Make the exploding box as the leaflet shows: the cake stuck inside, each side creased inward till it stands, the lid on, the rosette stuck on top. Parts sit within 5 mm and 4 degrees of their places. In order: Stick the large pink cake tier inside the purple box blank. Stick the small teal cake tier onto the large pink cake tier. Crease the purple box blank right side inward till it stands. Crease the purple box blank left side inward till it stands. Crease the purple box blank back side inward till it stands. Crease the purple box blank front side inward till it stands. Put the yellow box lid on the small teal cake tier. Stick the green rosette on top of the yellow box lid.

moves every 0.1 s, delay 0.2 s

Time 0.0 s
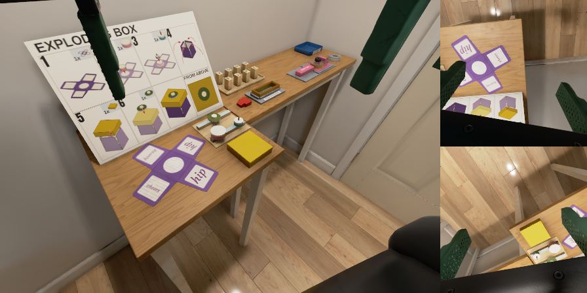C546 R547528298501600500406501465110e617487268 L459529290500600501406500465110e401498245

hold
B499499502
B498496507
B496492514
B493488522
B491484529
B489480536
B488477542
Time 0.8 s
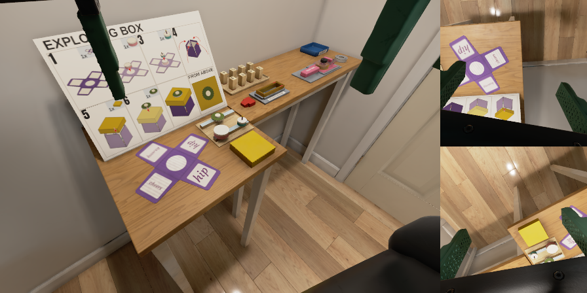C546 R547528298501600500406501465110e617487269 L459530290500600500406500465110e402498244

B486473548
B484470553
B483468557
B483466561
B482463566
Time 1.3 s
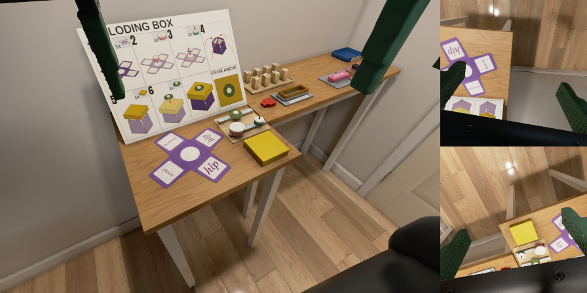C546 R547528298501600500406501465110e617487270 L459529290500600501406500465110e402498243

B481462568
B480460570
B479460571
B480460572
B480460571
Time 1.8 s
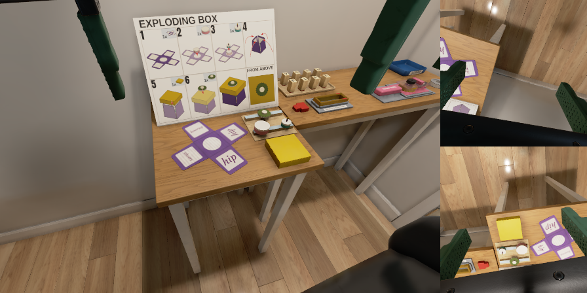C546 R547527298501600500406501465110e617487271 L459529290500600501406500465110e402498242

B480460571
B481462568
B482463565
B482465562
B483468558
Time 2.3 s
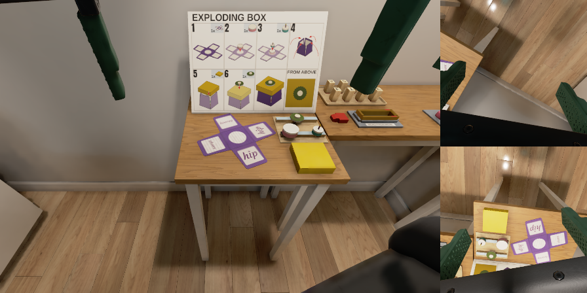C546 R547528298501600500406501465110e617487271 L459529290500600501406500465110e402498243

B484470555
B486473549
B488476543
B489479537
B491483530
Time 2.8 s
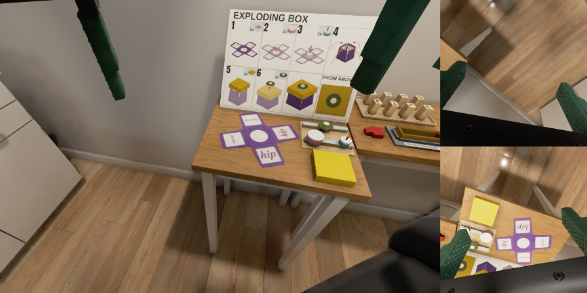C546 R547528298501600500406501465110e617487270 L459529290500600501406500465110e401498244

B493488523
B495492515
B497496508
hold
hold
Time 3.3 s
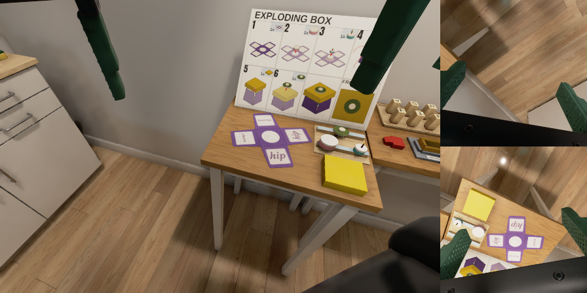C546 R547528298501600500406501465110e617487268 L459529290500600501406500465110e401498245

hold
R503507506500502500460 L509510504500501496500
R507516513500505500460 L520521508499502491500
R512526521500508500460 L529530510498503487500
R514532527500510500468 L534534511498503484500
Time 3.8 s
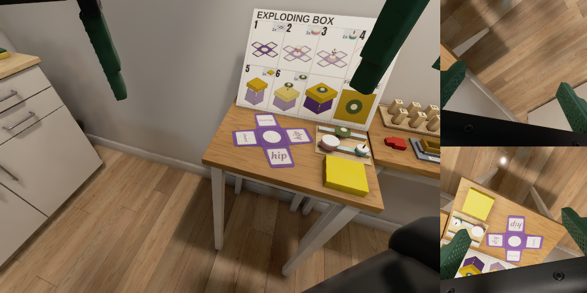C546 R548530300501600500405501467103e618489270 L461532291504600501406504466110e401501248

R515535529500512500500 L538535509499502482500
R516537530500512500500 L540534507498502481500e498530515
R517537531501512500500 L540531504498501481500e500529514
R517538531501512500500 L539528502498500482500e499530512
R517537531500512500500 L537524501498500482500e499532511
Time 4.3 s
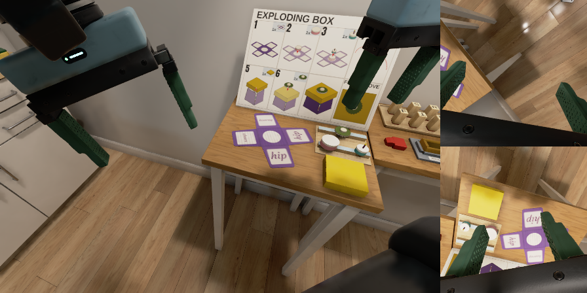C546 R556548314500600499401500487064e623498275 L481550296534594496410531470110e400516257

R517537531501512500500 L536522500497499481500e500532510
R516537531501512500500 L535519499497498481500e500533509
R516537531501512500500 L534517498497498482500
R517538531501513500500 L533515497496497482500
R516537530501512500500 L532512497496496482500
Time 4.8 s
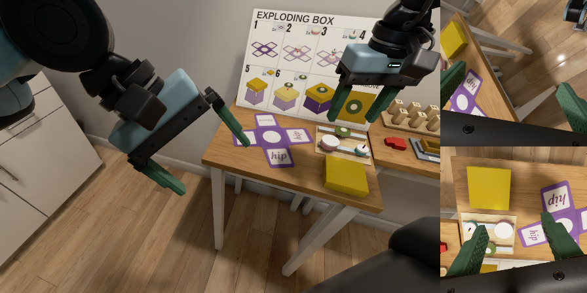C546 R565567330500600499400500509064e624506281 L501562296563577493426558466110e401533262

R516535529500512500500 L530510497496495482500
R514531527500510500500 L527507497496495483500
R511524521501508500500 L522506497496495486500
R507516514501505500500 L515503498497496490500
R503508507501503500500 L508501499499498494500
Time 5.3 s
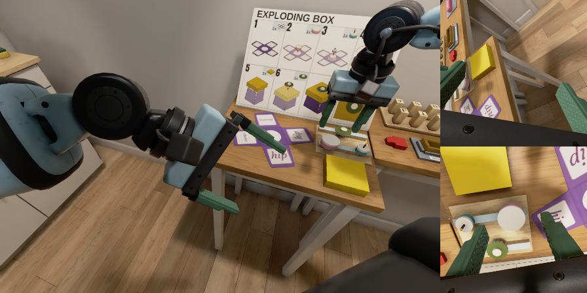C546 R573586345500600499405501530064e621511288 L517568294584553493450575456110e403550263

hold
R500500500
hold
R500501500
R500506497
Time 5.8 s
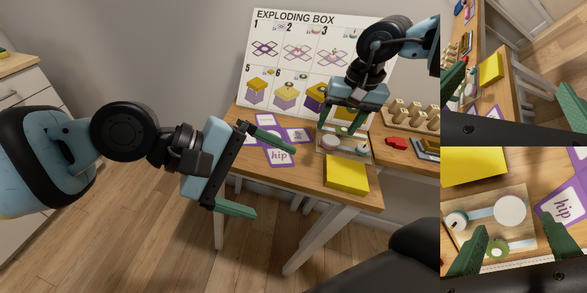C546 R575589348500600500406500533064e620512289 L520568294588547495457577454110e403553263

R501511495
R501516496
R501518498
R500517499
R500513499
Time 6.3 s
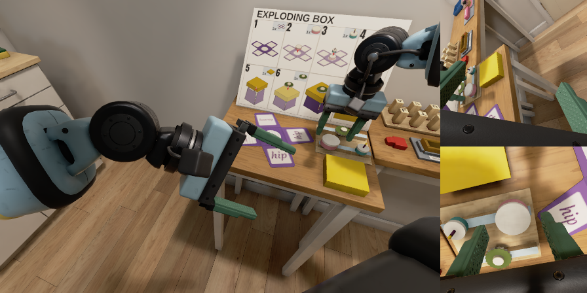C546 R575595346500600500406500533064e621514290 L519568294588547495456577454110e403552263

R500507500
hold
R500500500
R500500500500500500473
hold
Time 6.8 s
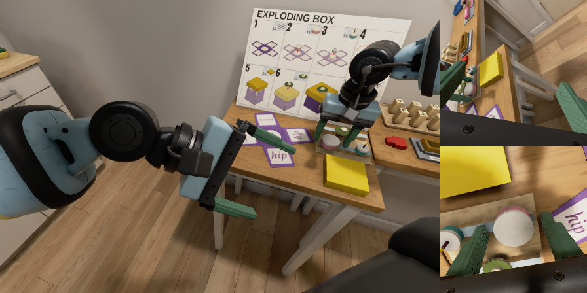C546 R575599346500600500406500533064e621515291 L519568294588547495456577454110e403552263

hold
hold
hold
hold
R497489501500500500492 L506500499498499496500
R492479502 L512499497497498491500e503512499
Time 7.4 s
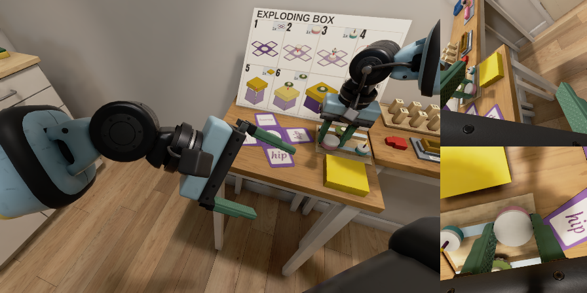C546 R575599346500600500406500533042e621515291 L519568294588547495456577454110e403552263

R477479508 L517498495496496487500
R461486513500500500504 L519497496496495485500
R452497516 L518497497495494484500
R448505517 L516495498494493483500
R450512516 L515495499493492483500
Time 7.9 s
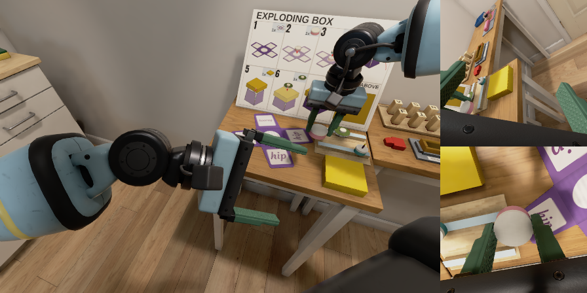C546 R561592351501600500406501533042e609508298 L528568292597525499478581446110e405564262

R455515514e467514524 L512496500494492485500
R466513511e479520519 L509497500495493487500
R478510508e488517512 L506498501496494490500
R488504505e494509506 L503499500497497495500
hold
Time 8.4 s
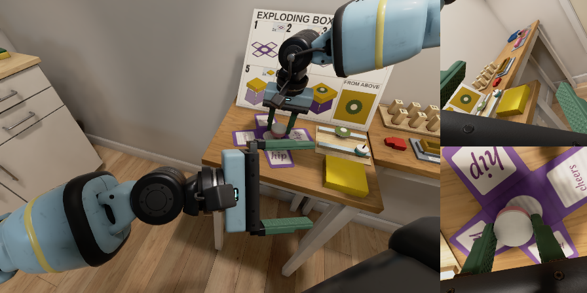C546 R540599358500600500406500533042e592514309 L534566292599500511507577437110e408576259

R500500500 L500500500
hold
hold
hold
R501506501
R501512501
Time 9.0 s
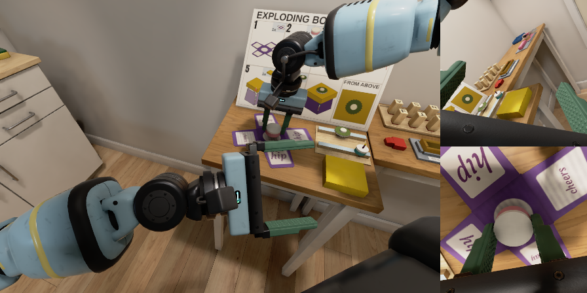C546 R539599358500600500406500533042e592515310 L534566292599499511508576436110e408576259

R501514501
R500511501
R500506500
R500503500
hold
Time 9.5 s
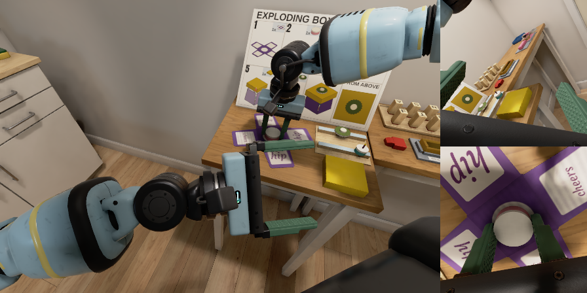C546 R539604359500600500406500534042e591517311 L534566292599499511508576436110e408576260

hold
R500503500500500500514 L502498500499498496500
R500502500 L504496499497496491500
R500492500 L504495499495494487500
R502479499501500500492 L503494500493492485500
R514474494 L501495500493491485500
R529476489 L499498502492490486500
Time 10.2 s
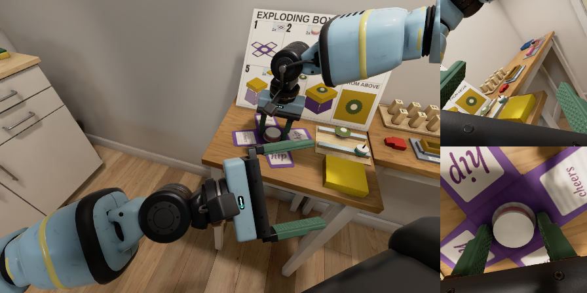C546 R539602358500600500406500534055e592515310 L535564292597486518523571433110e411585256

R543485486 L497501504491489487500
R549495484 L495502505491489487500
R551500482499500500500 L493505506491488488500
R551500482e546517471 L492508507490488490500
R552500482 L491512507489487491500
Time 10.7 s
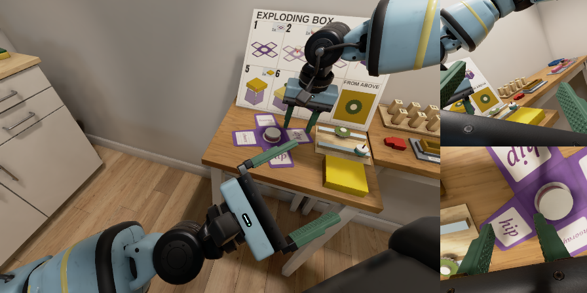C546 R558594352500600501406500534048e612514298 L534564294586467540552550431110e414595251

R552500482 L490515507489487492500
R550499483 L489517506489487493500
R546500484499500500500 L488519505488487494500
R535501488 L490518503489489495500
R524501491 L492514502492492497500
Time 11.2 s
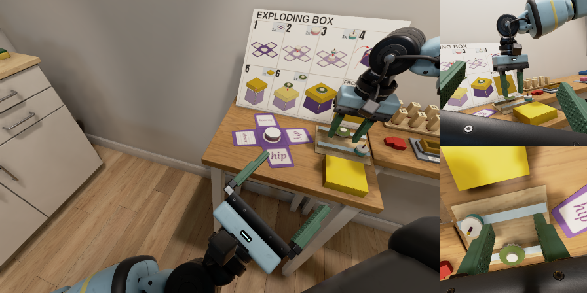C546 R585593343499600501406499533048e634530280 L528571297568466565574527438110e418604243

R512500496 L495508502496496498500
R504500499 L498503501
hold
hold
R501506500
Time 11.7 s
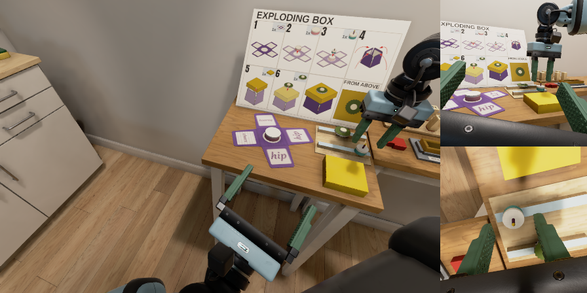C546 R594593340499600500406499533048e638536276 L525576298559470575580518443110e420607240

R501513501
R501517501
R501514501500499499500
R500508500
R500503500500500500500
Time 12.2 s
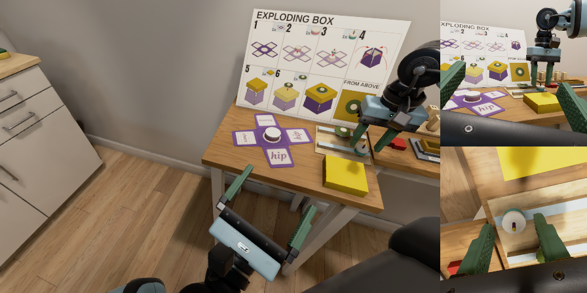C546 R594598340500600500406500533048e637537276 L525576298559470575580518443110e420607240

hold
R500500500500500500473
hold
hold
hold
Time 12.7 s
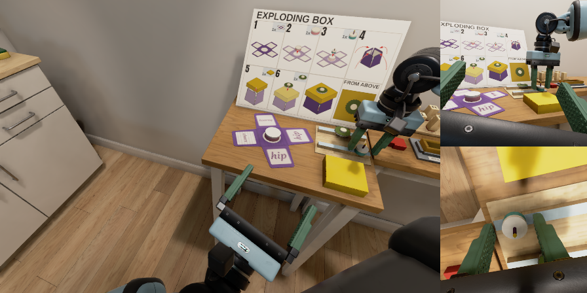C546 R594600340500600500406500533032e637537276 L525576298559470575580518443110e420607240

hold
hold
R500500500500500500493
R500500500500500500504
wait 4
R497491501500504500500 L499494498498497497500
R493483502500508500500 L496491496495493494500
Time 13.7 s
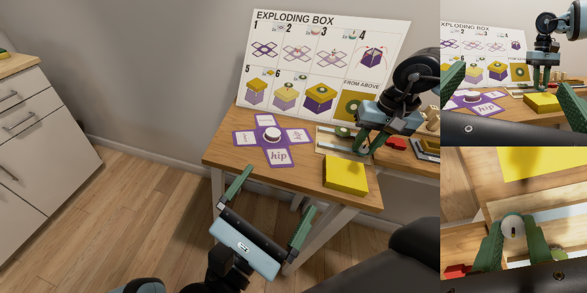C546 R594600340500600500406500533026e637537276 L525576298559470575580518443110e420607240

R486481504500512500500 L492501495491490494500
R480485507500515500500 L488517497488489496500
R473491509500517500500 L487532498486488499500e508515481
R470497510500517501500 L487543498484489501500e505513480
R469500511500518501500e478480521 L487549495484491503500e502512479
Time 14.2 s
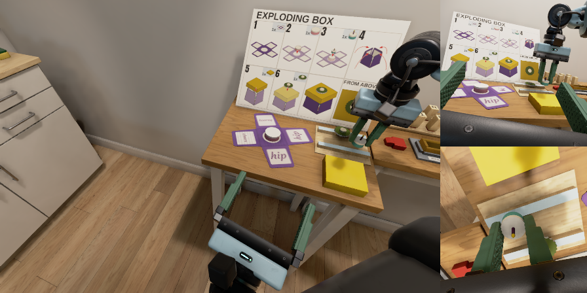C546 R587592342501600500414501551026e632526282 L522579296545477586589504455110e425614233

R468500511500518501500e476483521 L488547494486492505500e500510480
R468500511500518500500 L493530496491495504500
R468500511501518500500 L498511498
R468500511501518500500 L500502500
R469500511500518501500
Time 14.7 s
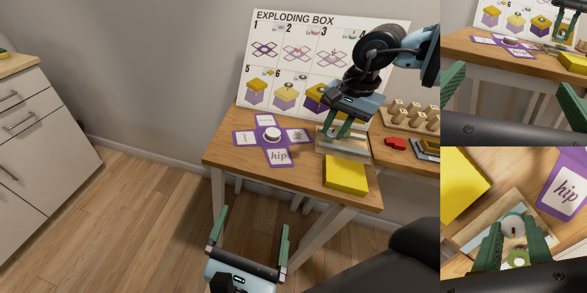C546 R570592348501600500436501577026e618515294 L516599294533500594594500467110e426618225

R469500511500518501500
R469501511500518500500
R469502510501517500500
R469503510501517500500
R471504510500517501500
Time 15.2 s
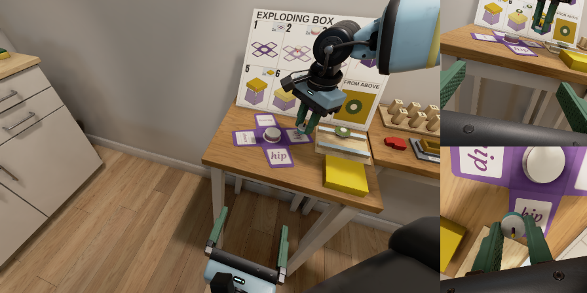C546 R553593353501600499465501594026e602510303 L516599294533500594594500467110e426618225

R474505509500516501500e478504512
R481505507500512500500e487510510
R486503504500508500500e492508507
R493502502
R498500501501501500500
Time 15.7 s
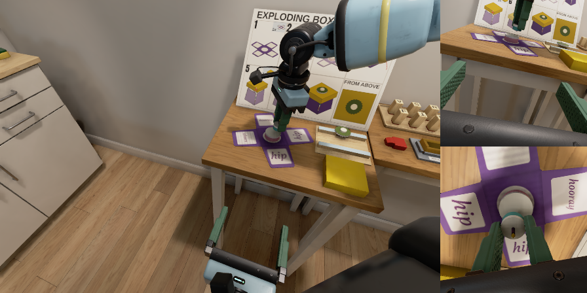C546 R540595358500600499491501600026e592512309 L516599294533500594594500467110e426618225

hold
R500500500
R500501500
R500505500
R501510500
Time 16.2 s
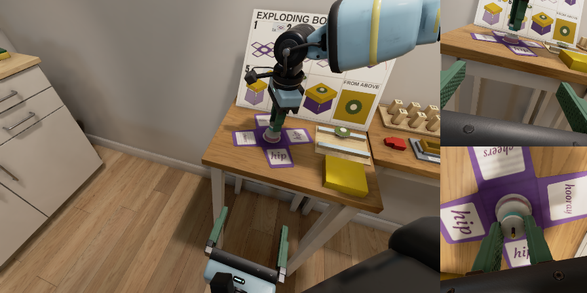C546 R539596358500600500493500600026e591512309 L516600294533500594594500467110e426618225

R501511500
R501509500500500501500e504509502
R500505500e505508501
hold
hold
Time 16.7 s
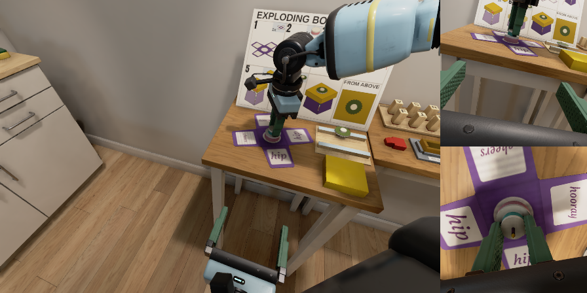C546 R539599358500600500493500600026e592515310 L516599294533500594594500467110e426618225

hold
R500501500500500500510
R500499500500500500493
R500498501500500500486
hold
hold
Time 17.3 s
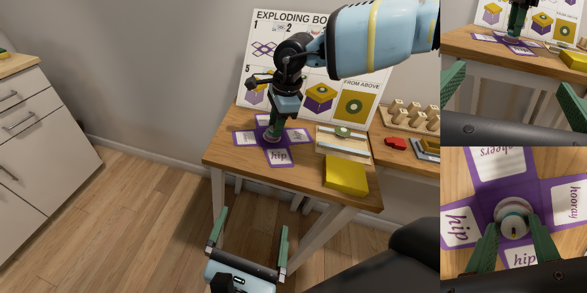C546 R539599358500600500493500600028e592515310 L516599294533500594594500467110e426618225

hold
R500497499500500500493
R500495498500501500504
R497496491500503500500
R494499482499506500500
R490500472500510500500
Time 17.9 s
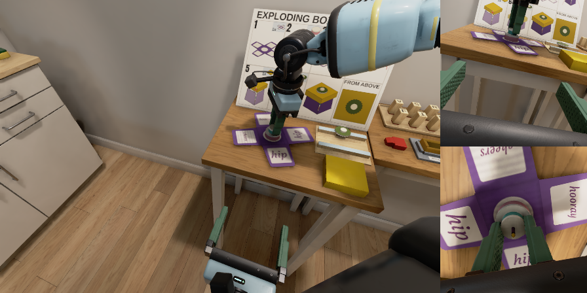C546 R539598358500600500495500600026e593514309 L516599294533500594594500467110e426618225

R488501465500512500500
R487501461499513500500e507497496
R486500461499514500500e507500497
R487501462500514500500e502496497
R487500463500513500500e500496498
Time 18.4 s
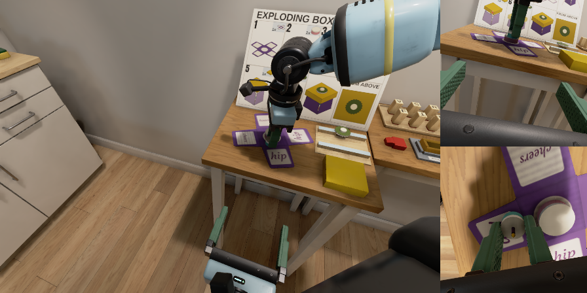C546 R533598341500600500514500599026e595511307 L516599294533500594594500467110e426618225

R489500470499510500500e502501500
R493500479499507500500e501503501 L500500500
R497501489
R499500497500501500500
hold
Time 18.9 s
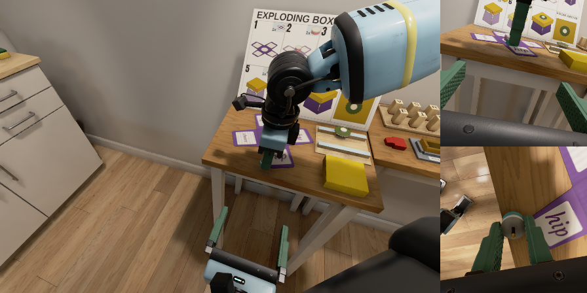C546 R528597325500600500532500595026e595510306 L516599294533500594594500467110e426618225

hold
hold
R504498511
R508496523
R513495536500497500500
R515495544500492500500
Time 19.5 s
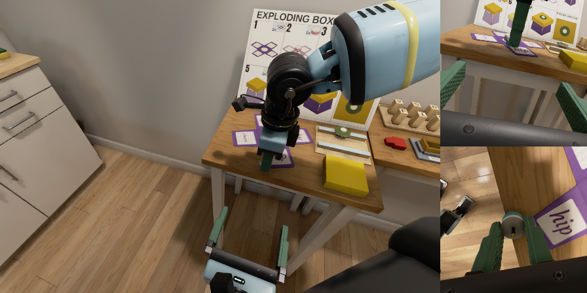C546 R529597328500600500533500594026e596510306 L516599294533500594594500467110e426618225

R515496544500487500500
R514498540501483500500
R512499535501481500500
R510500528501482500500
R508501521501486500500
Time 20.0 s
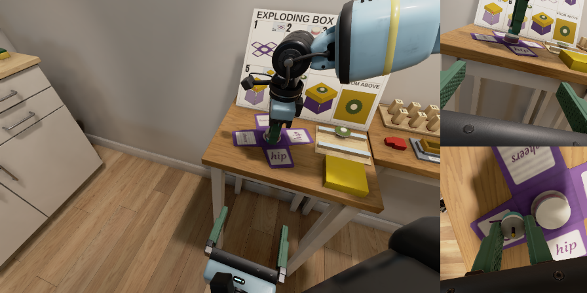C546 R536595350500600500512500599026e596515308 L516599294533500594594500467110e426618225

R505501515500491500500
R502500508500495500500
hold
hold
R500505500
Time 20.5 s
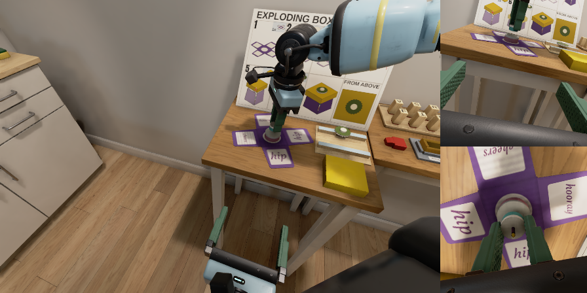C546 R539596358500600500493500600026e595517309 L516599294533500594594500467110e426618225

R500511500500501499500
R500513500
R500510500
R500506500
hold
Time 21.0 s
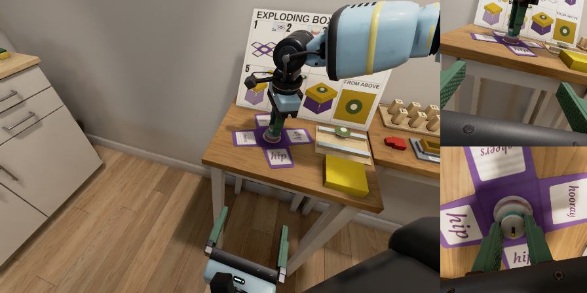C546 R539599358501600500494500600026e594518310 L516599294533500594594500467110e426618225

R501505500500500500500
hold
hold
R500502500500500500510e503504500
R500499500500500500493
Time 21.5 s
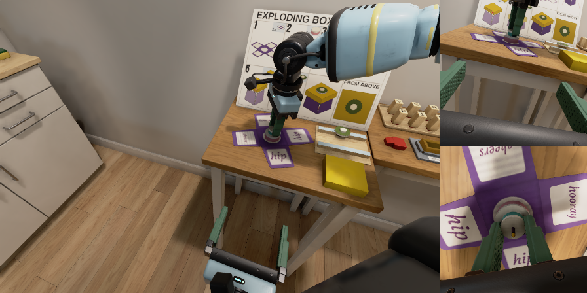C546 R539599358500600500494500600026e594518310 L516599294533500594594500467110e426618226

R500499500500500500490
R500498499500500500490
hold
R501499500
R501497501500500500493
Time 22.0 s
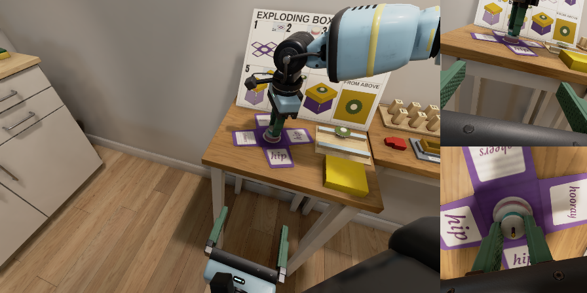C546 R539599358500600500494500600026e595519310 L516599294533500594594500467110e426618225

R500496500500500500504
R500497500
R500499500
hold
hold
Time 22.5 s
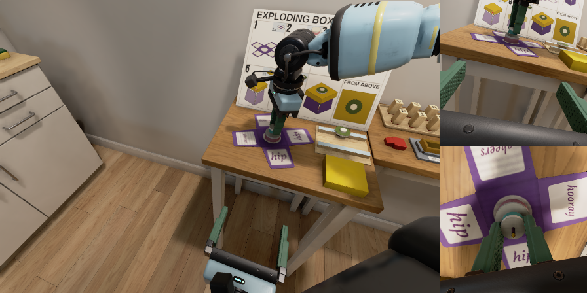C546 R539598358500600500494500600026e595519310 L516599294533500594594500467110e426618225

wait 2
R500494499
R500489499
R500495499
R500505500
R500511500
R500511501
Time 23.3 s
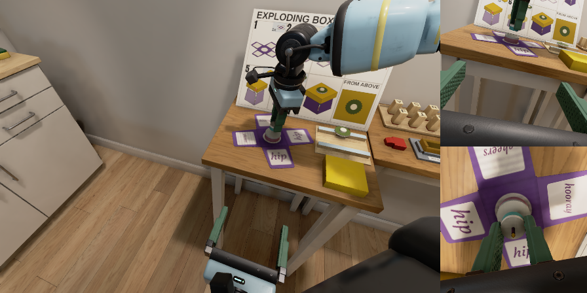C546 R539596358500600500494500600026e595518310 L516599294533500594594500467110e426618225

R500510500
R500509500
R500506500
hold
hold
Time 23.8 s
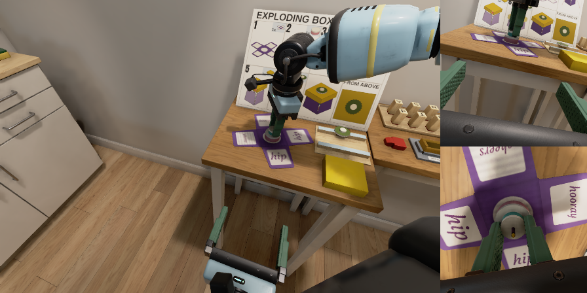C546 R539600358500600501494499600026e595519310 L516599294533500594594500467110e426618226

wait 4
R500504500
R500502500500500500510
R500501500500500500507
R500498500
hold
hold
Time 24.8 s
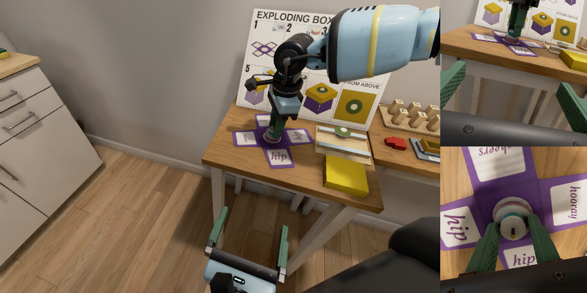C546 R539599358500600500494500600033e595519310 L516599294533500594594500467110e426618225

R500500500500500500490
hold
hold
R500499500
R500498500500500500496
R500497500
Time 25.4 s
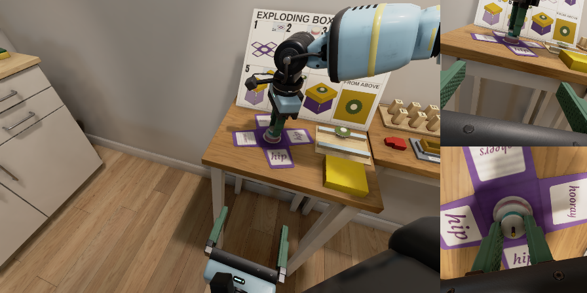C546 R539599358500600501494499600027e595519310 L516599294533500594594500467110e426618225

R500497500
R500498500
R500499500
hold
hold
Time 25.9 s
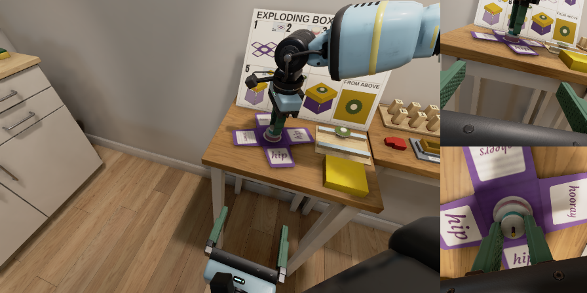C546 R539598358500600501494499600026e595518310 L516599294533500594594500467110e426618225

R497500491500504500500
R493500481500507500500
R490500471500510500500
R488500465499512500500e506494495
R487500462499513500500
R487501462499513500500
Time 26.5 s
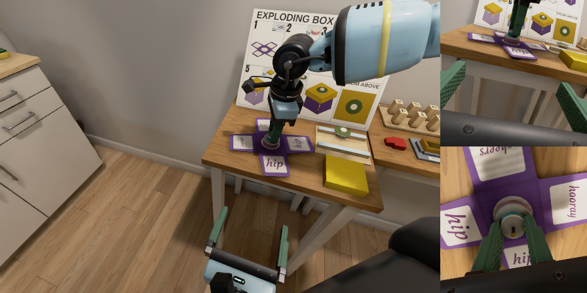C546 R535598347500600501508499600026e597515308 L516599294533500594594500467110e426618225

R487501462500513500500
R487501464500513500500
R490500472500510500500
R493500480499507500500
R496500490499504500500
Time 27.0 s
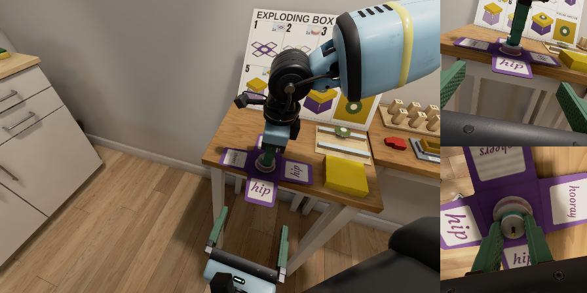C546 R529598328500600501530499595026e596510306 L516599294533500594594500467110e426618225

hold
R500500499
hold
hold
R500502501 L502505508501500499500
R500505501500500501500 L505510517502500499500
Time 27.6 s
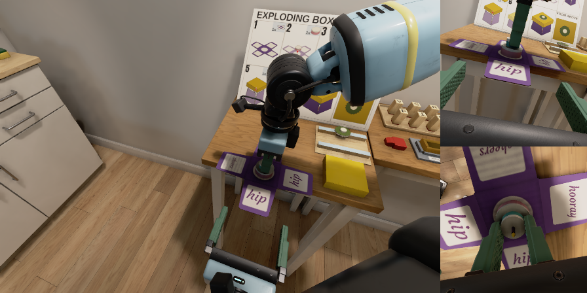C546 R528598325501600500533500594026e595509306 L516599294533500594594500467110e426618225

R500506501 L507516526504500498500
R500505500 L509519531505500498500e510498510
R500506500 L510520534505500498500e512497513
L510517533504500498500e514496513
L509511530503500499500
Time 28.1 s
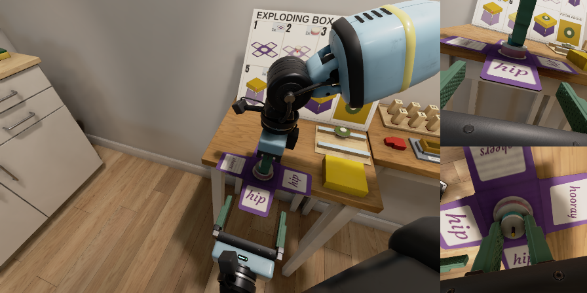C546 R528599325500600500533500594027e595510307 L520607308533492594594500467110e431617230

L509505528
L508501524
L506499519
L503492510
L501485503e498495507
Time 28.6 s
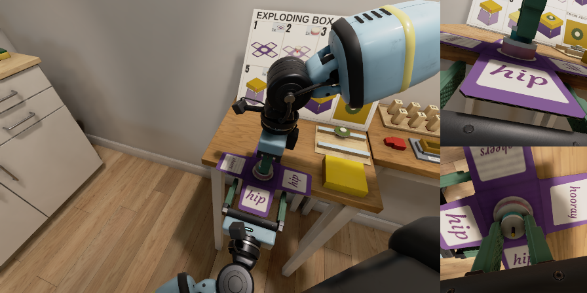C546 R528599325499600500533500594026e595510307 L525610322533489594594500467110e438615236

L500482500
L500482501
L500482501
L500486500500501500476
L500492500
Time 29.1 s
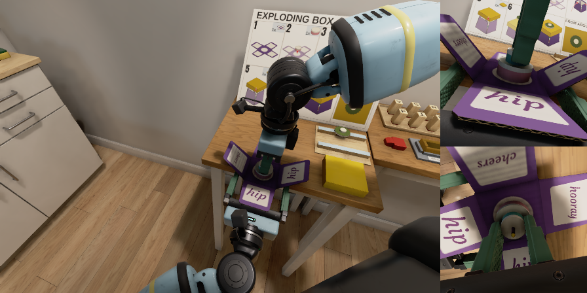C546 R528599325499600500533500594026e595510307 L525602322533490594594500467110e437613239

L500497501500500500490
L500499501500500499490
L500499500500500499481
hold
hold
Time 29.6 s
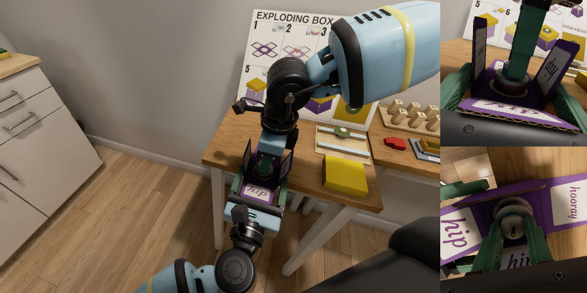C546 R528599325499600500533500594026e595510307 L525599322533490594594499466077e437613239

hold
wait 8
L501501500500500500520
hold
hold
L500502500500500500517
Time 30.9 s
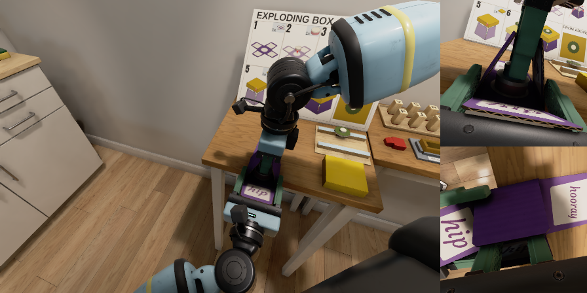C546 R528599325499600500533500594026e595510307 L525599322533489594594499467086e437613239

L499507499
L498514497e497503497
L498520495
L498522494
L498520495
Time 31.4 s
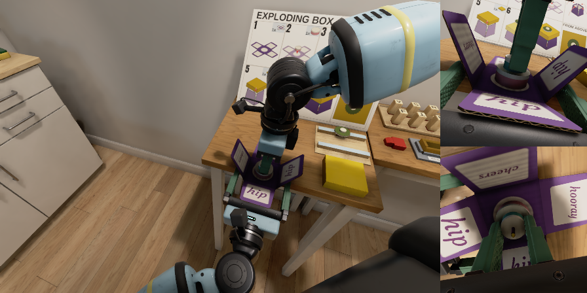C546 R528599325499600500533500594026e595510307 L525603321533489594594499466110e437614238

R501504500500500499510 L498514496
R501503500500500499507 L499507498
R501501500
R500498500 L500500500
L500500500
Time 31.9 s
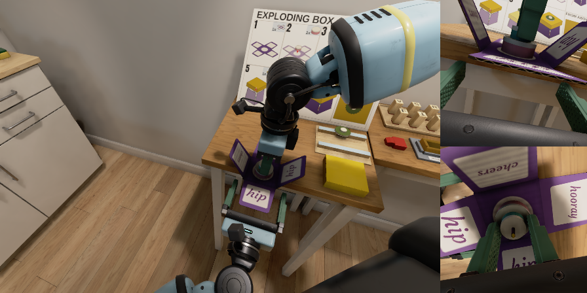C546 R528600325500600500533500594033e595510306 L524610319533489594594499466110e436616234

R500499500
R500500500500500500490
R500500500
hold
hold
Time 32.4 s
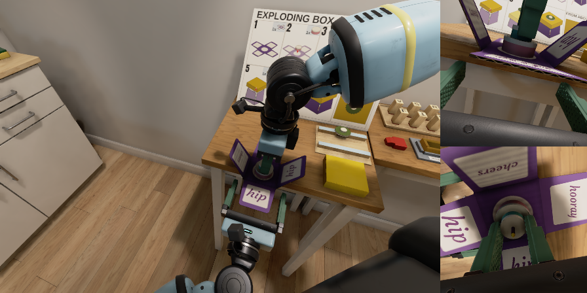C546 R528599325500600500533500594027e595510306 L524610319533489594594499466110e436616234

R500499500500500500496
R500498500
R500497500
R500497500
R500498500500495500500
R500499500500484500500
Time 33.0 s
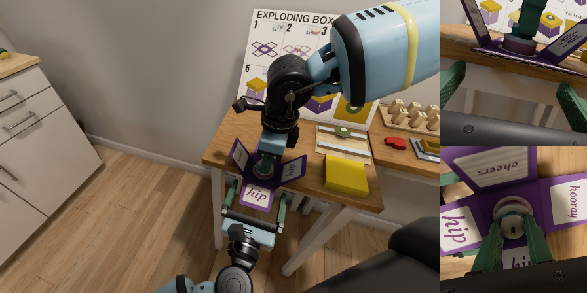C546 R528598325500600500533500594026e595509306 L524610319533489594594499466110e436616234

R500500500500471500500e505508502
R500500500500458500500
R500500500500451500500
R500500500500448500500
R500500500500446499500
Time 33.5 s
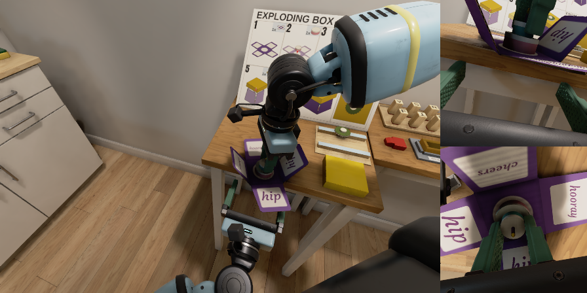C546 R528598325500600501475499597026e597512307 L524611319533489594594499466110e436616234

R500500500500447499500e502508502
R500500500500454499500
R500500500500463500500
R500502500500476500500
R500508500500489500500
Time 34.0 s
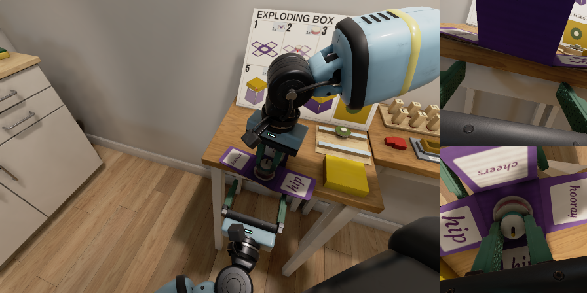C546 R528597325500600500410500543026e598515307 L524610319533489594594499466110e436616234

R500509500
hold
hold
L502500504
L504500508500501501500
L504499509
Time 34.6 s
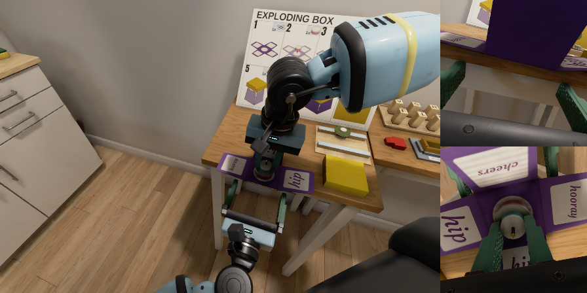C546 R528599325500600501406499534026e598516308 L524610319533489594594500466110e437616235

L503498507
L502492504e501495506
L501485502e498495507
L500481500e497495506
L500482500
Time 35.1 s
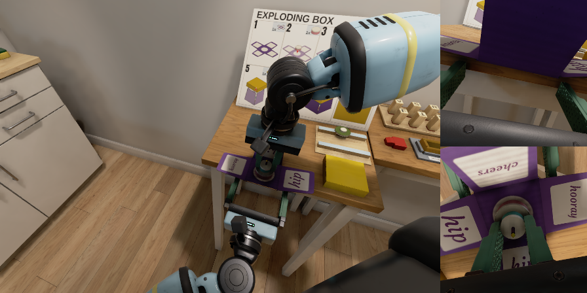C546 R528599325500600501406499534026e598516308 L525608322534489593594500466110e438614238

L500482500
L501486501500500500500
L502492504497500501500
L503497509495500502500
L505500515492500503500
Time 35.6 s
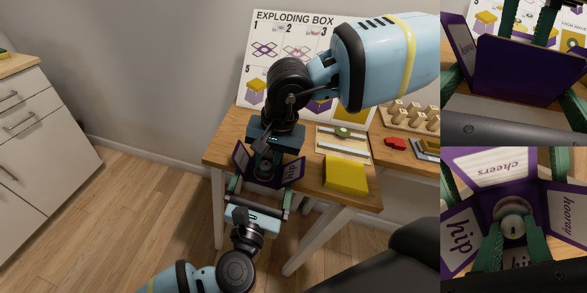C546 R528599325499600501406499534026e598516308 L526600322534491593594500466110e437612240

L507501520490500504500
L509501521490501504500
L508502521491501503500e508484520
L506501517494500502500
L504501512497500501475
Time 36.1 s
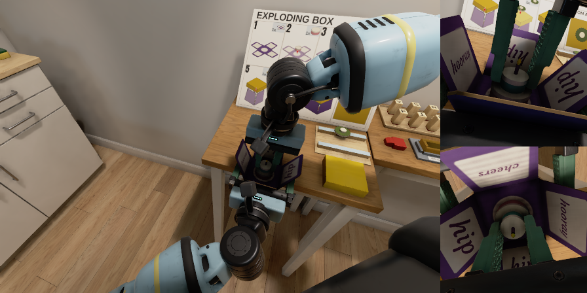C546 R528599326500600501406499534027e598516308 L529600331534507594594500465110e441606249

R500504498499500500500 L502501506
L501501503
hold
R500504498499500500510
R500504498499500500507
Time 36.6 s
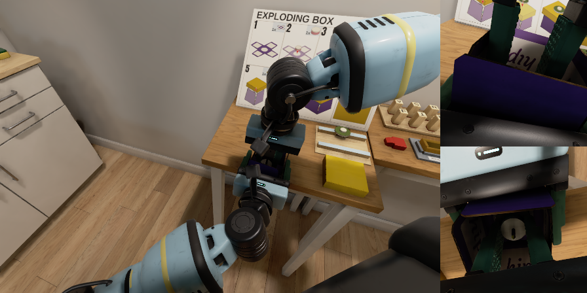C546 R528599326500600501406500533026e598516308 L530600335535511593594500465086e443604251

hold
R499500500 L500500500
R499498500
R499490500
R500479500
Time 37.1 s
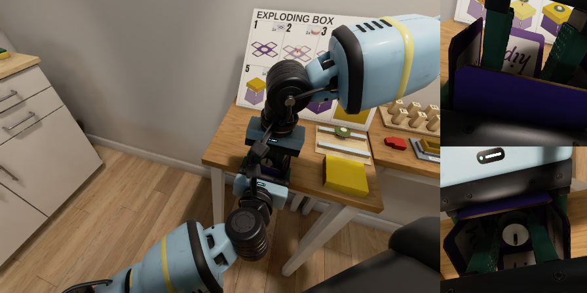C546 R528600325500600500406500533033e597516308 L530600335534511593594500465085e443604251

R500468500e507491493
R500462500 L500500500500500500490
R500467500 L500500500500500500490
R500476500500500500537 L500500500500500500490
R500488500
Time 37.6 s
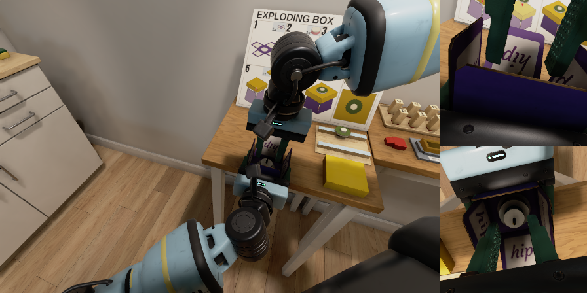C546 R528586325500600501406500533033e600511304 L530600335534511593594500465079e443604251

R500495500
hold
R500500500
hold
hold
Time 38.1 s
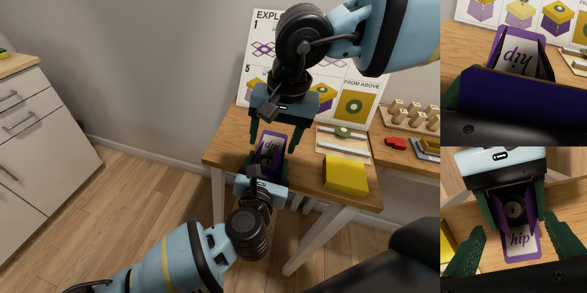C546 R528581325500600500406500533070e600509304 L530600335534511593594500465076e443604251

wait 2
R510500496500500500537
R521499492
R533498489
R542499487
R547505488
R549511492499500500500
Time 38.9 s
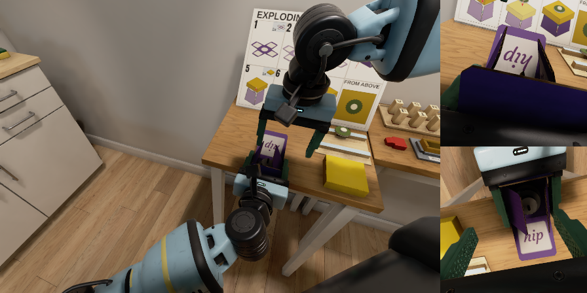C546 R538580322500600501406500533106e613513297 L530600335534511593594500465076e443604251

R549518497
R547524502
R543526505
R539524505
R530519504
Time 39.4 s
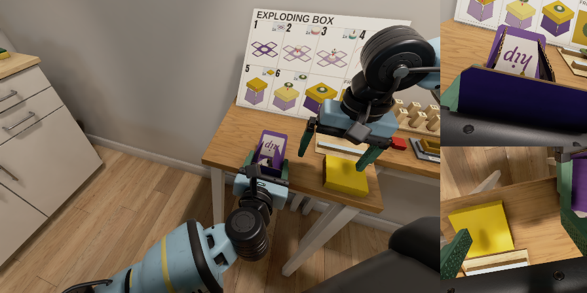C546 R564589319499600500406499533107e633531282 L530600335535511593594500465076e443604251

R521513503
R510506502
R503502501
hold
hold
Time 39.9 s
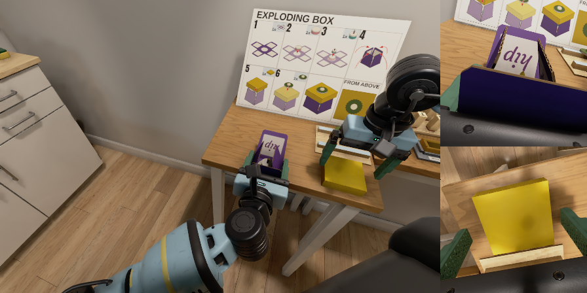C546 R575596321500600500406500534107e638540276 L530600335534511593594500465076e443604251

R492499506
R484499512
R481504514500501500500e485482521
R484510512
R491515507
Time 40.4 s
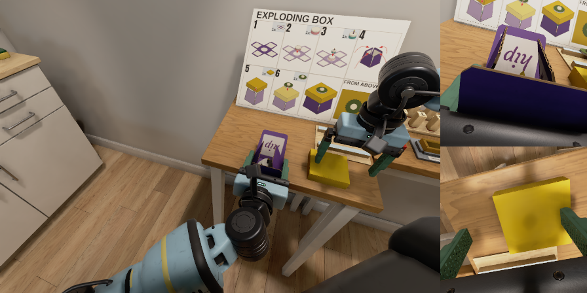C546 R571596324500600500406500534107e634533282 L531600335534511593594500465076e443604251

R497516503
R500511500
hold
hold
R500500500500500500476
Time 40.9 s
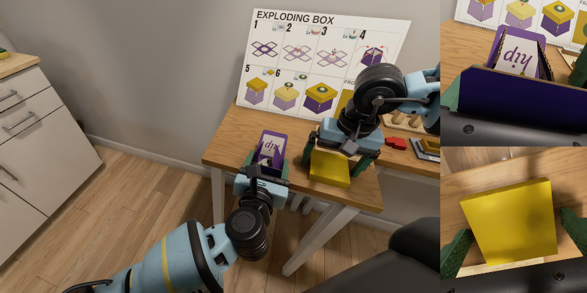C546 R568602327500600500406500534107e631532285 L530600335534511593594500465076e443604251

hold
hold
hold
hold
hold
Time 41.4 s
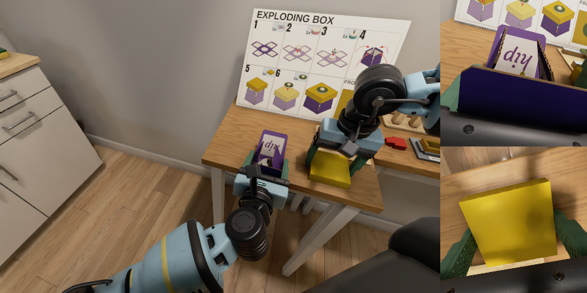C546 R568602327500600500406500534088e631532285 L530600335534511593594500465076e443604251

R500500500500500500494
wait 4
R500489500
R499476501499500500500
R495463503495500501500
R489456507491500503500
R482458512487500505500
R476465515484501506500e472478524
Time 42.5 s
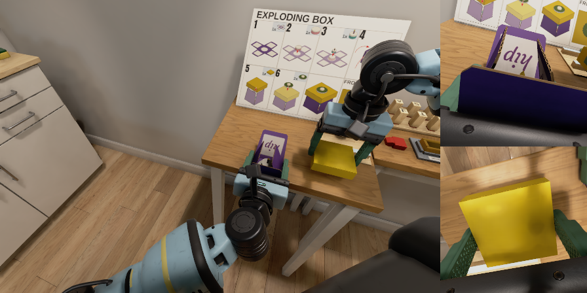C546 R565588328498600493406500534088e629527287 L530600335534511593594500465076e443604251

R465476517484501506500
R455486518487500505500
R450493518491500504500
R452498515493500503500
R463501511496500502500
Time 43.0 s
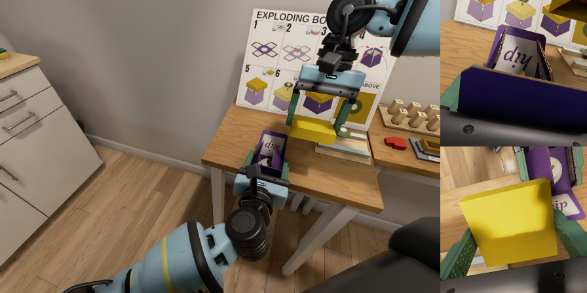C546 R546577337489594468406501535088e608516302 L531600335534511593594500465076e443604251

R475502508498500502500
R488501504
hold
hold
hold
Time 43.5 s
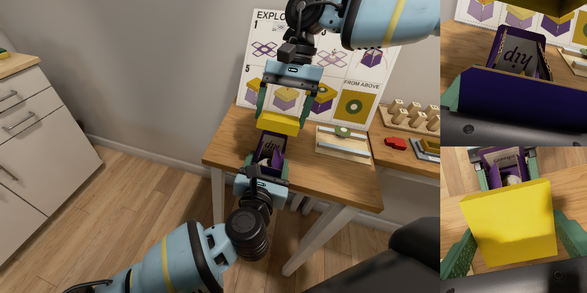C546 R534577341486592464406500535088e597516308 L530600335534511593594500465076e443604251

R500509501
R500518500499500499500
R499521497
R498517493500501500500
R496509488
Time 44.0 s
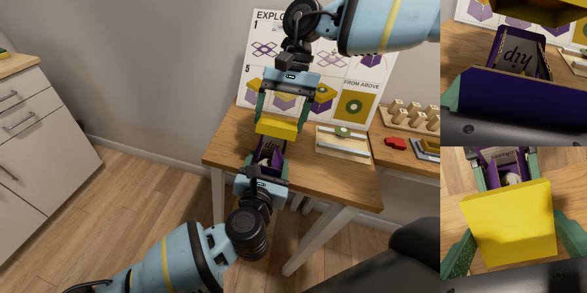C546 R534583340487592463406501535088e597518309 L530600335534511593594500465076e443604251

R495501485500500500500
R494496483
R493496483
R493496483
R494496483
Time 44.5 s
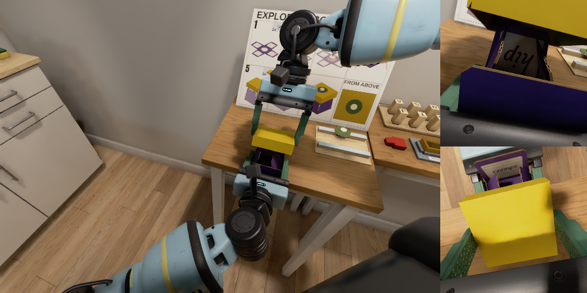C546 R531584332487592464407500536088e599517307 L530600335534511593594500465076e443604251

R495498486502500499500
R496500490505500498500
R497501493509500497500e503494496
R498502495510500496500e503494496
R499502497509500497500
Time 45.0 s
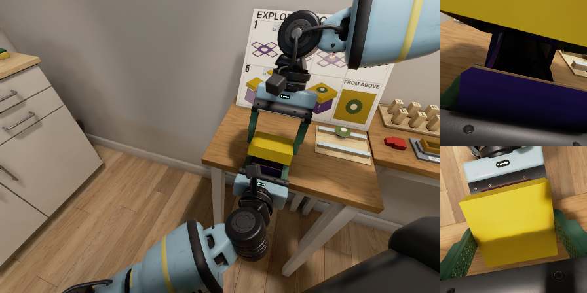C546 R528584326489595471407500535088e600514306 L530600335534511593594500465076e443604251

R499502498507500497500
hold
hold
hold
R500500498
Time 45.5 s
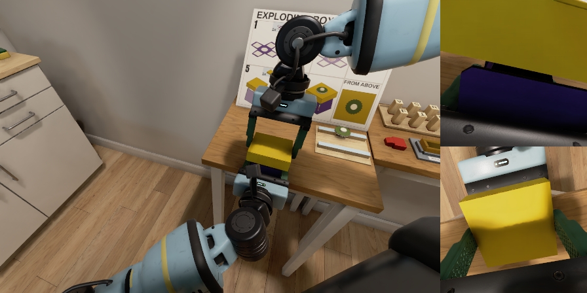C546 R528584325493598481406500535088e600511305 L530600335534511593594500465076e443604251

R499500496
hold
R499501498500500500500
R500501499
hold
hold
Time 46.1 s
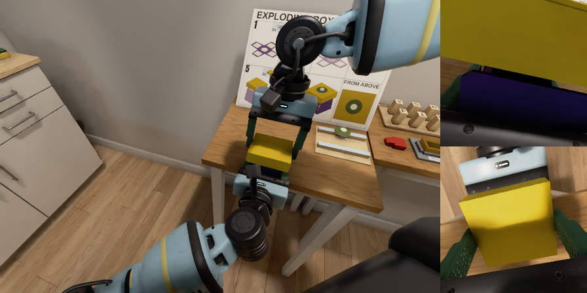C546 R528584324493598482407500536088e600511304 L530600335534511593594500465076e443604251

R500502499502500499500
R499503499506500498500
R499504498509500497500
R499504498510500496500
R500503498508500497500
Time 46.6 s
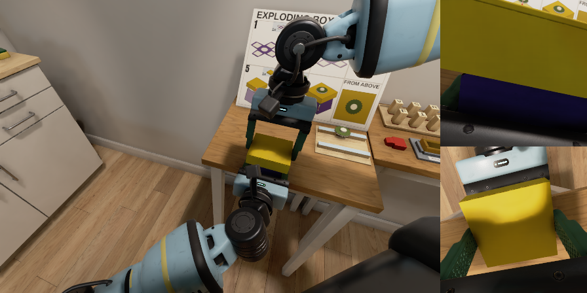C546 R528585324496599490407500535088e600509304 L530600335534511593594500465076e443604251

R500503499506500498500
R501503502
R502503505501500499500
R503502506
R502502506
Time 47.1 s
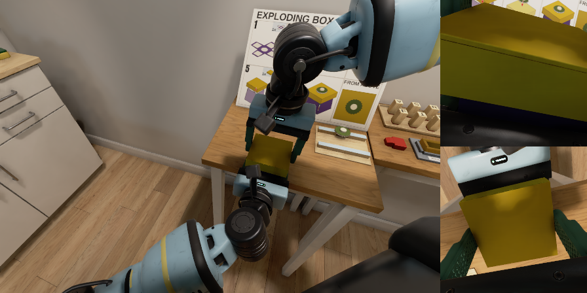C546 R528587325500600499406500535088e598507303 L530600335534511593594500465076e443604251

R501501504
L500500500500500500505
R500500501
R500501500
hold
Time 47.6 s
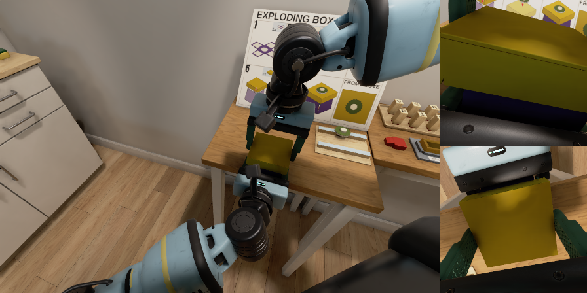C546 R529587326500600499406500535088e598507304 L530600335534511593594500465081e443604251

R500501500
R500503500
R500505500
R500506499
R500506499
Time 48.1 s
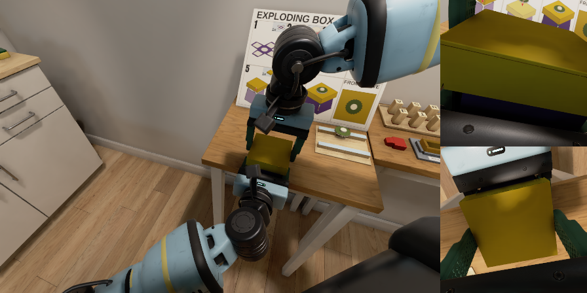C546 R529589326500600499406500535088e598508304 L530600335534511593594500465081e443604251

hold
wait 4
L500500500500500500524
hold
hold
hold
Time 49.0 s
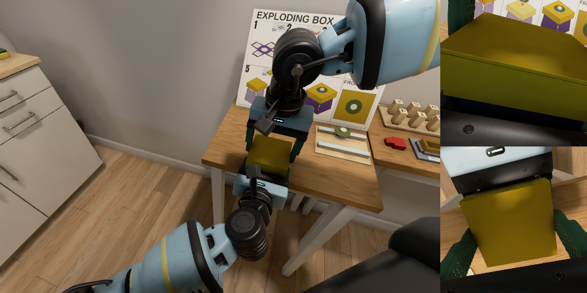C546 R528589326500600500406500535088e598508304 L530600335534511593594500465091e443604251

L500500501
hold
R501504500
R500502500
R500500500 L498500495
R500498500 L495499486501500500500
R500496500 L490498474502500500500
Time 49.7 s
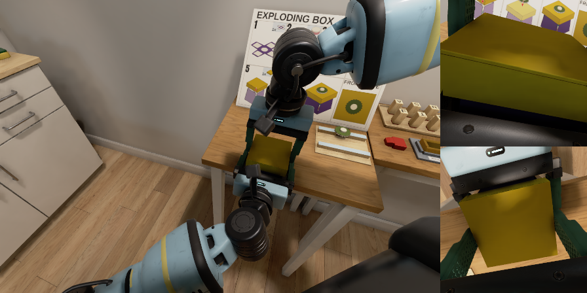C546 R528589326500600500406500535088e598508304 L530600334534511593594500465105e443604250

R500495500 L486496463503500499500e479512483
R500496500 L484495457503500498500e477513479
L483495456503500498500e479514477
L486496462503500499500e482512479
L489498471e487509484
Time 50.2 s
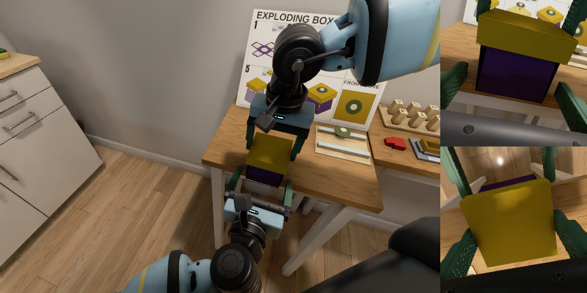C546 R528587326500600500406500535088e598507303 L523598315535506594594500465105e433611241

L493498483502499499500e493505490
Le497502495
hold
hold
hold
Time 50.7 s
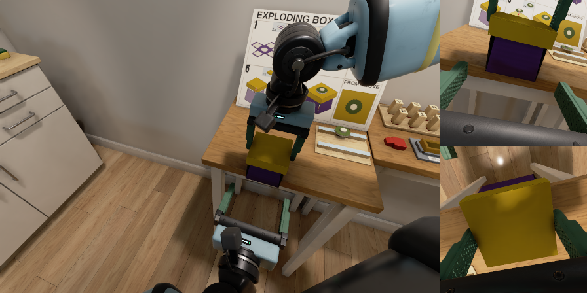C546 R528587326500600500406500535088e598507303 L520597307534503594594500466105e429613236

R504498510
R508497521
R512499533
R513500539
R513500537
R510501529
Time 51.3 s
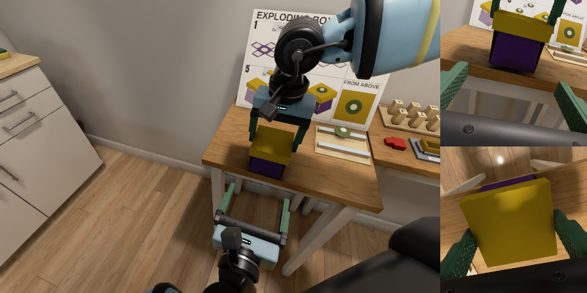C546 R532587337500600499407500535088e599510305 L520597307534503594594500466105e429613236

R506503518e500509504
R502505507e500507503
R501507502
R500507500
R500506500
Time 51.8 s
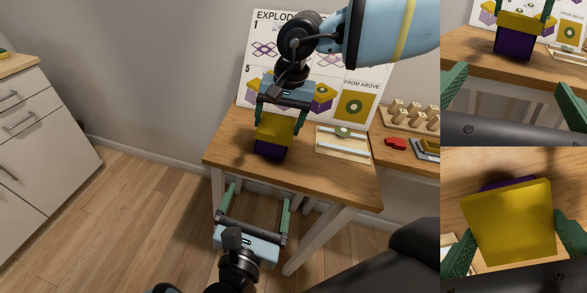C546 R536588347500600499407500535088e598512306 L520597307534504594594500466105e429613236

hold
hold
R500504500500500500518
hold
L500500500
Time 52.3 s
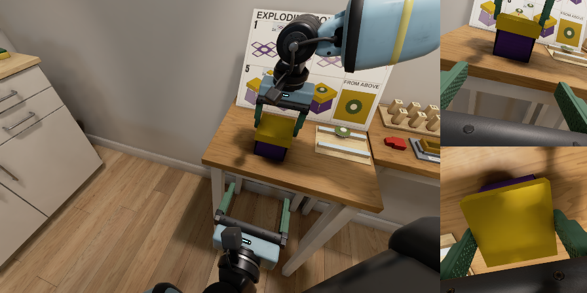C546 R536590347500600500406500535097e598513306 L520597307534503594594500466105e429613236

hold
R500493499
R500483499
R507476501500500500460
R520475505500500500460
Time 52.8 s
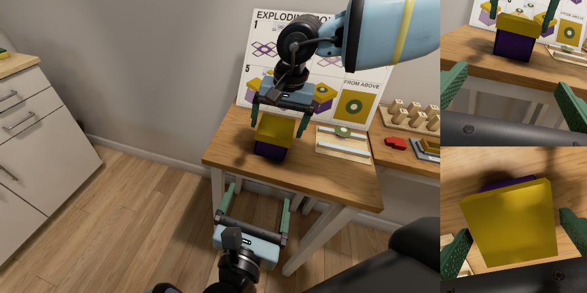C546 R536587347500600500406500535106e598512306 L520597307534503594594500466105e429613236

R535482508500500500460
R547493510500500500472
R552504511499500500467
R552511512
R552516512500499500500
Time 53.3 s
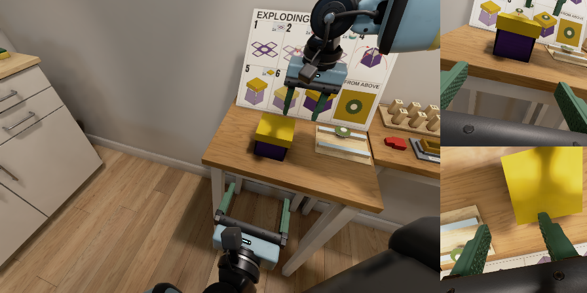C546 R555580351499600499406500535044e611513299 L520597307534503594594500466105e429613236

R550521511e524522489
R547523510
R546524510500499499500
R539520509
R528515506
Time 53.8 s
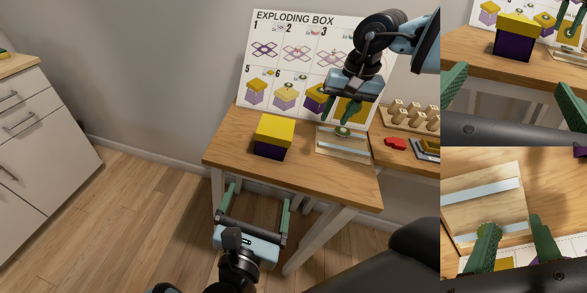C546 R581591357499600499406500534038e622523293 L520597307534503594594500466105e429613236

R517508504
R507503501
hold
hold
hold
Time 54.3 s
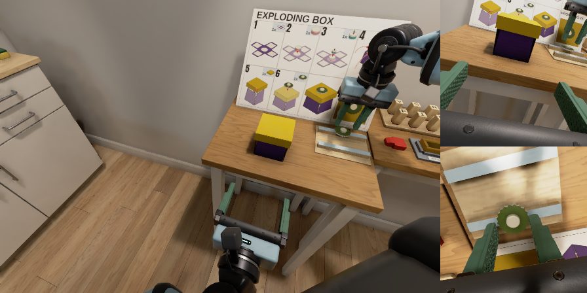C546 R590595359500600499406500534038e625526292 L520597307534503594594500466105e429613236

R500506501
R501511501
R501512501501499500500
R501510501
R501506500500500500500
hold
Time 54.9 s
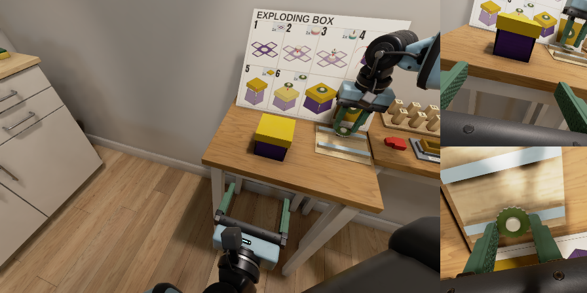C546 R590599359500600500406500533038e624527292 L520597307534503594594500466105e429613236

hold
R500501500500500500475
hold
hold
hold
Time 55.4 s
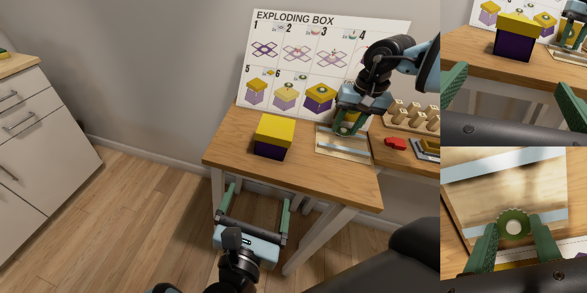C546 R590600359500600500406500533026e624527292 L520597307534503594594500466105e429613236

hold
hold
R498490499500500500495
R495480497
R483472494
R471470492
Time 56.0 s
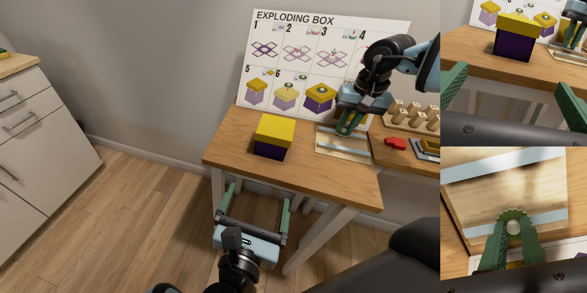C546 R590597359500600500406500533017e625526291 L520597307534503594594500466105e429613236

R460473491e489488507
R454478491e484485510
R452482491e480483512
R450483491
R450489489
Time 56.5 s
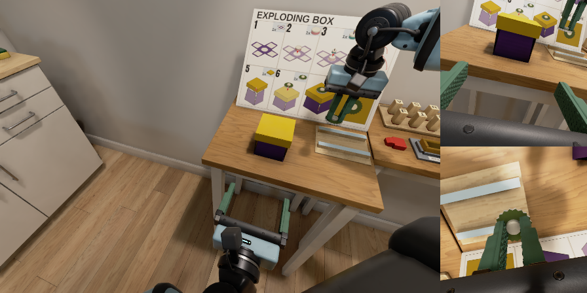C546 R571584355500600500406500533017e618518295 L520597307534503594594500466105e429613236

R449494489
R451498490
R454500490
R465501492
R476501494
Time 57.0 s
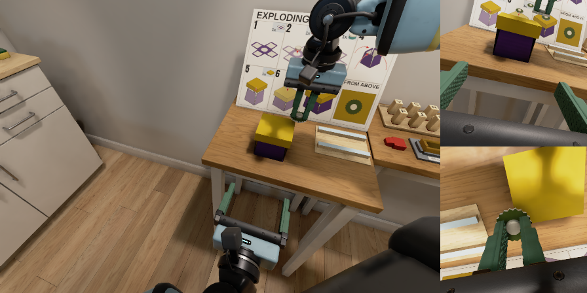C546 R545580349501600500406501533017e603510303 L520597307534503594594500466105e429613236

R489500498
hold
R500500500
hold
R500501500
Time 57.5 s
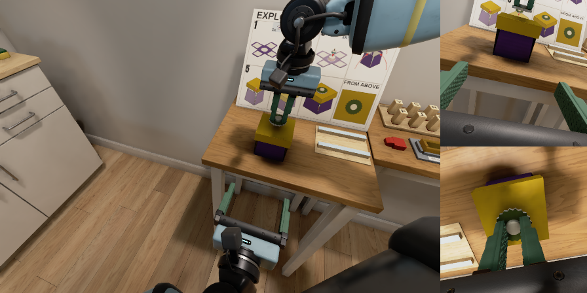C546 R536580347500600500406500533017e598509304 L520597307534503594594500466105e429613236

R500505500500501500500
R500509500
R500510500500501500500e501507503
R501509500
R501508500
R500507500
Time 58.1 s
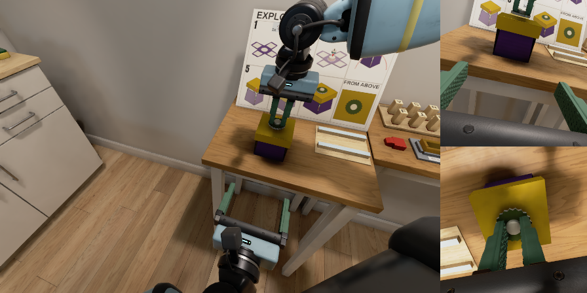C546 R536584347500600500406500534017e599511305 L520597307534503594594500466105e429613236

R500507500
hold
hold
R500507500
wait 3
R500505500
R500503500
R500501500
R500500500500500500510
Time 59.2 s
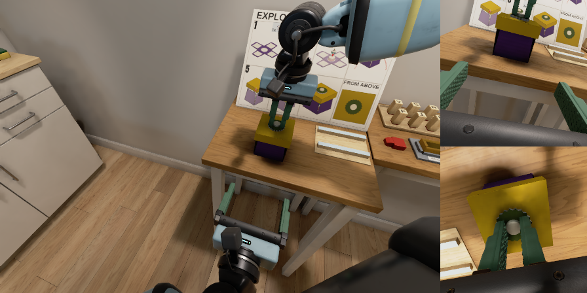C546 R536584347500600500406500535017e598511305 L520597307534503594594500466105e429613236

R500500500500500500507
hold
hold
R500500500500500500490
hold
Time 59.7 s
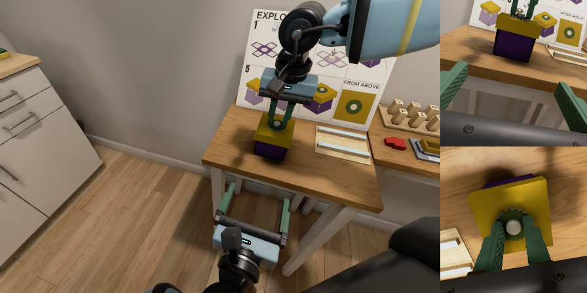C546 R536584347500600500406500535024e598511305 L520597307534503594594500466105e429613236

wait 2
R500500500500500500495
R500499500
hold
R500498500
R500498500
R500498500
hold
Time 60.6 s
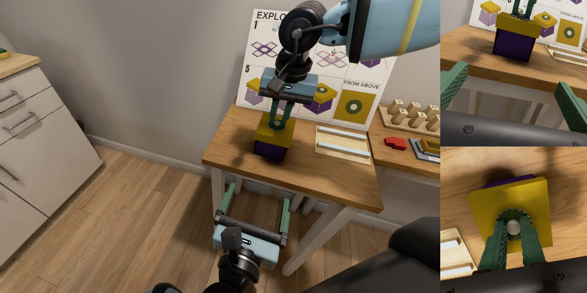C546 R536584347500600500406500535017e598511305 L520597307534503594594500466105e429613236

hold
hold
R500501500
R500503500
R500503500
R500502500
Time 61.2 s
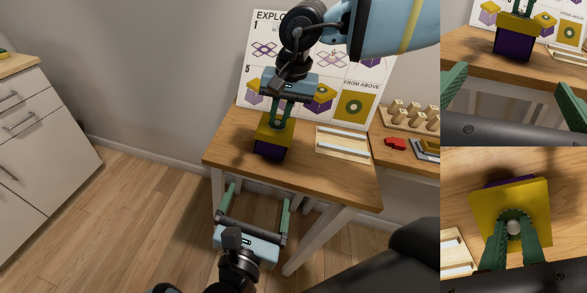C546 R536584347500600500406500535017e598511305 L520597307534503594594500466105e429613236

hold
R500501500500500500512
hold
hold
hold
R500499500500500500522
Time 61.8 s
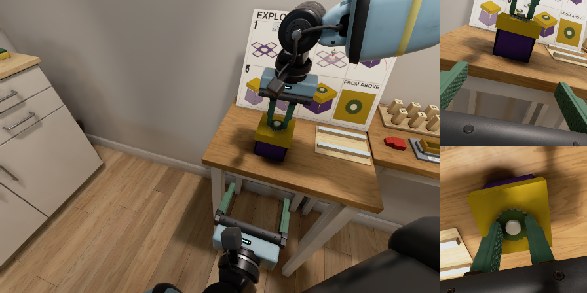C546 R536584347500600500406500535029e598511305 L520597307534503594594500466105e429613236

R500490500
R500478498
R501466488
R502461477
R503464468
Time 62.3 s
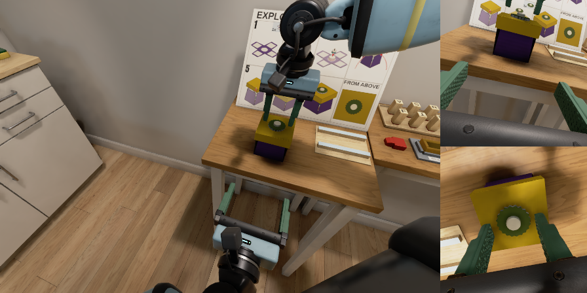C546 R536578346500600500406500535051e600507303 L520597307534503594594500466105e429613236

R504469465
R503477470
R502484479
R501492490
R500498497e502503500
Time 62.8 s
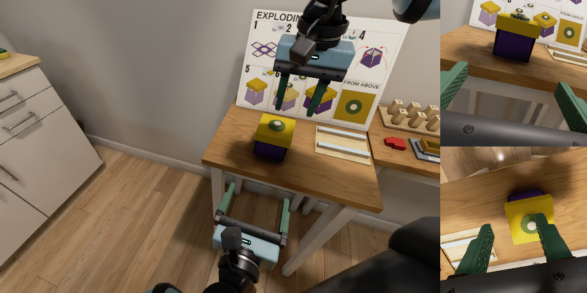C546 R537562331500600501406500535051e606501295 L520597307534503594594500466105e429613236

hold
hold
hold
hold
R500500500
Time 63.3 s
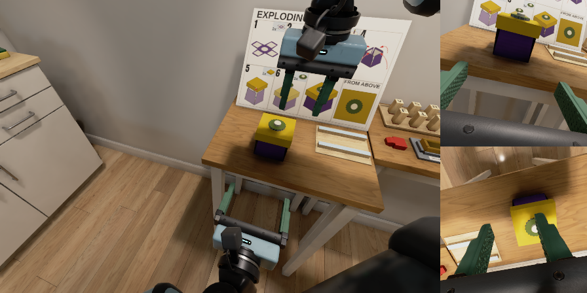C546 R538560329500600500406500535051e607502295 L520597307534503594594500466105e429613236

hold
hold
hold
hold
hold
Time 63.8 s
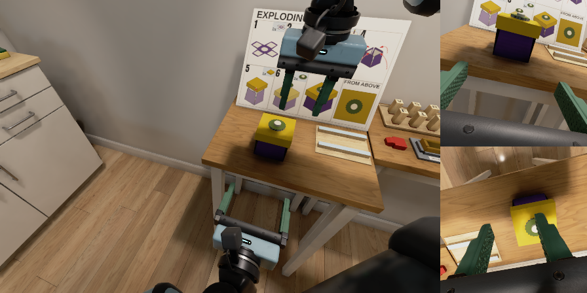C546 R538560329500600500406500535051e607502295 L520597307534503594594500466105e429613236

hold
hold
hold
hold
hold
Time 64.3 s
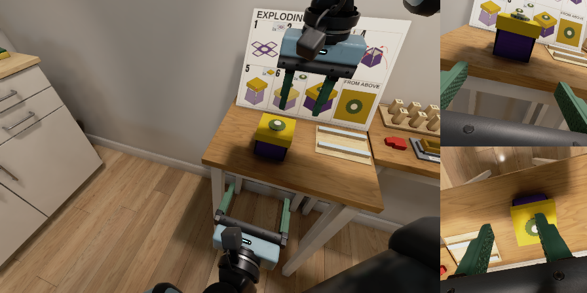C546 R538560329500600500406500535051e607502295 L520597307534503594594500466105e429613236

done
